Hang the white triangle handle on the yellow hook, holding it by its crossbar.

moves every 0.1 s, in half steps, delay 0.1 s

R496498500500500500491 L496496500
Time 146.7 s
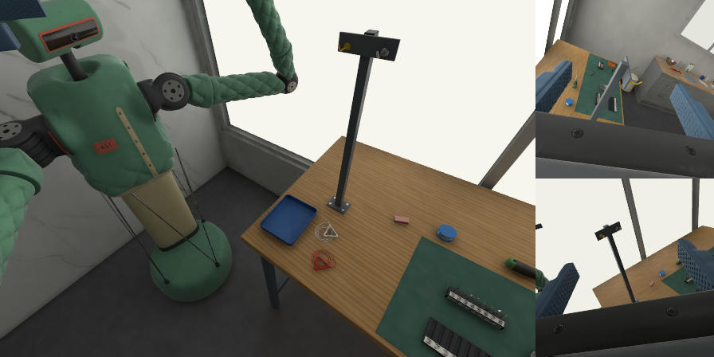C545 R434511326593507536535504407110e336619276 L516519465567507426429475434110e510630543

R505516504499502504500 L496496500
R521544512498506512481
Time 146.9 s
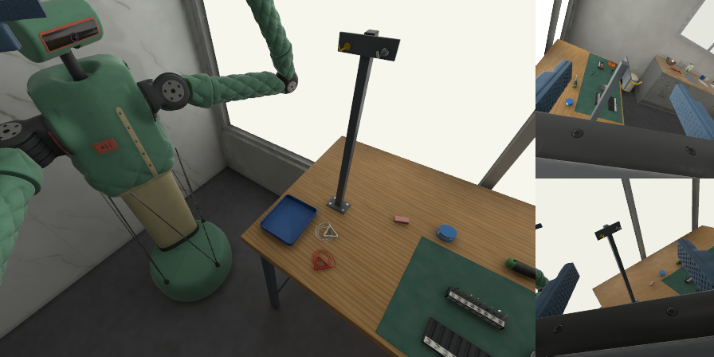C545 R434512326593508535535504406110e336619276 L516519465567507426429475434110e510630543

R536570518497510518500
R543586523497512520491
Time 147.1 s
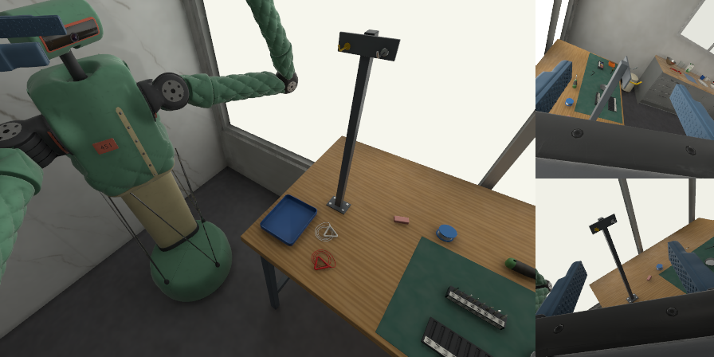C545 R438518328594513533532505405091e335619275 L516519465567507426429475434110e510630543

R545594523495512524500
R545594523495510524490e516514508
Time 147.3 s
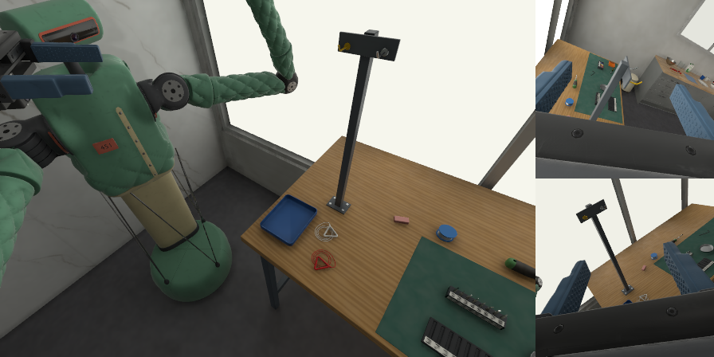C545 R443528330594521528527507404082e335621275 L516519465567507426429475434110e510630543

R547596524495512524500
R545594521495512524491
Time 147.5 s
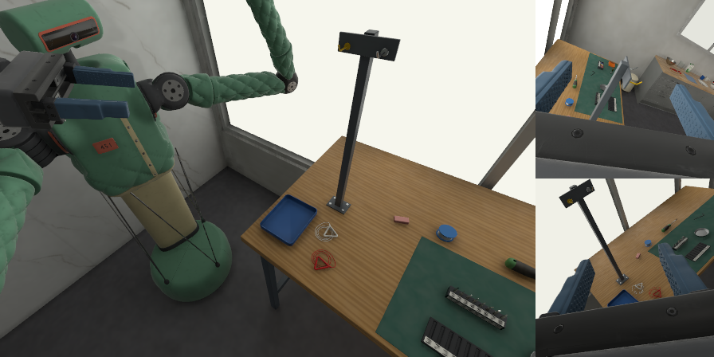C545 R449539333592530524523507403072e336622276 L516519465567507426429475434110e510630543

R543592523495512524500
R545594523495512524490
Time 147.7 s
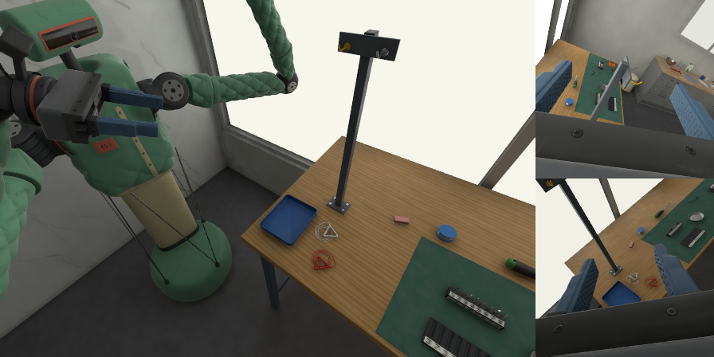C545 R455550335590539519517508402063e337623277 L516519465567507426429475434110e510630543

R545594523495512524500
R543592523497512525491
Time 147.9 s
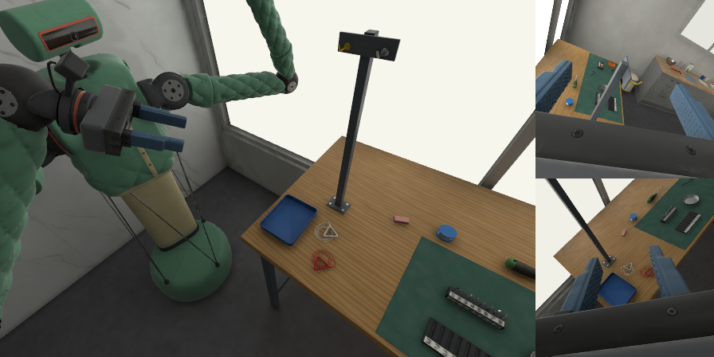C545 R460561337587547514512507401053e339623277 L516519465567507426429475434110e510629543

R543590523495512524500
R543592523495512524491
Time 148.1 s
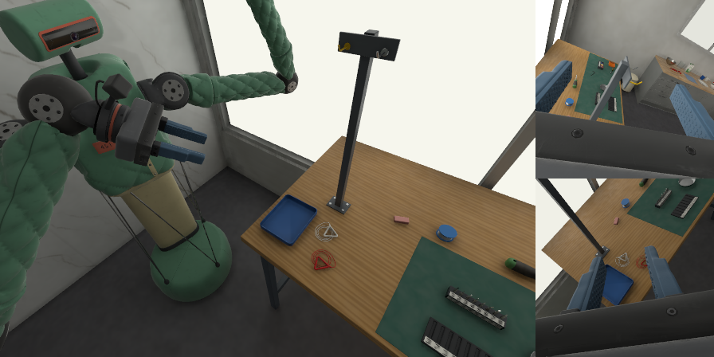C545 R465571340583555510507507400044e342623278 L516519465567507426429475434110e510629543

R542592524495512524500
R543592523495512524490
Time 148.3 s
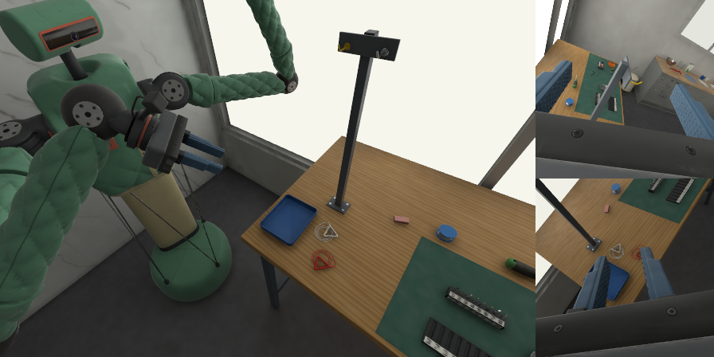C545 R471582342578563505502506400035e346623280 L516519465567507426429475434110e510629543

R543592523495512524500e556512527
R543592523495512524491
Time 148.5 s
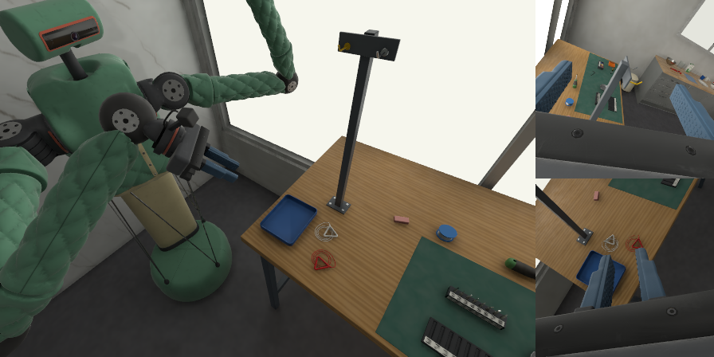C545 R476592344572570500497504400025e351624282 L516519465567507426429475434110e510629543

R542590524496512522500
R542590524497510518500
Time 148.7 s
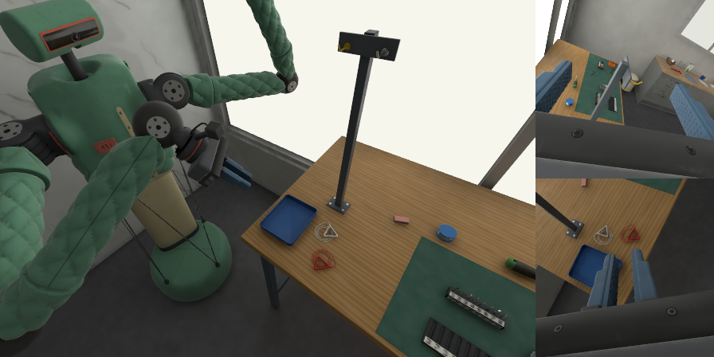C545 R481603347565576496492502400016e357625285 L516519465567507426429475434110e510629543

R544590525498506512500
R547586524
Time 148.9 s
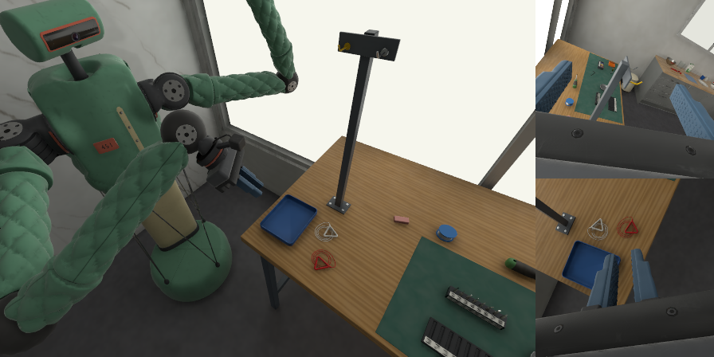C545 R486613350560580494489500401016e362627288 L516519465567507426429475434110e510629543

R548588527
R548588527
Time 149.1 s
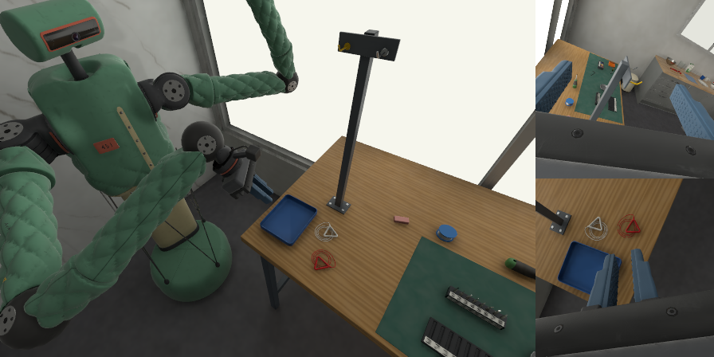C545 R492623352559580493488500401016e365631290 L516519465567507426429475434110e510629544

R548586527
R548586527
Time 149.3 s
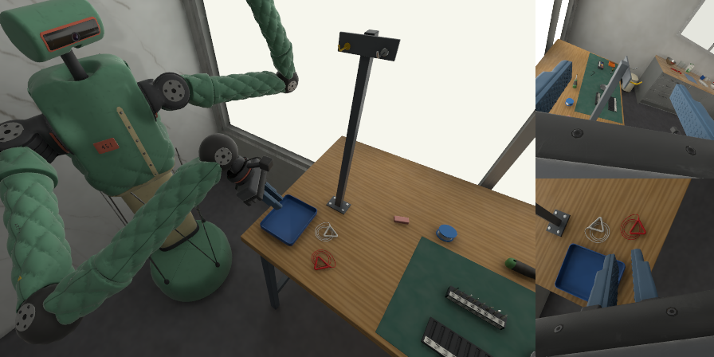C545 R498633355559580493488500401016e368636293 L516519465567507426429475434110e510629544

R548588527
R548588527
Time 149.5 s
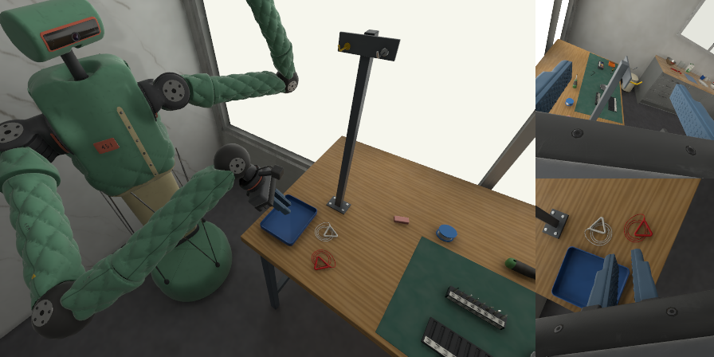C545 R504643358559580493488500401016e370640297 L516519465567507426429475434110e510629544

R548588527
R548586527
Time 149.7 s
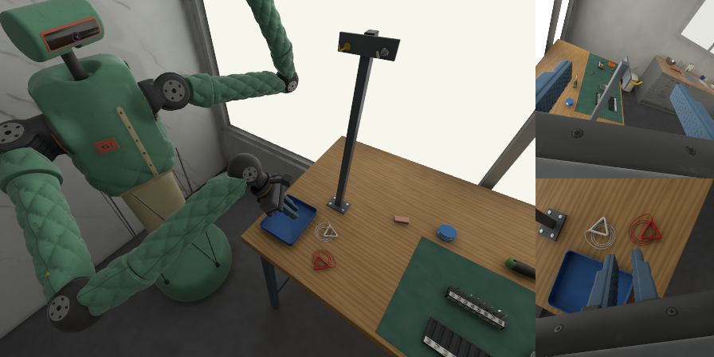C545 R509653361559580493488500401016e373645300 L516519465567507426429475434110e510629544

R548586525
R548586527
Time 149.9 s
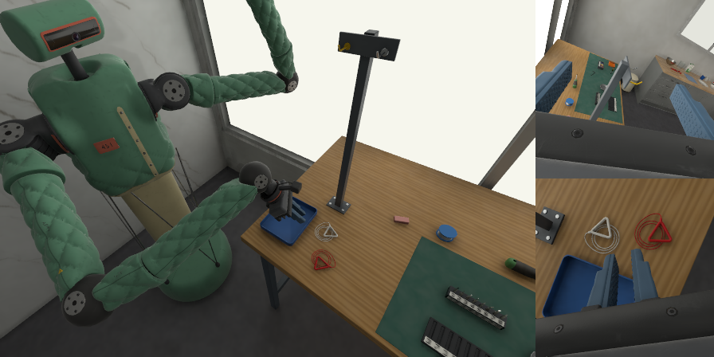C545 R515663364559580493488500401016e376649304 L516519465567507426429475434110e510629544

R544582525
R541574522
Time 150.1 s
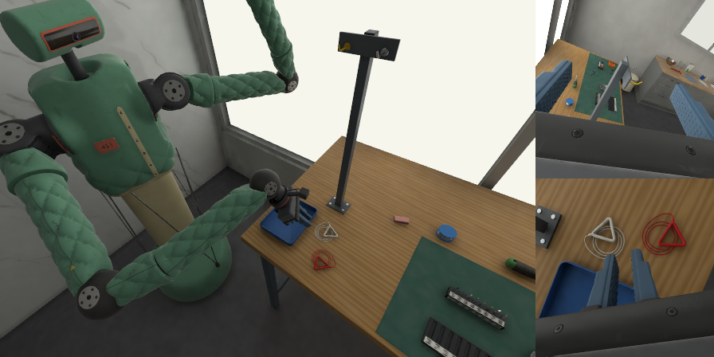C545 R521674366559580493488500401016e379654309 L516519465567507426429475434110e510629544

R534562517
R529550515
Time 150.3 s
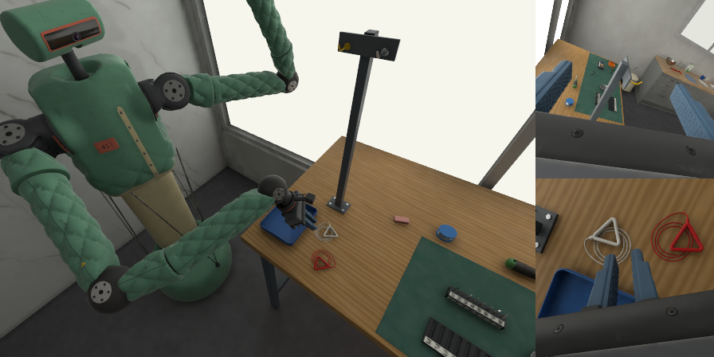C545 R525682369559580493488500401016e382657313 L516519465567507426429475434110e510629544

R517532511
R504510506
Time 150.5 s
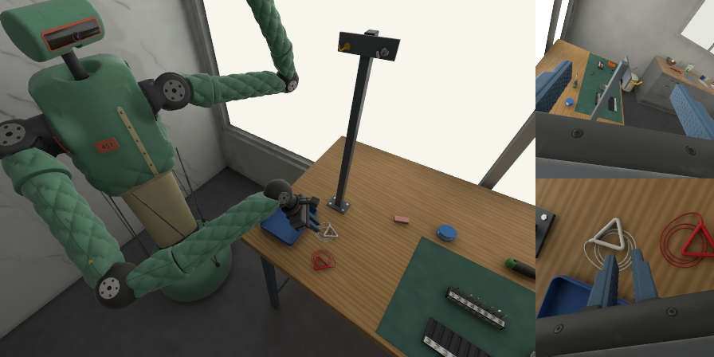C545 R528687370559580493488500401016e384659316 L516519465567507426429475434110e510628544

hold
hold
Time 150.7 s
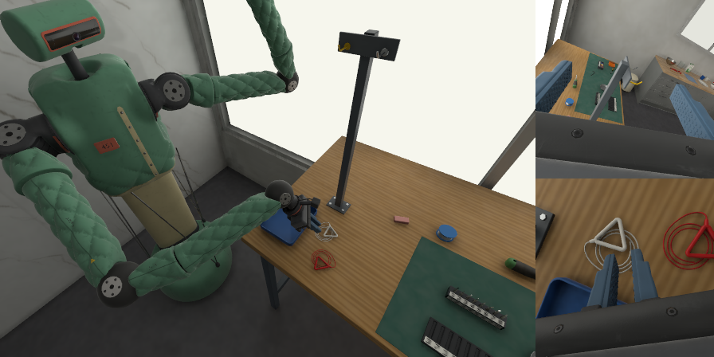C545 R529688371559580493488500401016e384660317 L516519465567507426429475434110e510628544

hold
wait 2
R496492500
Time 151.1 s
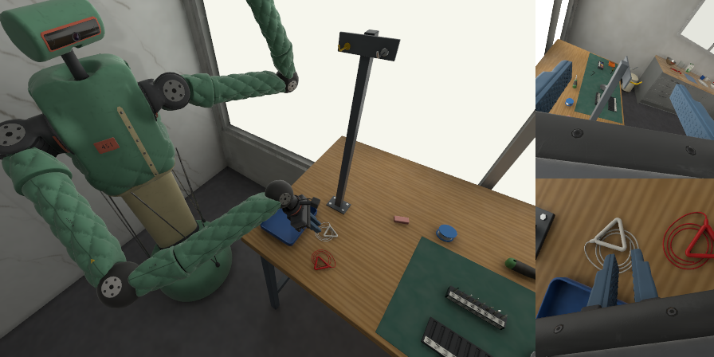C545 R529688370559580493488500401016e384660317 L516519465567507426429475434110e510629544

hold
hold
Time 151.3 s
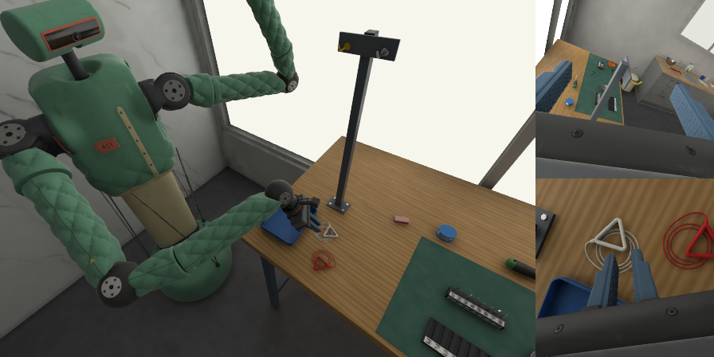C545 R529688371559580493488500401016e384660317 L516519465567507426429475434110e510629544

hold
R518510498
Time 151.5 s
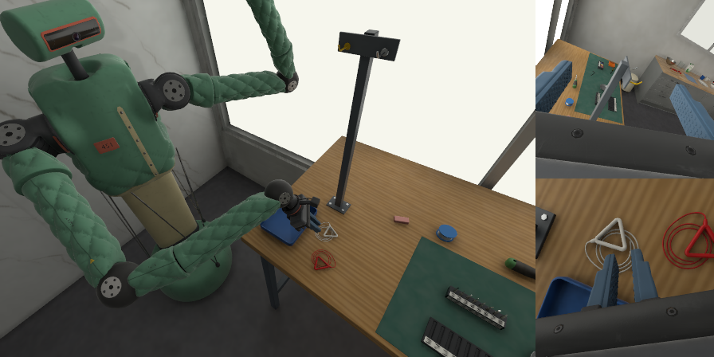C545 R529687370559580493488500401016e384660317 L516519465567507426429475434110e510628544

R537524497500498500500
R546532498
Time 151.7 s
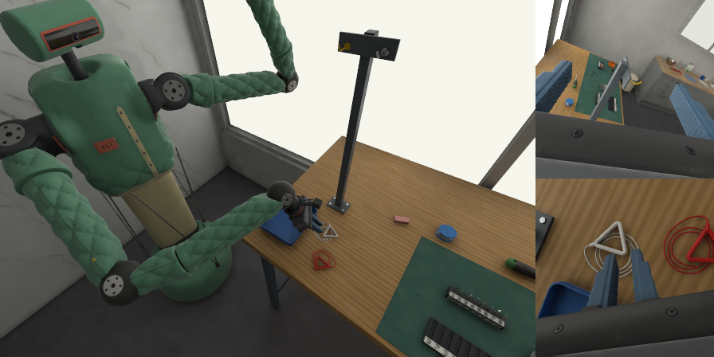C545 R532690370559580493489500401016e385660318 L516519465567507426429475434110e510628544

R546532498500498500500
R532532499
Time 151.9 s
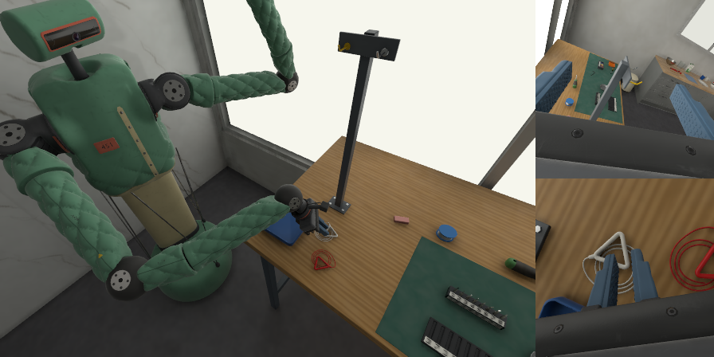C545 R537694370559580494489500401016e388660321 L517519465567507426429475434110e510629544

R520530499
R509522499
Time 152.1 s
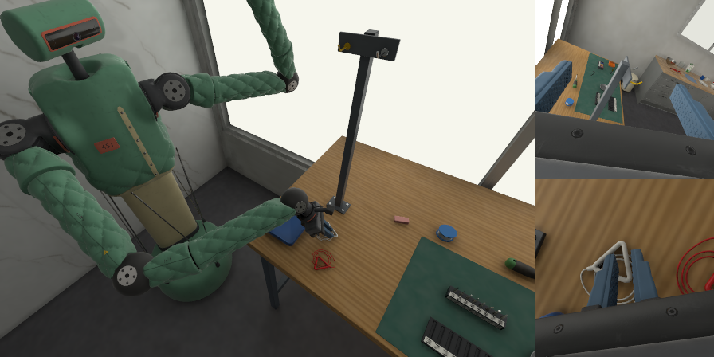C545 R541698370559581494490500401016e390661324 L517519465567507426429475434110e510628544

R502512501
R499506502
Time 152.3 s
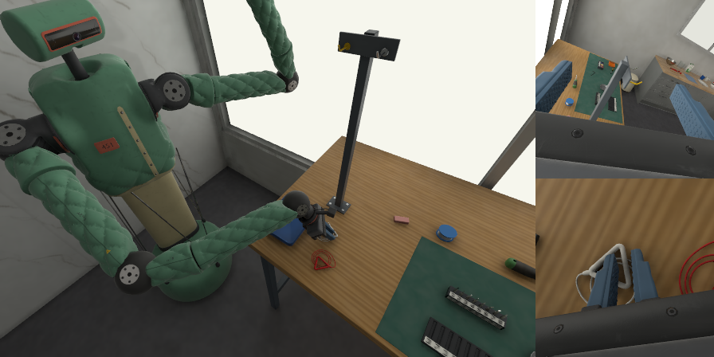C545 R542700369559580494490500401016e391661326 L516519465567507426429475434110e510628544

R498502499
hold
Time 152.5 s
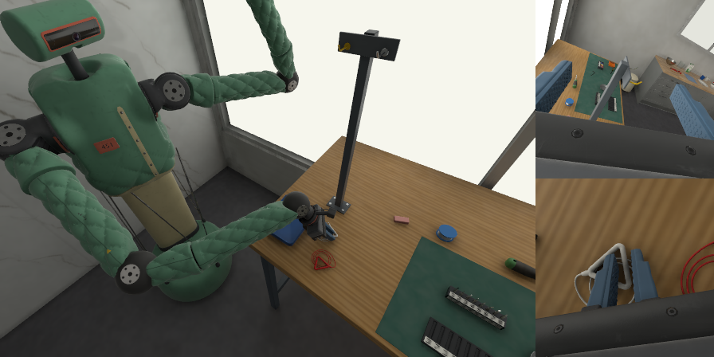C545 R542701369559580494490500401016e391662326 L516519465567507426429475434110e510628544

R497500501500500500484
hold
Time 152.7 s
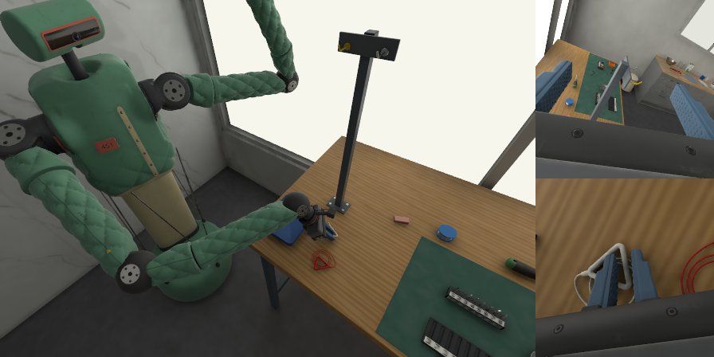C545 R542701369559580494490500401016e391662326 L516519465567507426429475434110e510628544

hold
hold
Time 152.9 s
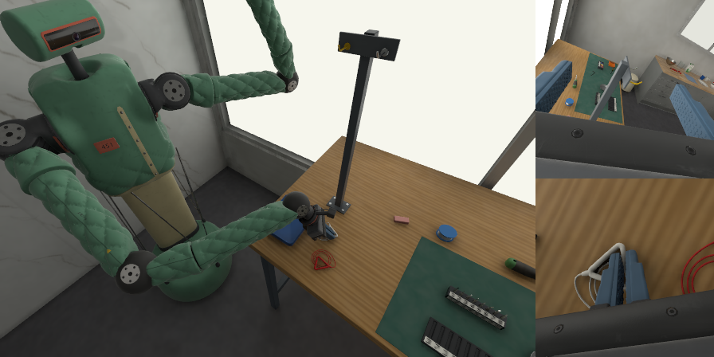C545 R542701369559580494490500401005e391662326 L516519465567507426429475434110e510628544

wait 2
R497474501
R497446501
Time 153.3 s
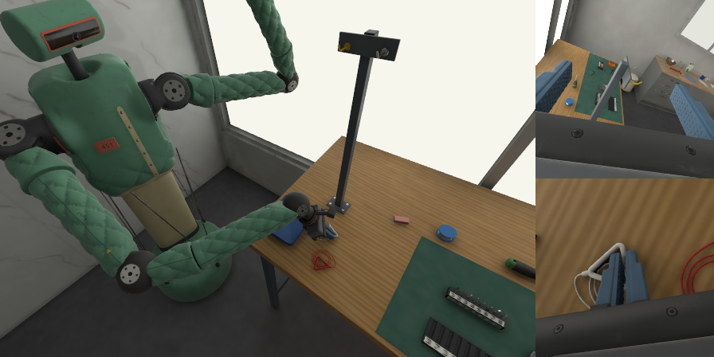C545 R542701369559580494490500401005e391662326 L516519465567507426429475434110e510629544

R497420501
R497402501
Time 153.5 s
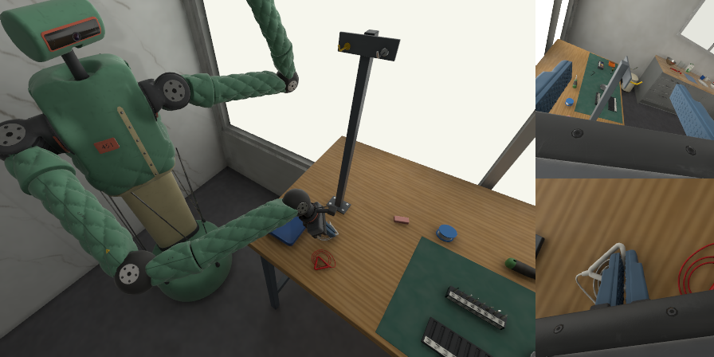C545 R542696369559580494490500401005e392660325 L516519465567507426429475434110e510628544

R496390499
R496388500
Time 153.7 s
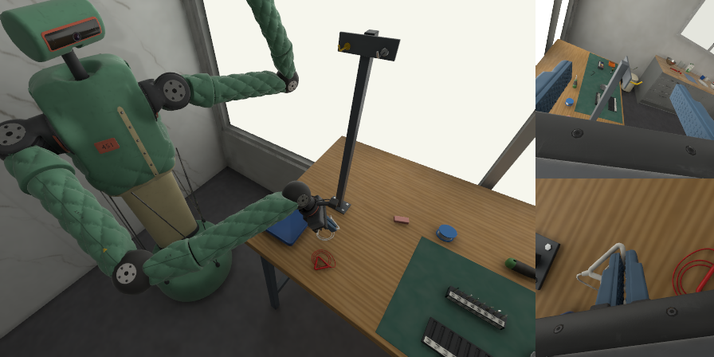C545 R542686369559580494490500401005e393655324 L516519465567507426429475434110e510628544

R495386502501500498500
R493388506501496496500e519460501
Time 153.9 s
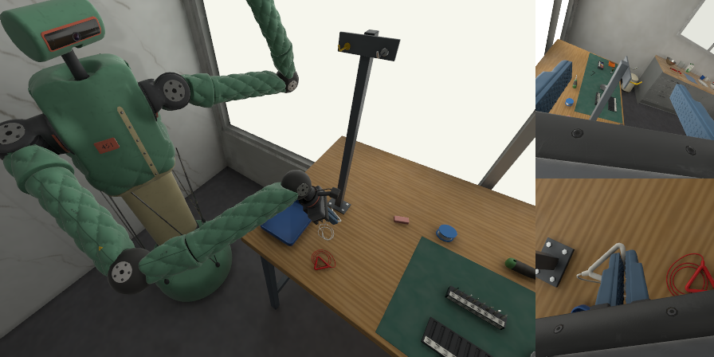C545 R542674369559580494490500401005e394649322 L516519465567507426429475434110e510628544

R493388508506488489500
R491388512511482483500
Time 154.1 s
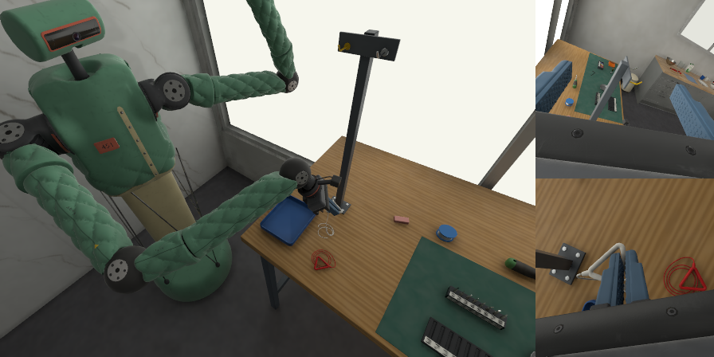C545 R541662370560580495491500400005e395645321 L516519465567507426429475434110e510628544

R491386514512480481500
R491384514512480479500
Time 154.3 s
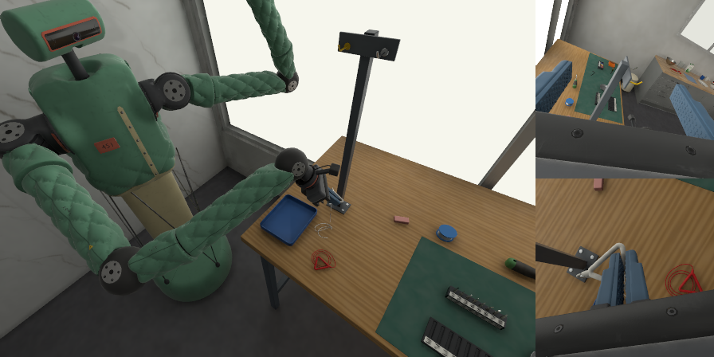C545 R541650371565576502498505400005e394642318 L516519465567507426429475434110e510628544

R488388515510478478500
R485386516510478478500
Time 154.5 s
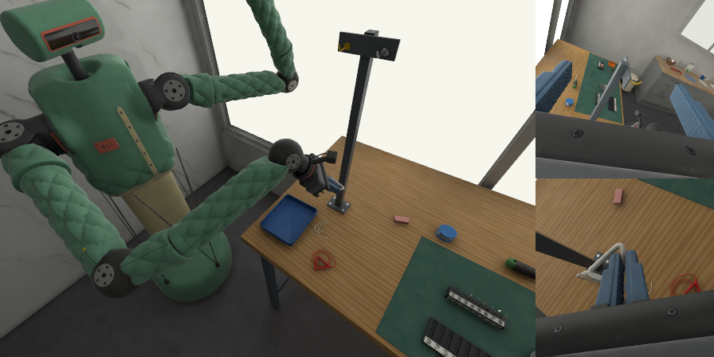C545 R540637373570570510506509401005e393640316 L516519465567507426429475434110e510628544

R485384516512478479500
R485386518512478479500
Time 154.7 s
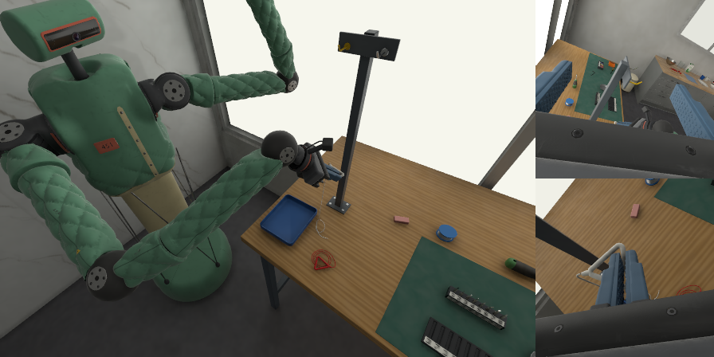C545 R539625374574564519515511402005e392638314 L516519465567507426429475434110e510628544

R485388518512480479500
R483386517512480479500e512492509
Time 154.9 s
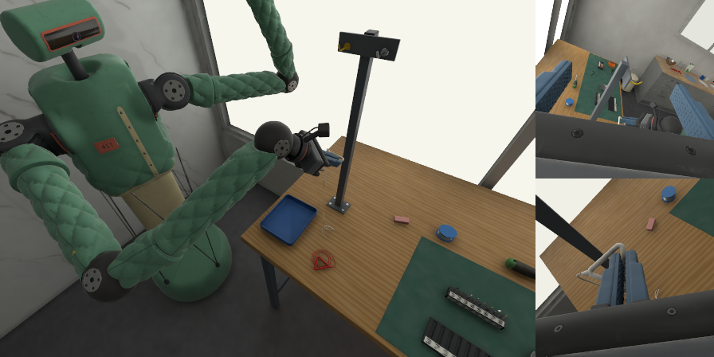C545 R537613376577557528524514404005e392636313 L516519465567507426429475434110e510629544

R481386516512478481500e513492511
R483386517510478478500e518488515
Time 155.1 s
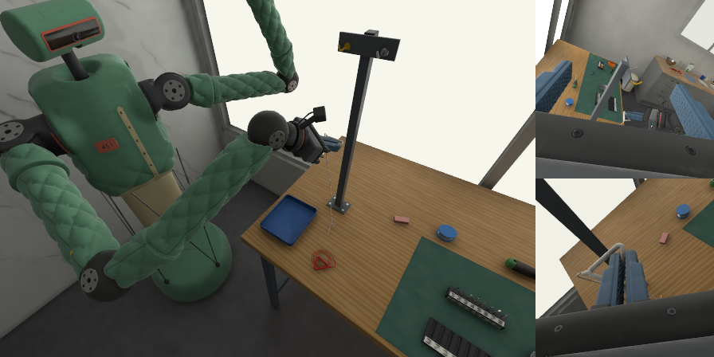C545 R536600378579550536533516407005e392635313 L516519465567507426429475434110e510629544

R483384517510478478500e520484516
R480386518512480479500e525484520
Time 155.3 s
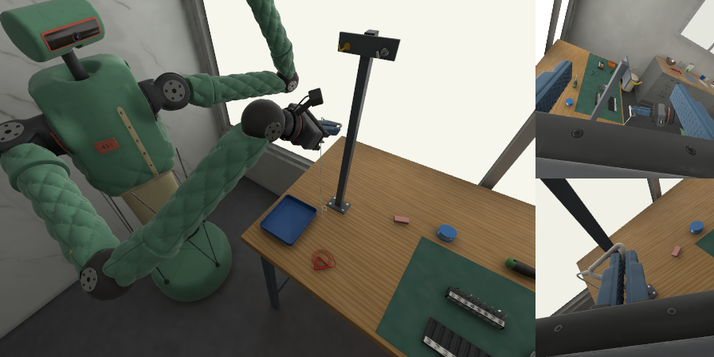C545 R534588380579542545542517411005e393633313 L516519465567507426429475434110e510628544

R481386516512480479500e529484526
R485388516512480479500
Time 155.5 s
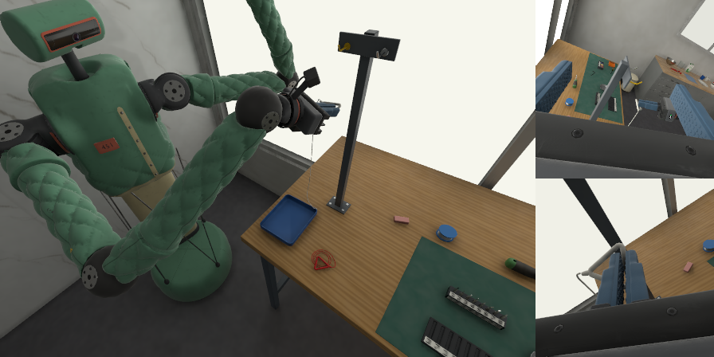C545 R533576382578534553550517415005e395631314 L516519465567507426429475434110e510629544

R489396517512480481500
R494412517508484484500
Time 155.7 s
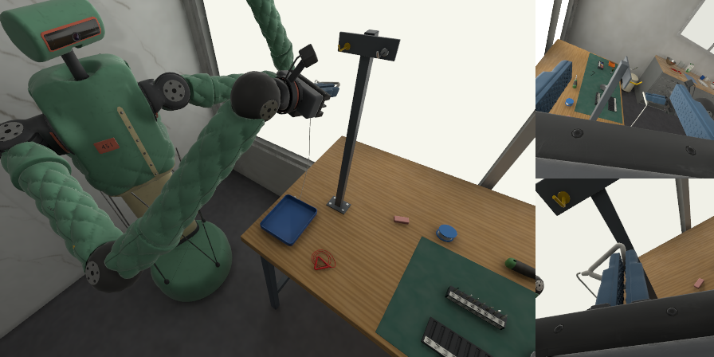C545 R531564383576525560558517420005e397629316 L516519465567507426429475434110e510628544

R499426515
R502442511501498496500
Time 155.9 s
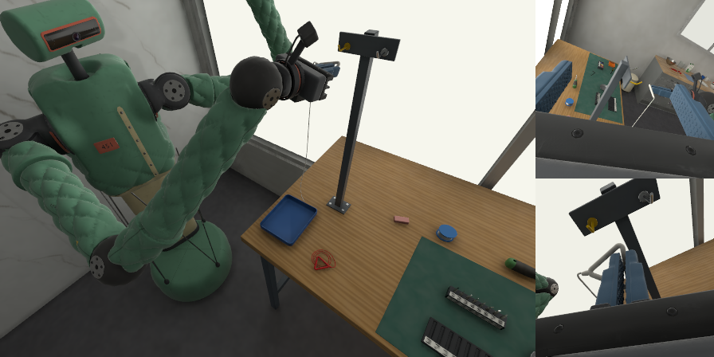C545 R531554385573519566564516425005e400626319 L516519465567507426429475434110e510629544

R499466508
R497486503
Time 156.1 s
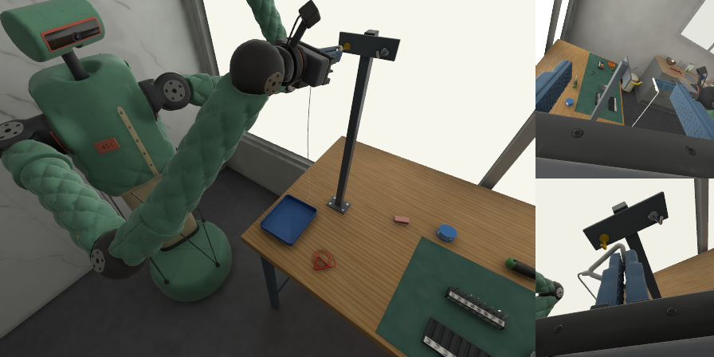C545 R532548386573518566565515425005e402622320 L516519465567507426429475434110e510628544

hold
hold
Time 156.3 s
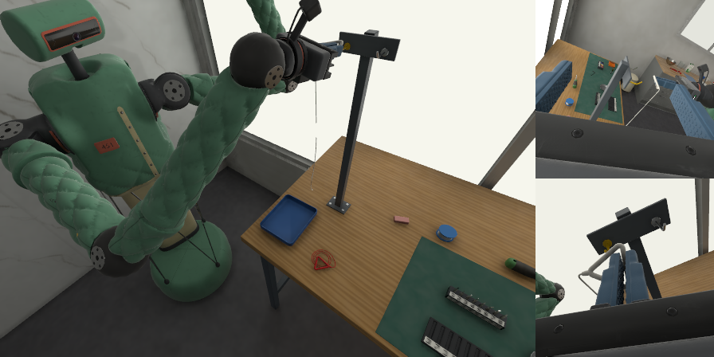C545 R532546387573517566565515425005e402621320 L516519465567507426429475434110e510628544

hold
hold
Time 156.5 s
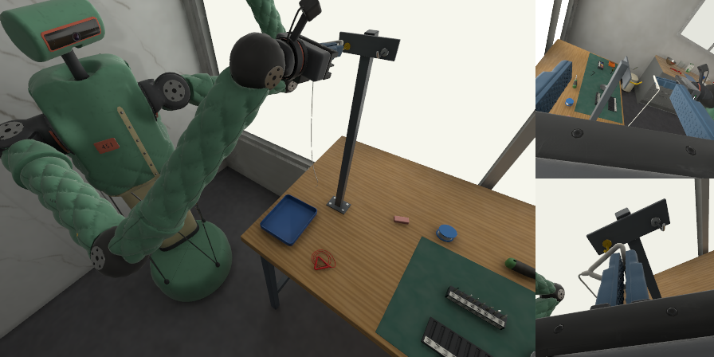C545 R532546386573517566565515425005e402621320 L516519465567507426429475434110e510628544

R493496502
R493496502
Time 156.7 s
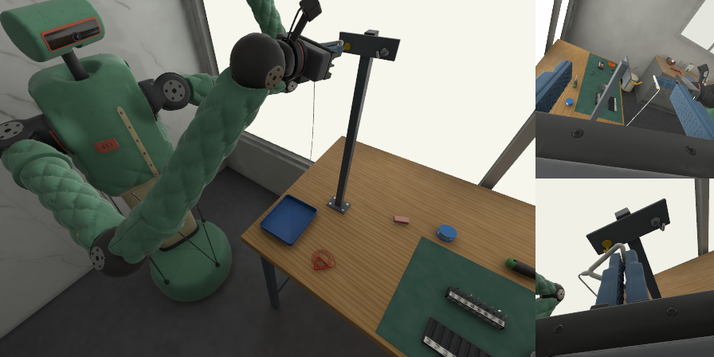C545 R532547387573517566565515425005e402621320 L516519465567507426429475434110e510628544

hold
hold
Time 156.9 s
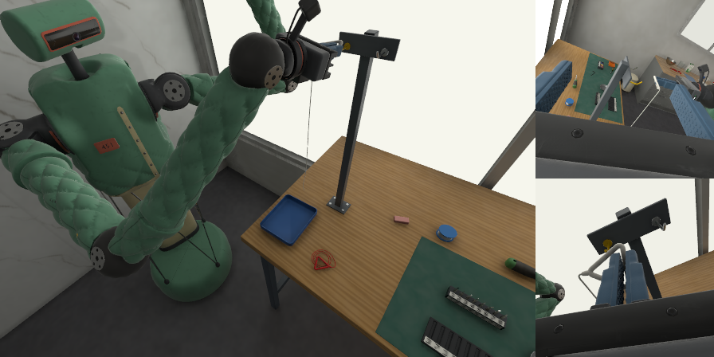C545 R532546387573517566565515425005e402621320 L516519465567507426429475434110e510628544

hold
hold
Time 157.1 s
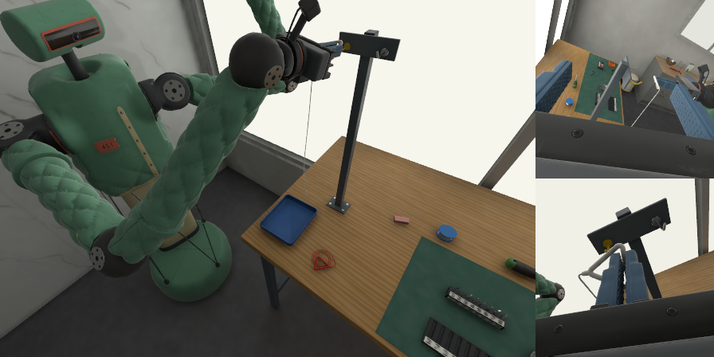C545 R532546387573517566565515425005e402621320 L516519465567507426429475434110e510628544

hold
hold
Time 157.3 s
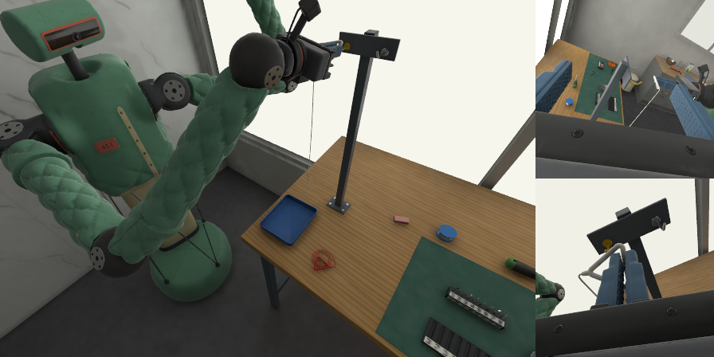C545 R532547387573517566565515425005e402621320 L516519465567507426429475434110e510628544

hold
hold
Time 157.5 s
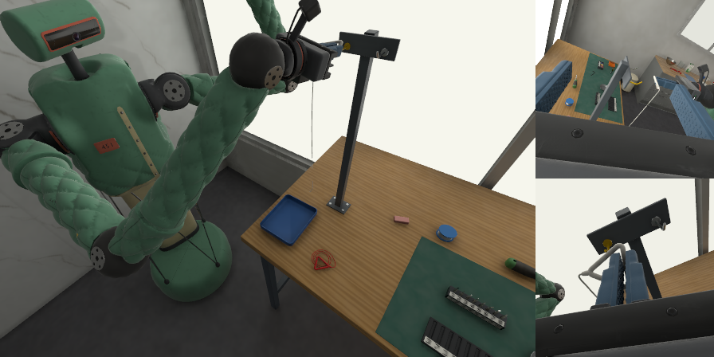C545 R532547387573517566565515425005e402621320 L516519465567507426429475434110e510628544

hold
hold
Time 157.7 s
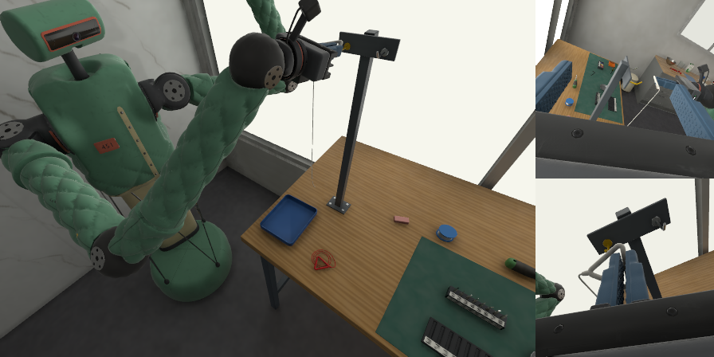C545 R532547387573517566565515425005e402621320 L516519465567507426429475434110e510628544

hold
hold
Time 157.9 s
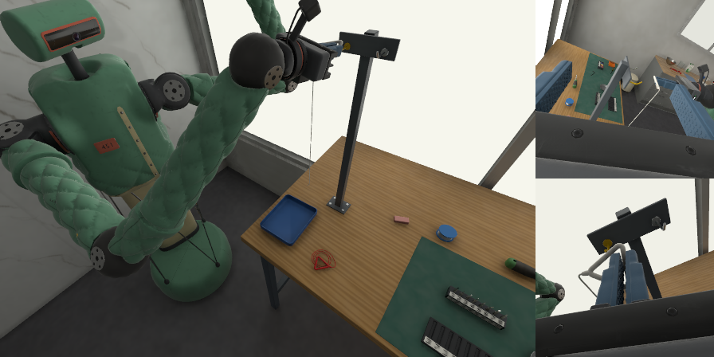C545 R532547387573517566565515425005e402621320 L516519465567507426429475434110e510628544

hold
hold
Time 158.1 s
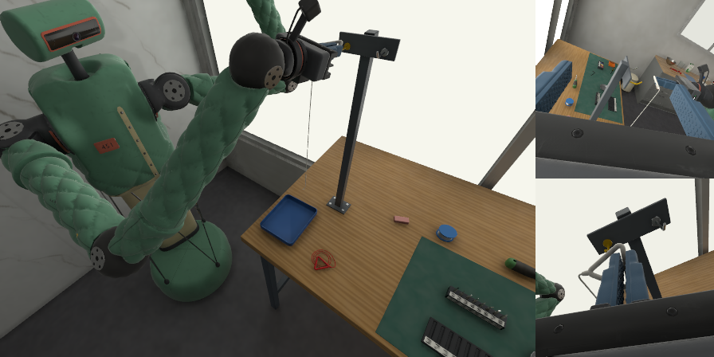C545 R532547387573517566565515425005e402621320 L516519465567507426429475434110e510628544

hold
hold
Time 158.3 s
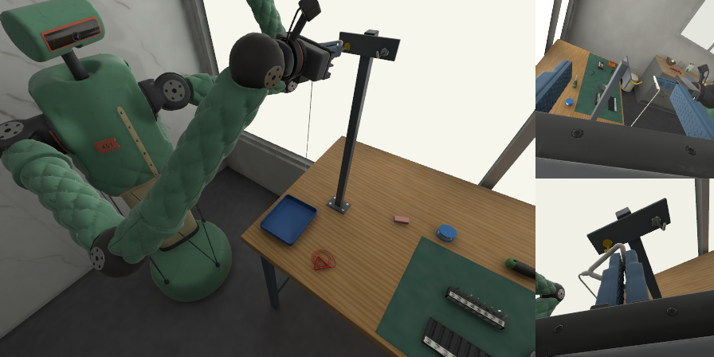C545 R532547387573517566565515425005e402621320 L516519465567507426429475434110e510628544

hold
hold
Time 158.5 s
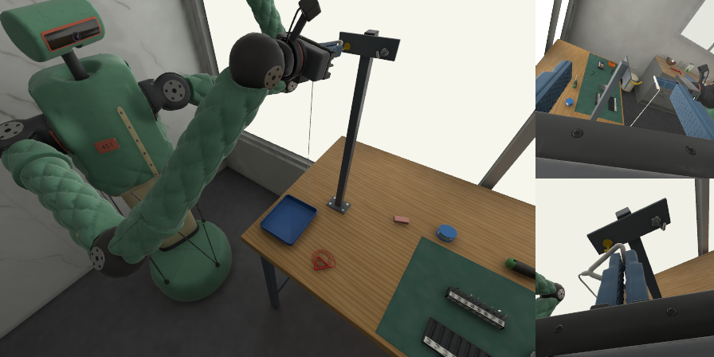C545 R532547387573517566565515425005e402621320 L516519465567507426429475434110e510628544

hold
hold
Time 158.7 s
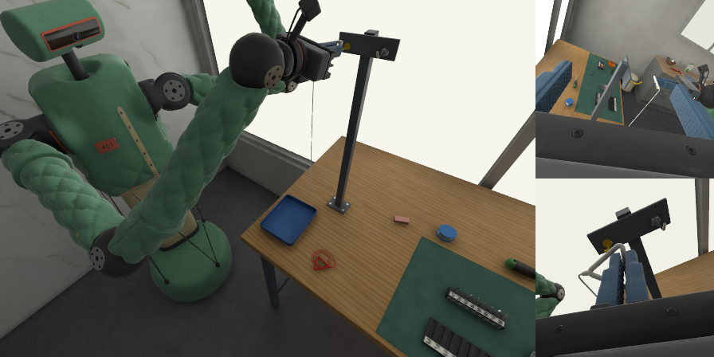C545 R532547387573517566565515425005e402621320 L516519465567507426429475434110e510628544

R505496515
R517494528
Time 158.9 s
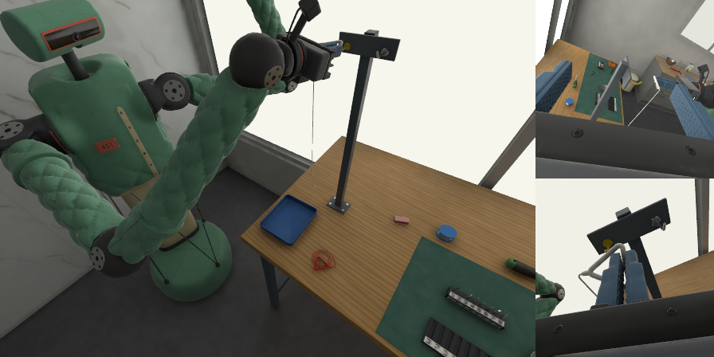C545 R532547387573517566565515425005e402621320 L516519465567507426429475434110e510628544

R521492534e522480526
R521496534e513468511
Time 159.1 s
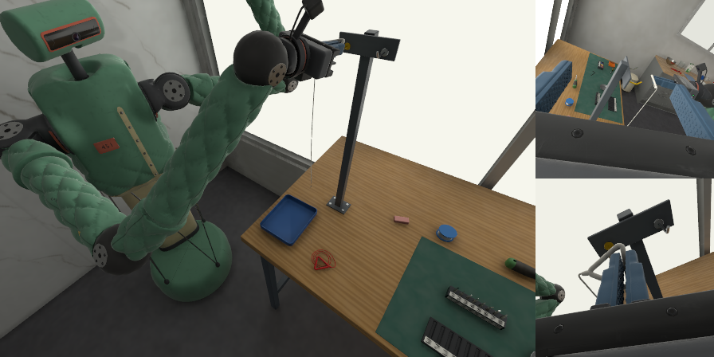C545 R534546390573517567565515425005e404620322 L516519465567507426429475434110e510628544

R518504530e512478513
R516510525
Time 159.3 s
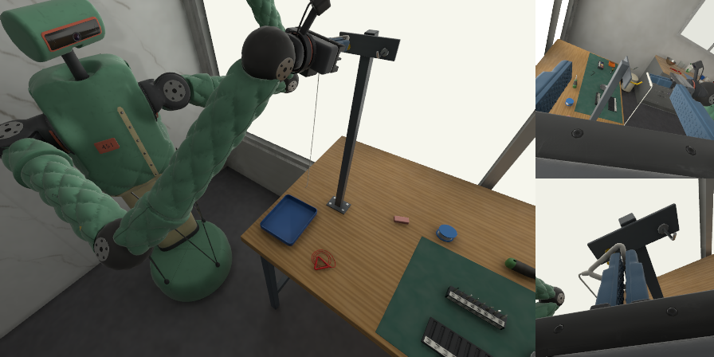C545 R537546393573517566565515425005e405616323 L517519465567507426429475434110e510628544

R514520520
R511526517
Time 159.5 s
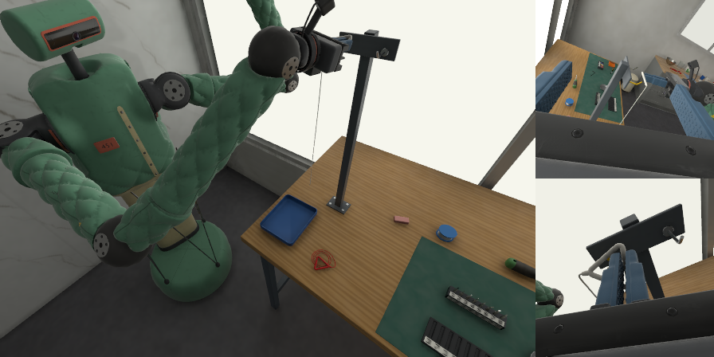C545 R539548396573517566565515425005e406615324 L516519465567507426429475434110e510628544

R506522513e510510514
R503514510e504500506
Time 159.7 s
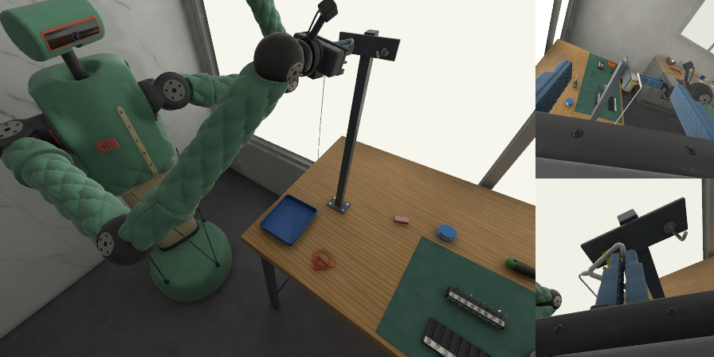C545 R541551398573517566565515425005e407617325 L516519465567507426429475434110e510628544

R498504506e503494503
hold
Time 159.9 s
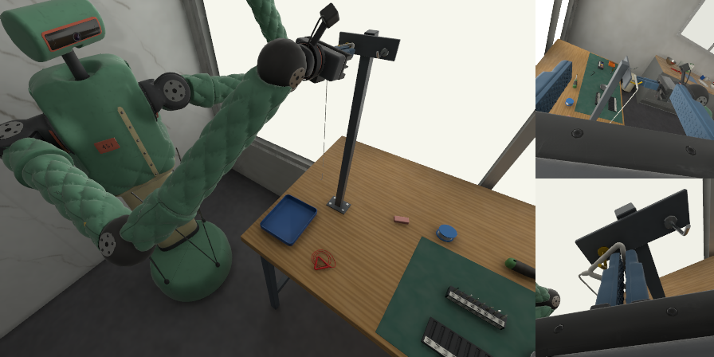C545 R542553399573517566565515425005e406617325 L516519465567507426429475434110e510628544

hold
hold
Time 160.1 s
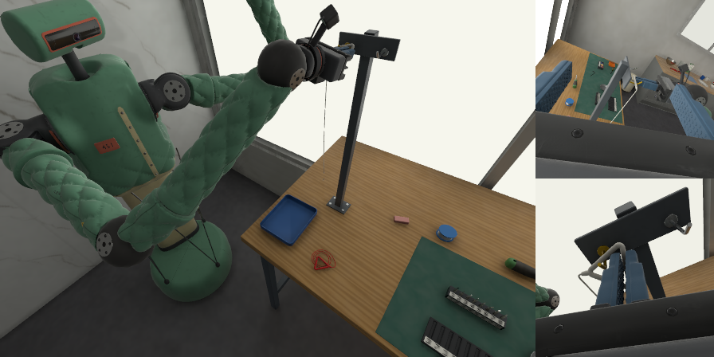C545 R542553399573517566565515425005e406617324 L516519465567507426429475434110e510628544

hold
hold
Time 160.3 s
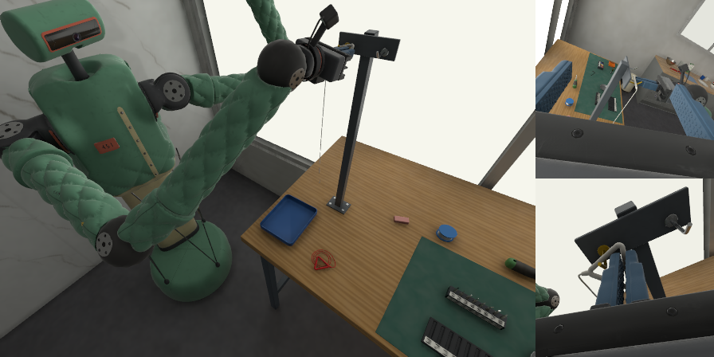C545 R542553399573517566565515425005e406617324 L516519465567507426429475434110e510628544

hold
hold
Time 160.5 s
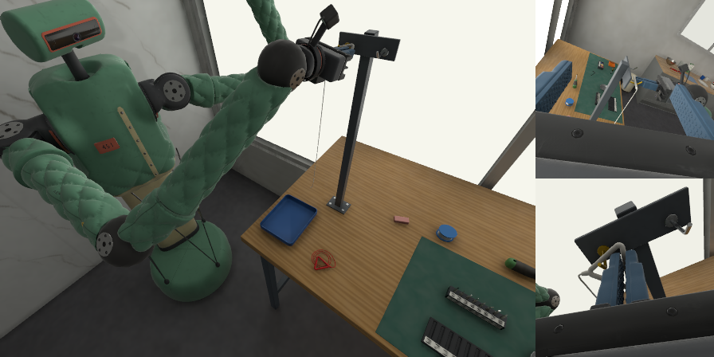C545 R542553399573517566565515425005e406617324 L516519465567507426429475434110e510628544

hold
hold
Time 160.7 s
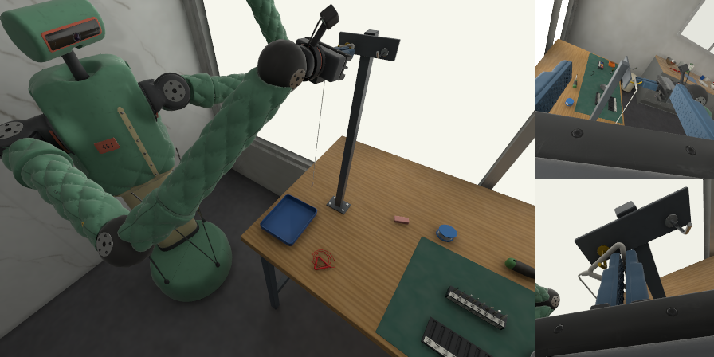C545 R542553399573517566565515425005e406617324 L516519465567507426429475434110e510628544

hold
hold
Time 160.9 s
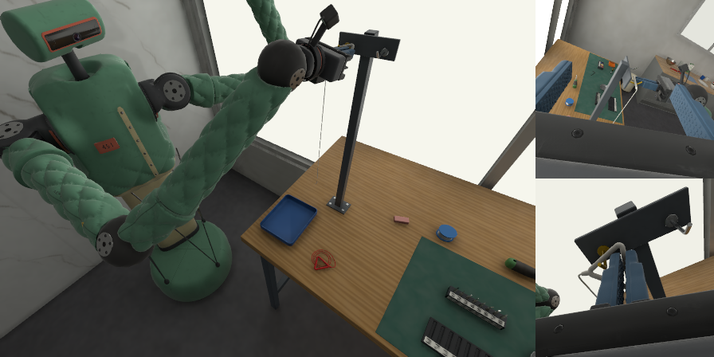C545 R542553399573517566565515425005e406617324 L516519465567507426429475434110e510628544

hold
hold
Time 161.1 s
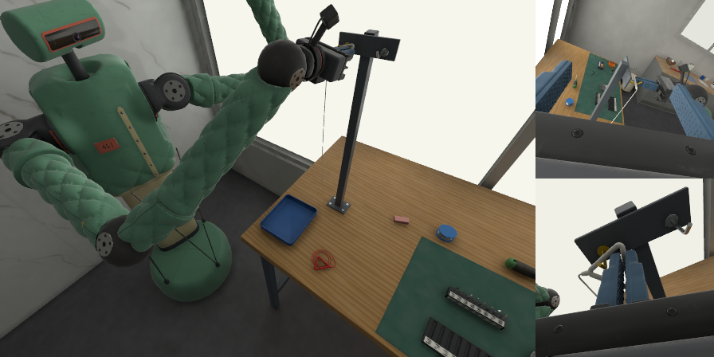C545 R542553399573517566565515425005e406617324 L516519465567507426429475434110e510628544

hold
hold
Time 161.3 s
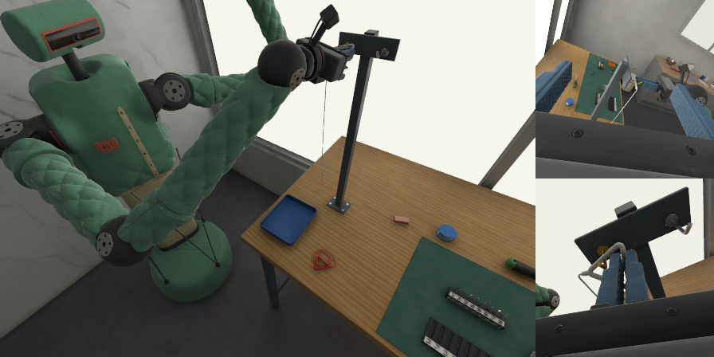C545 R542553399573517566565515425005e406617324 L516519465567507426429475434110e510628544

hold
hold
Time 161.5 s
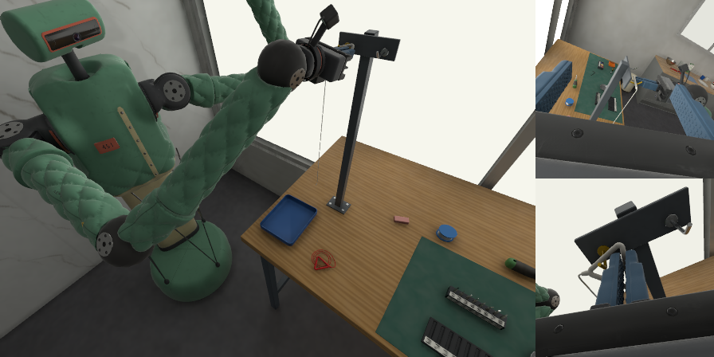C545 R542553399573517566565515425005e406617324 L516519465567507426429475434110e510628544

hold
hold
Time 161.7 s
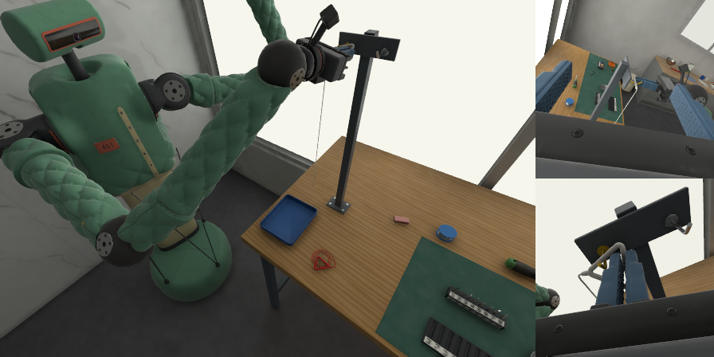C545 R542553399573517566565515425005e406617324 L516519465567507426429475434110e510628544

R496496500500500500510
R496496500500500500509
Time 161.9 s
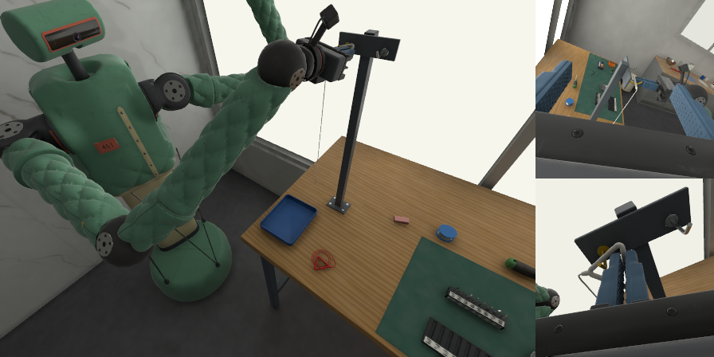C545 R542553399573517566565515425005e406617324 L516519465567507426429475434110e510628544

hold
R496496500
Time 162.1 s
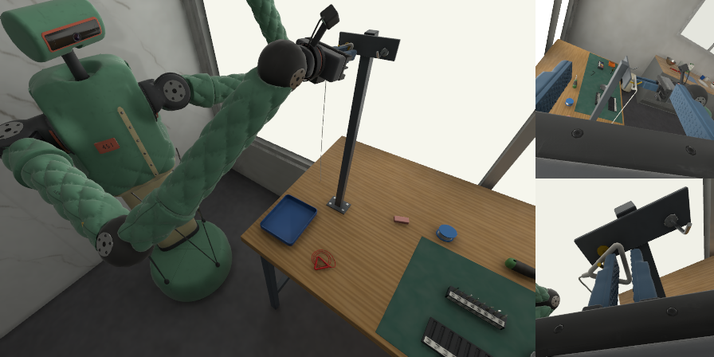C545 R542553399573517566565515425015e406617324 L516519465567507426429475434110e510628544

hold
R488486491
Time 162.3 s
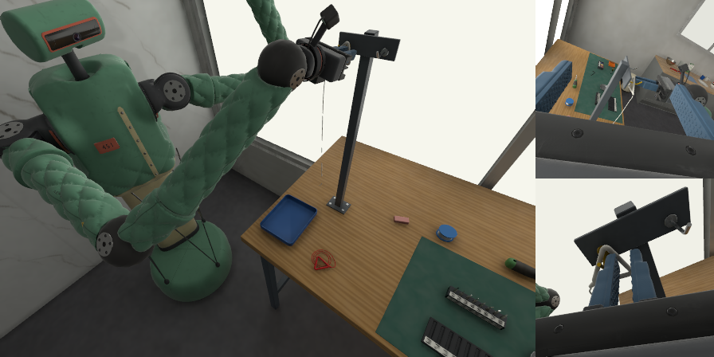C545 R542553399573517566565515425014e406617324 L516519465567507426429475434110e510628544

R475474480
R459468461
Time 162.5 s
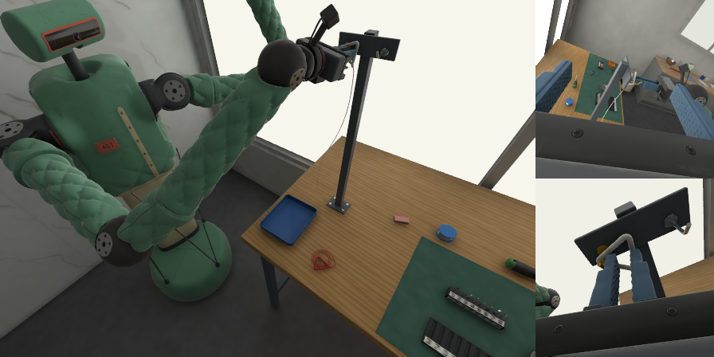C545 R542553399573517566565515425014e406616324 L516519465567507426429475434110e510628544

R445472443500500500540
R435478428500500500540
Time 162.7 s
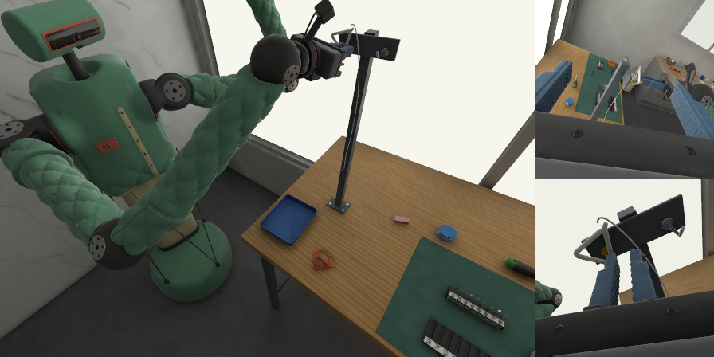C545 R538550395573517566565515425014e403615320 L516519465567507426429475434110e510628544

R432486425500500500540
R439492434500498500540e467522468
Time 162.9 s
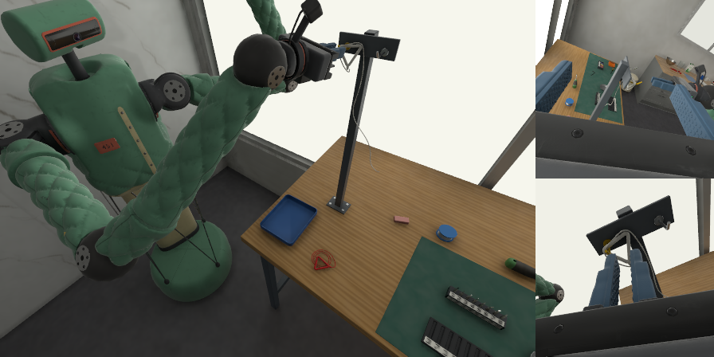C545 R531547387573517566564515425015e398616315 L516519465567507426429475434110e510628544

R450494447500498500540e474520477
R469494469500500500540e490514492
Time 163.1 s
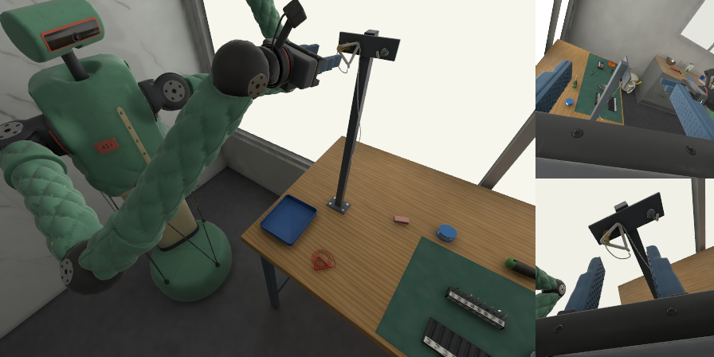C545 R524547379573517566564515425054e393618310 L516519465567507426429475434110e510628544

R487494489500500500540e501506503
R495498502500500500533
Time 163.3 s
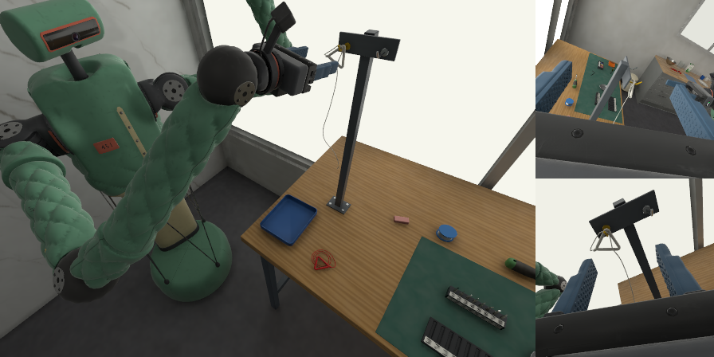C545 R521546375573517566564515425077e391619307 L516519465567507426429475434110e510629544

L495496502
hold
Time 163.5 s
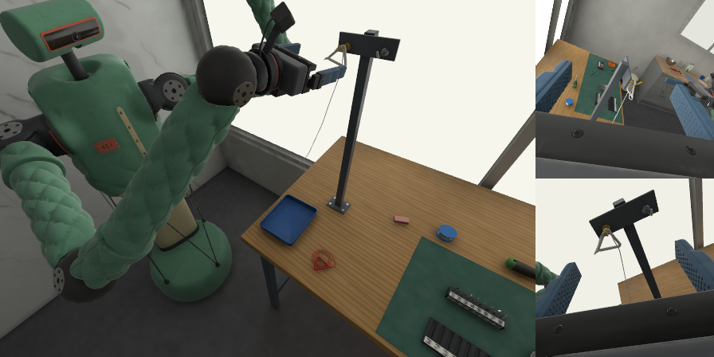C545 R521546375573517566564515425110e391619307 L516519465567507426429475434110e510629544

hold
hold
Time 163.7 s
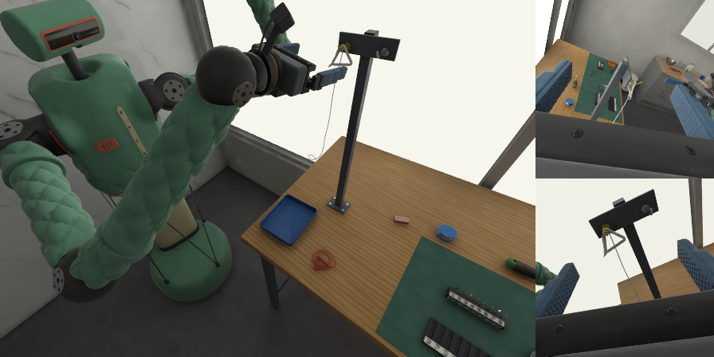C545 R521547375573517566564515425110e390620307 L516519465567507426429475434110e510629544

L496496500
hold
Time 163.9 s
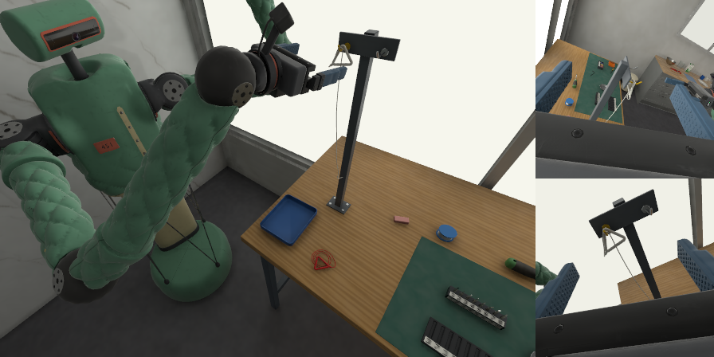C545 R521547375573517566564515425110e390620307 L516519465567507426429475434110e510629544

hold
R496496500
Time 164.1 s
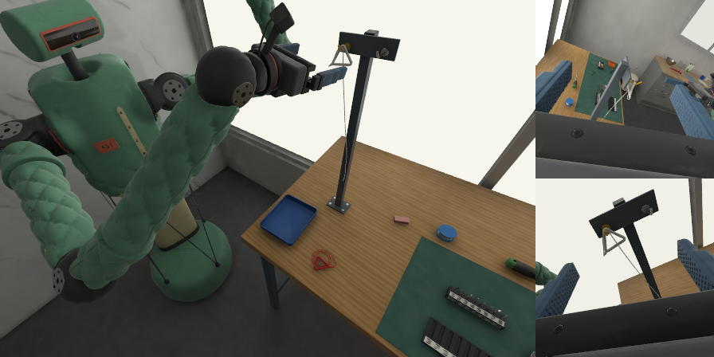C545 R521547375573517566564515425110e390619307 L516519465567507426429475434110e510629544

hold
hold
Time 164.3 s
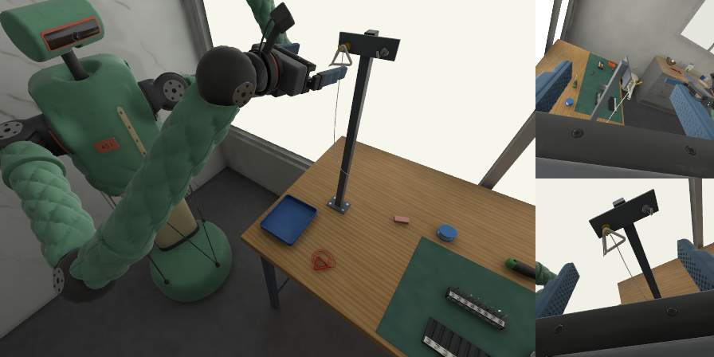C545 R521547375573517566564515425110e391619307 L516519465567507426429475434110e510629544

hold
hold
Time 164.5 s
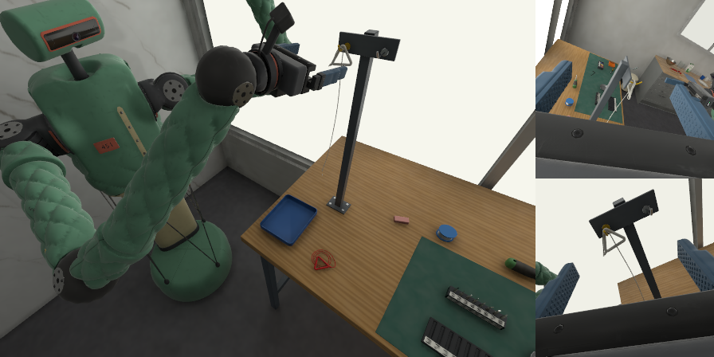C545 R521547375573517566564515425110e390619307 L516519465567507426429475434110e510629544

hold
hold
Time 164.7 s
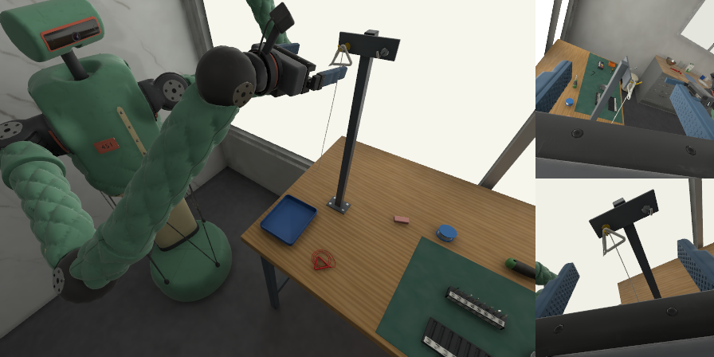C545 R521547375573517566564515425110e390619307 L516519465567507426429475434110e510629544

hold
hold
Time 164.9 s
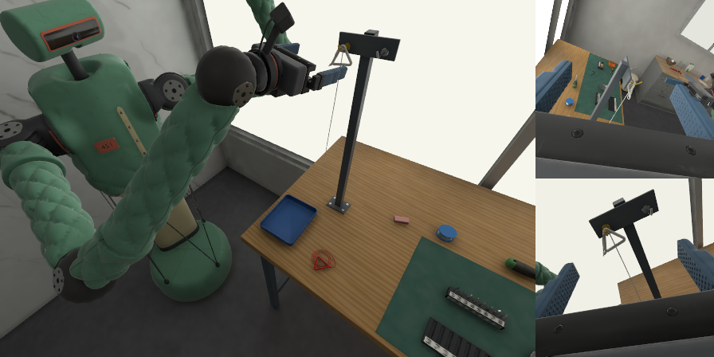C545 R521547375573517566564515425110e391619307 L516519465567507426429475434110e510629544

hold
hold
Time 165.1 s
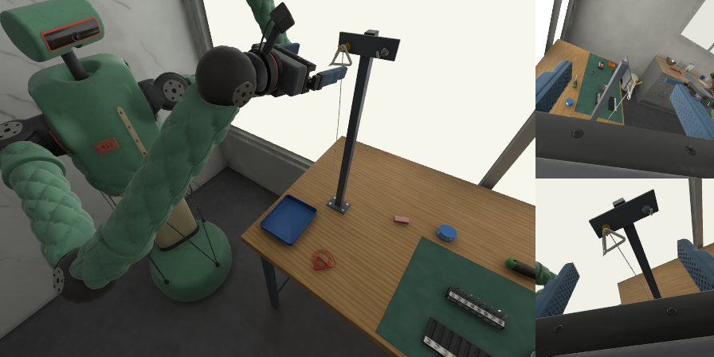C545 R521547375573517566564515425110e391619307 L516519465567507426429475434110e510629544

hold
hold
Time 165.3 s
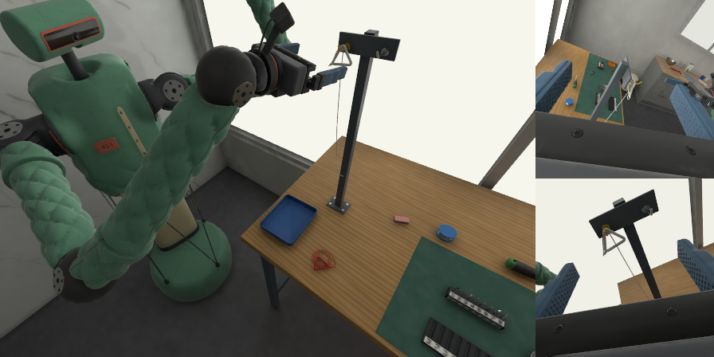C545 R521547375573517566564515425110e391619307 L516519465567507426429475434110e510629544

hold
hold
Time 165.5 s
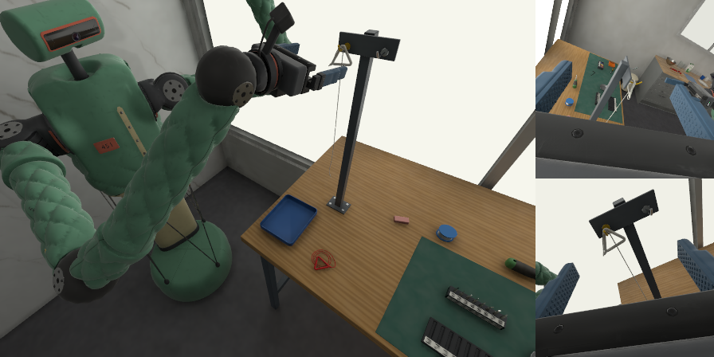C545 R521547375573517566564515425110e391619307 L516519465567507426429475434110e510629544

hold
hold
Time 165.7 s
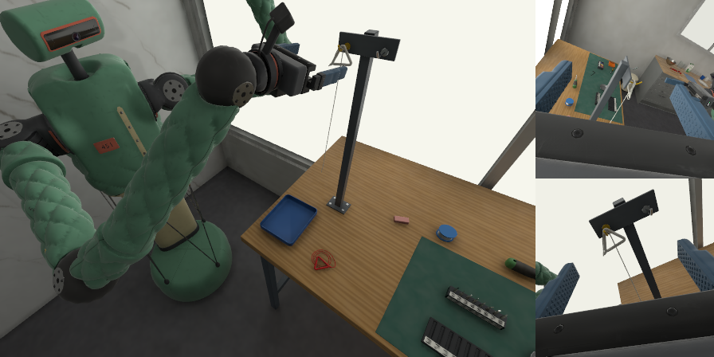C545 R521547375573517566564515425110e391619307 L516519465567507426429475434110e510629544

hold
hold
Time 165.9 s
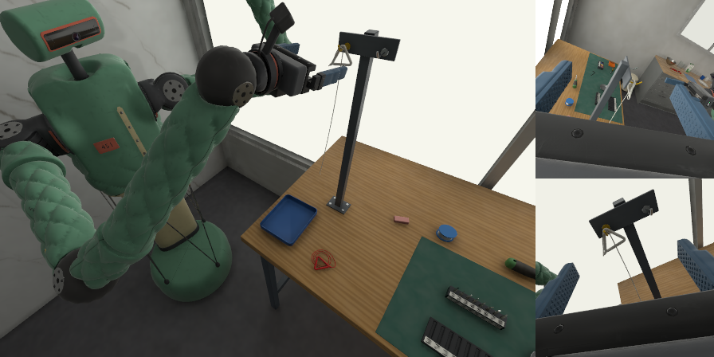C545 R521547375573517566564515425110e391619307 L516519465567507426429475434110e510629544

hold
hold
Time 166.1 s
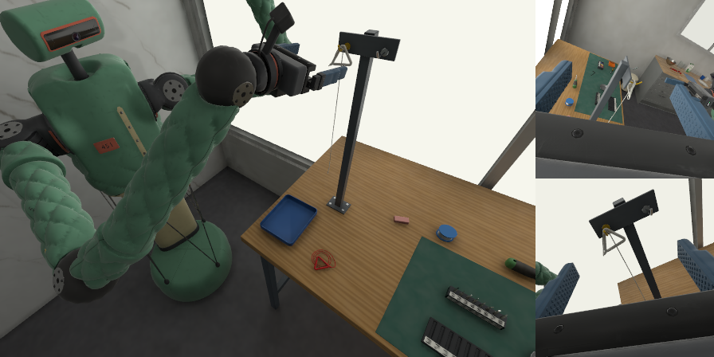C545 R521547375573517566564515425110e391619307 L516519465567507426429475434110e510629544

hold
hold
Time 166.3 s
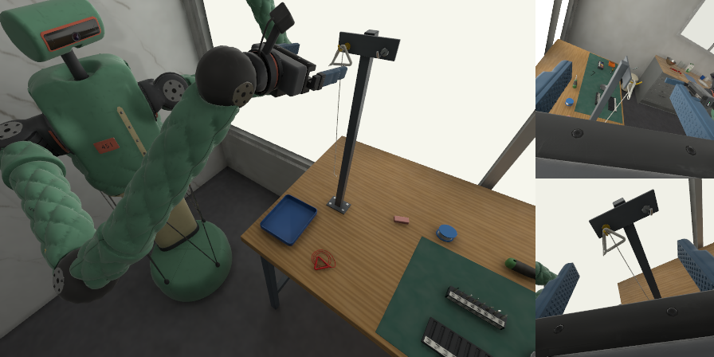C545 R521547375573517566564515425110e391619307 L516519465567507426429475434110e510629544

hold
hold
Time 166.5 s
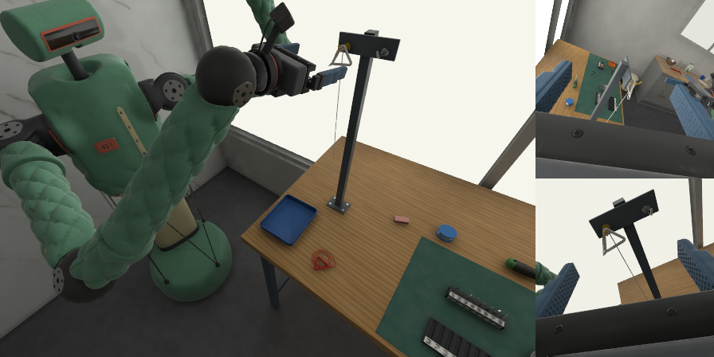C545 R521547375573517566564515425110e391619307 L516519465567507426429475434110e510629544

hold
hold
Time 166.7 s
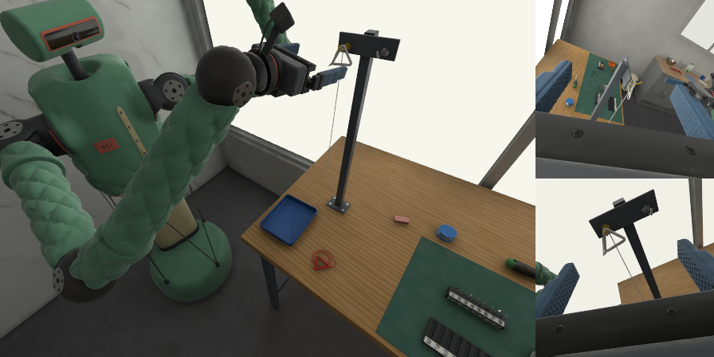C545 R521547375573517566564515425110e391619307 L516519465567507426429475434110e510629544

hold
hold
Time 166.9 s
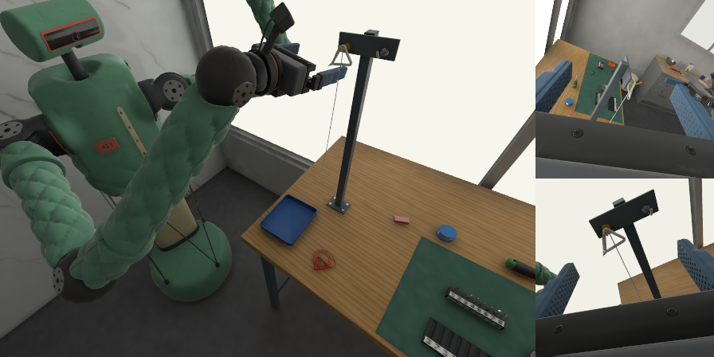C545 R521547375573517566564515425110e391619307 L516519465567507426429475434110e510629544

hold
hold
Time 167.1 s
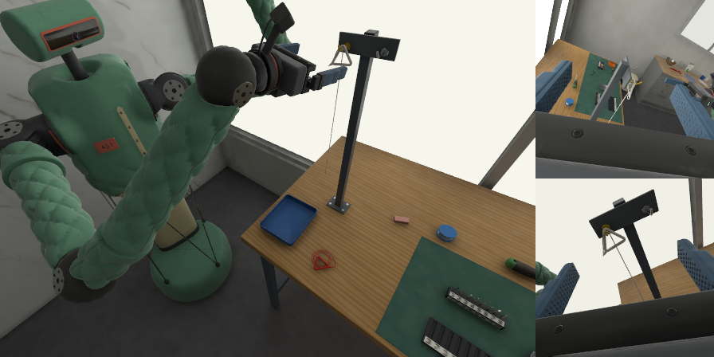C545 R521547375573517566564515425110e391619307 L516519465567507426429475434110e510629544

hold
hold
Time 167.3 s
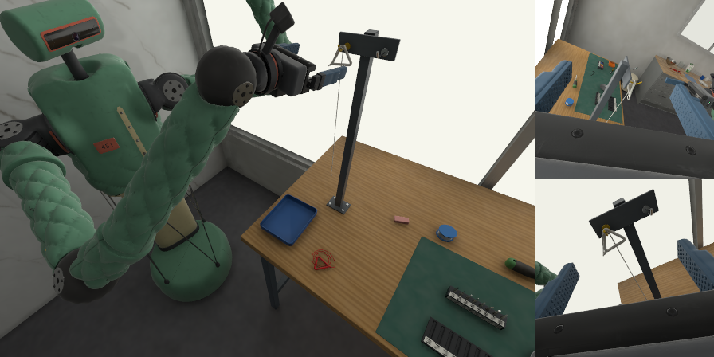C545 R521547375573517566564515425110e391619307 L516519465567507426429475434110e510629544

hold
hold
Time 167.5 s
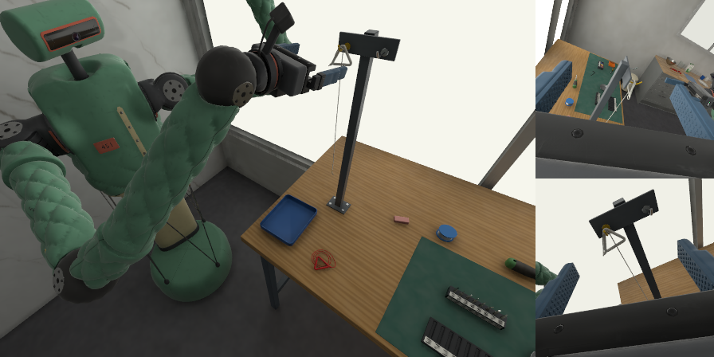C545 R521547375573517566564515425110e391619307 L516519465567507426429475434110e510629544

hold
hold
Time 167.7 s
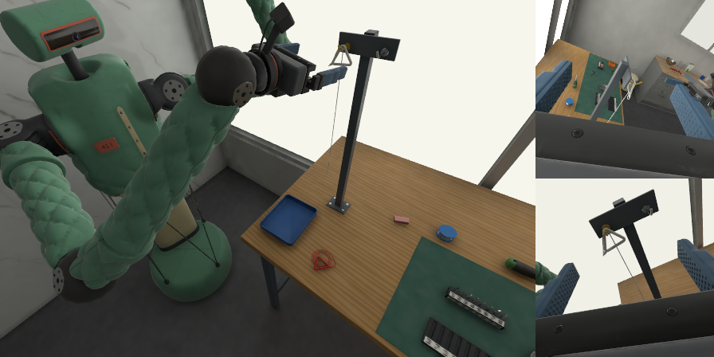C545 R521547375573517566564515425110e391619307 L516519465567507426429475434110e510629544

hold
hold
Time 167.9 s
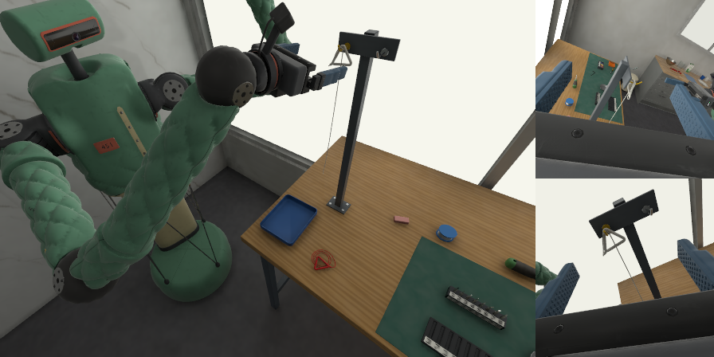C545 R521547375573517566564515425110e391619307 L516519465567507426429475434110e510629544

hold
hold
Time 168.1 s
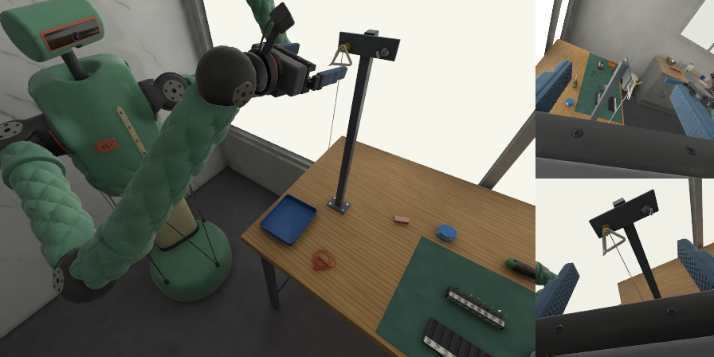C545 R521547375573517566564515425110e391619307 L516519465567507426429475434110e510629544

hold
hold
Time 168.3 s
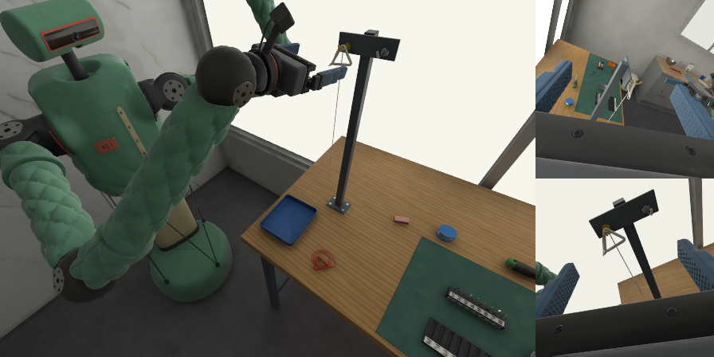C545 R521547375573517566564515425110e391619307 L516519465567507426429475434110e510629544

hold
hold
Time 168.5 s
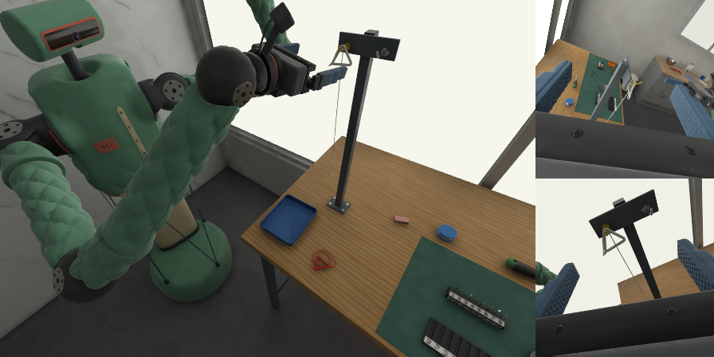C545 R521547375573517566564515425110e391619307 L516519465567507426429475434110e510629544

hold
hold
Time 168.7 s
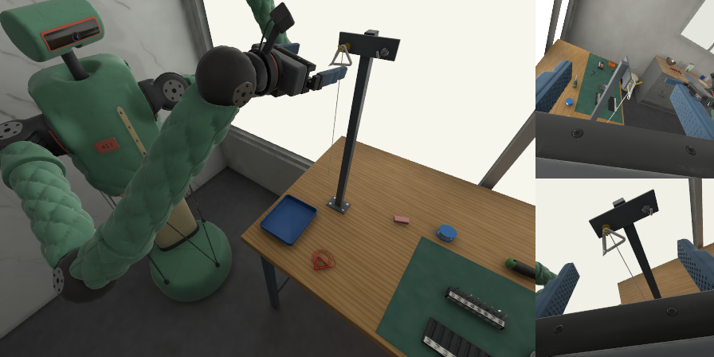C545 R521547375573517566564515425110e391619307 L516519465567507426429475434110e510629544

hold
hold
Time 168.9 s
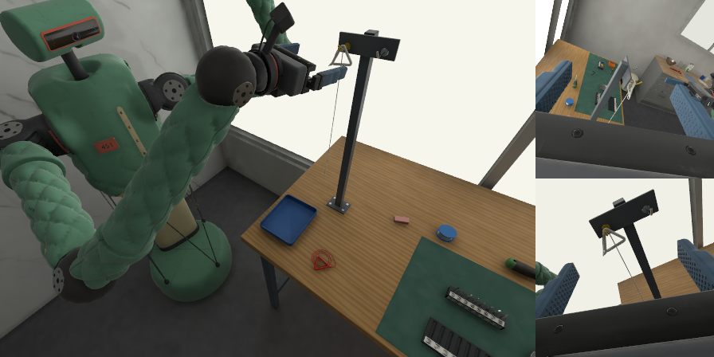C545 R521547375573517566564515425110e391619307 L516519465567507426429475434110e510629544

hold
hold
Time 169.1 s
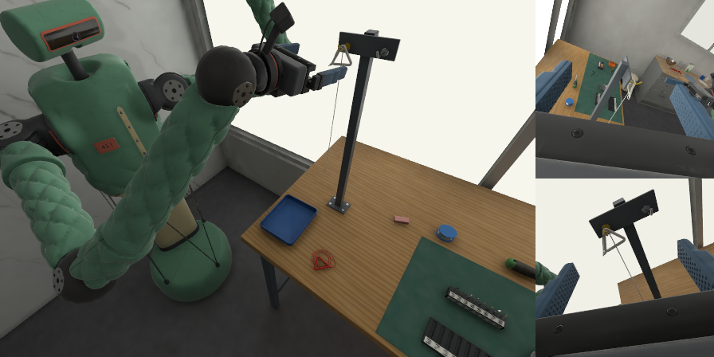C545 R521547375573517566564515425110e391619307 L516519465567507426429475434110e510629544

hold
hold
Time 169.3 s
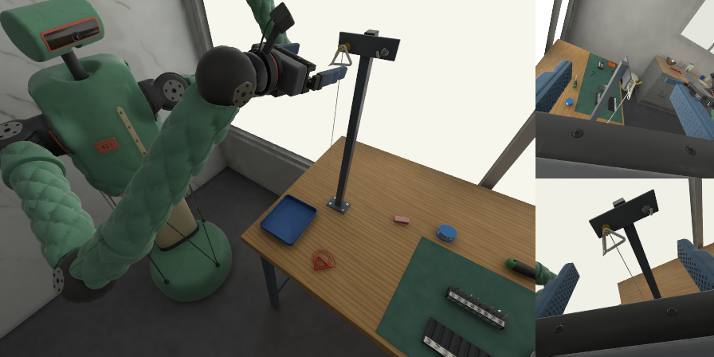C545 R521547375573517566564515425110e391619307 L516519465567507426429475434110e510629544

hold
hold
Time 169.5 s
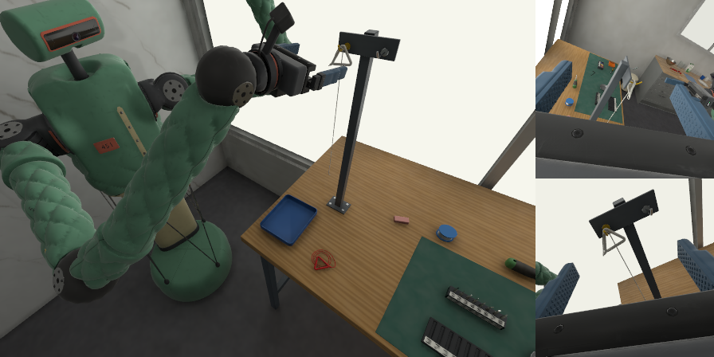C545 R521547375573517566564515425110e391619307 L516519465567507426429475434110e510629544

hold
hold
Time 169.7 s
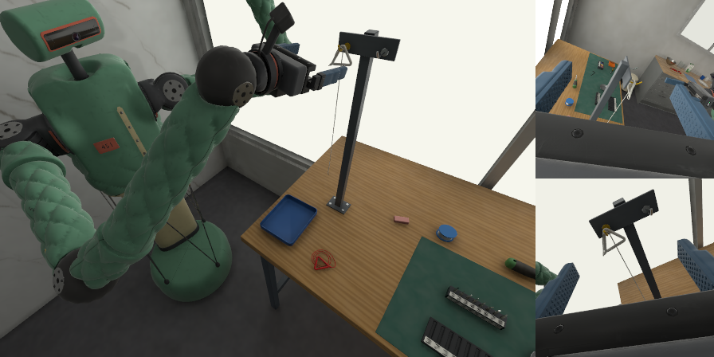C545 R521547375573517566564515425110e391619307 L516519465567507426429475434110e510629544

hold
hold
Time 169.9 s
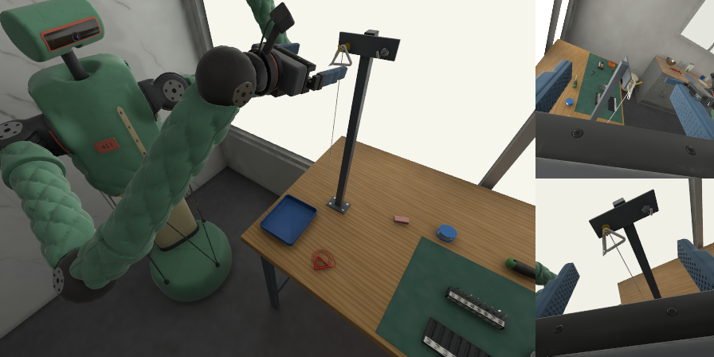C545 R521547375573517566564515425110e391619307 L516519465567507426429475434110e510629544

hold
hold
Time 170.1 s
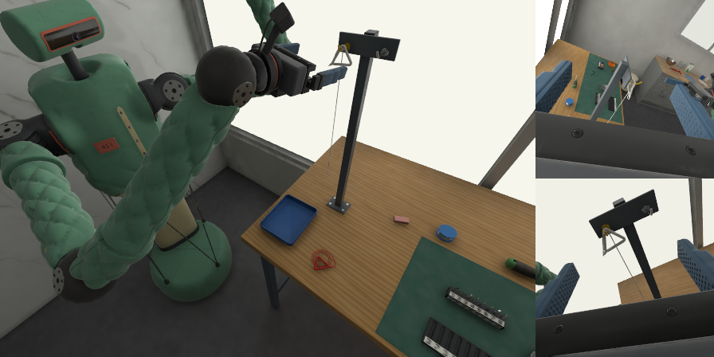C545 R521547375573517566564515425110e391619307 L516519465567507426429475434110e510629544

hold
hold
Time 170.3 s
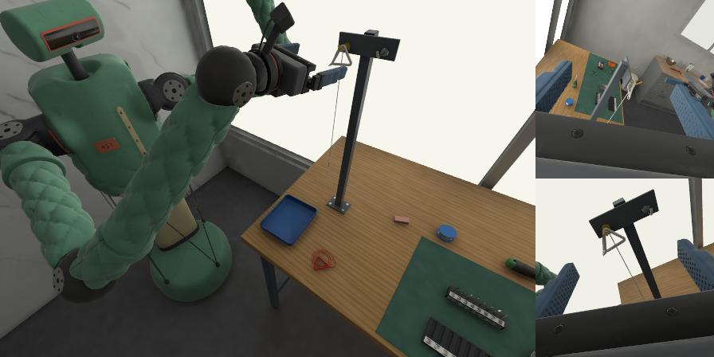C545 R521547375573517566564515425110e391619307 L516519465567507426429475434110e510629544

done
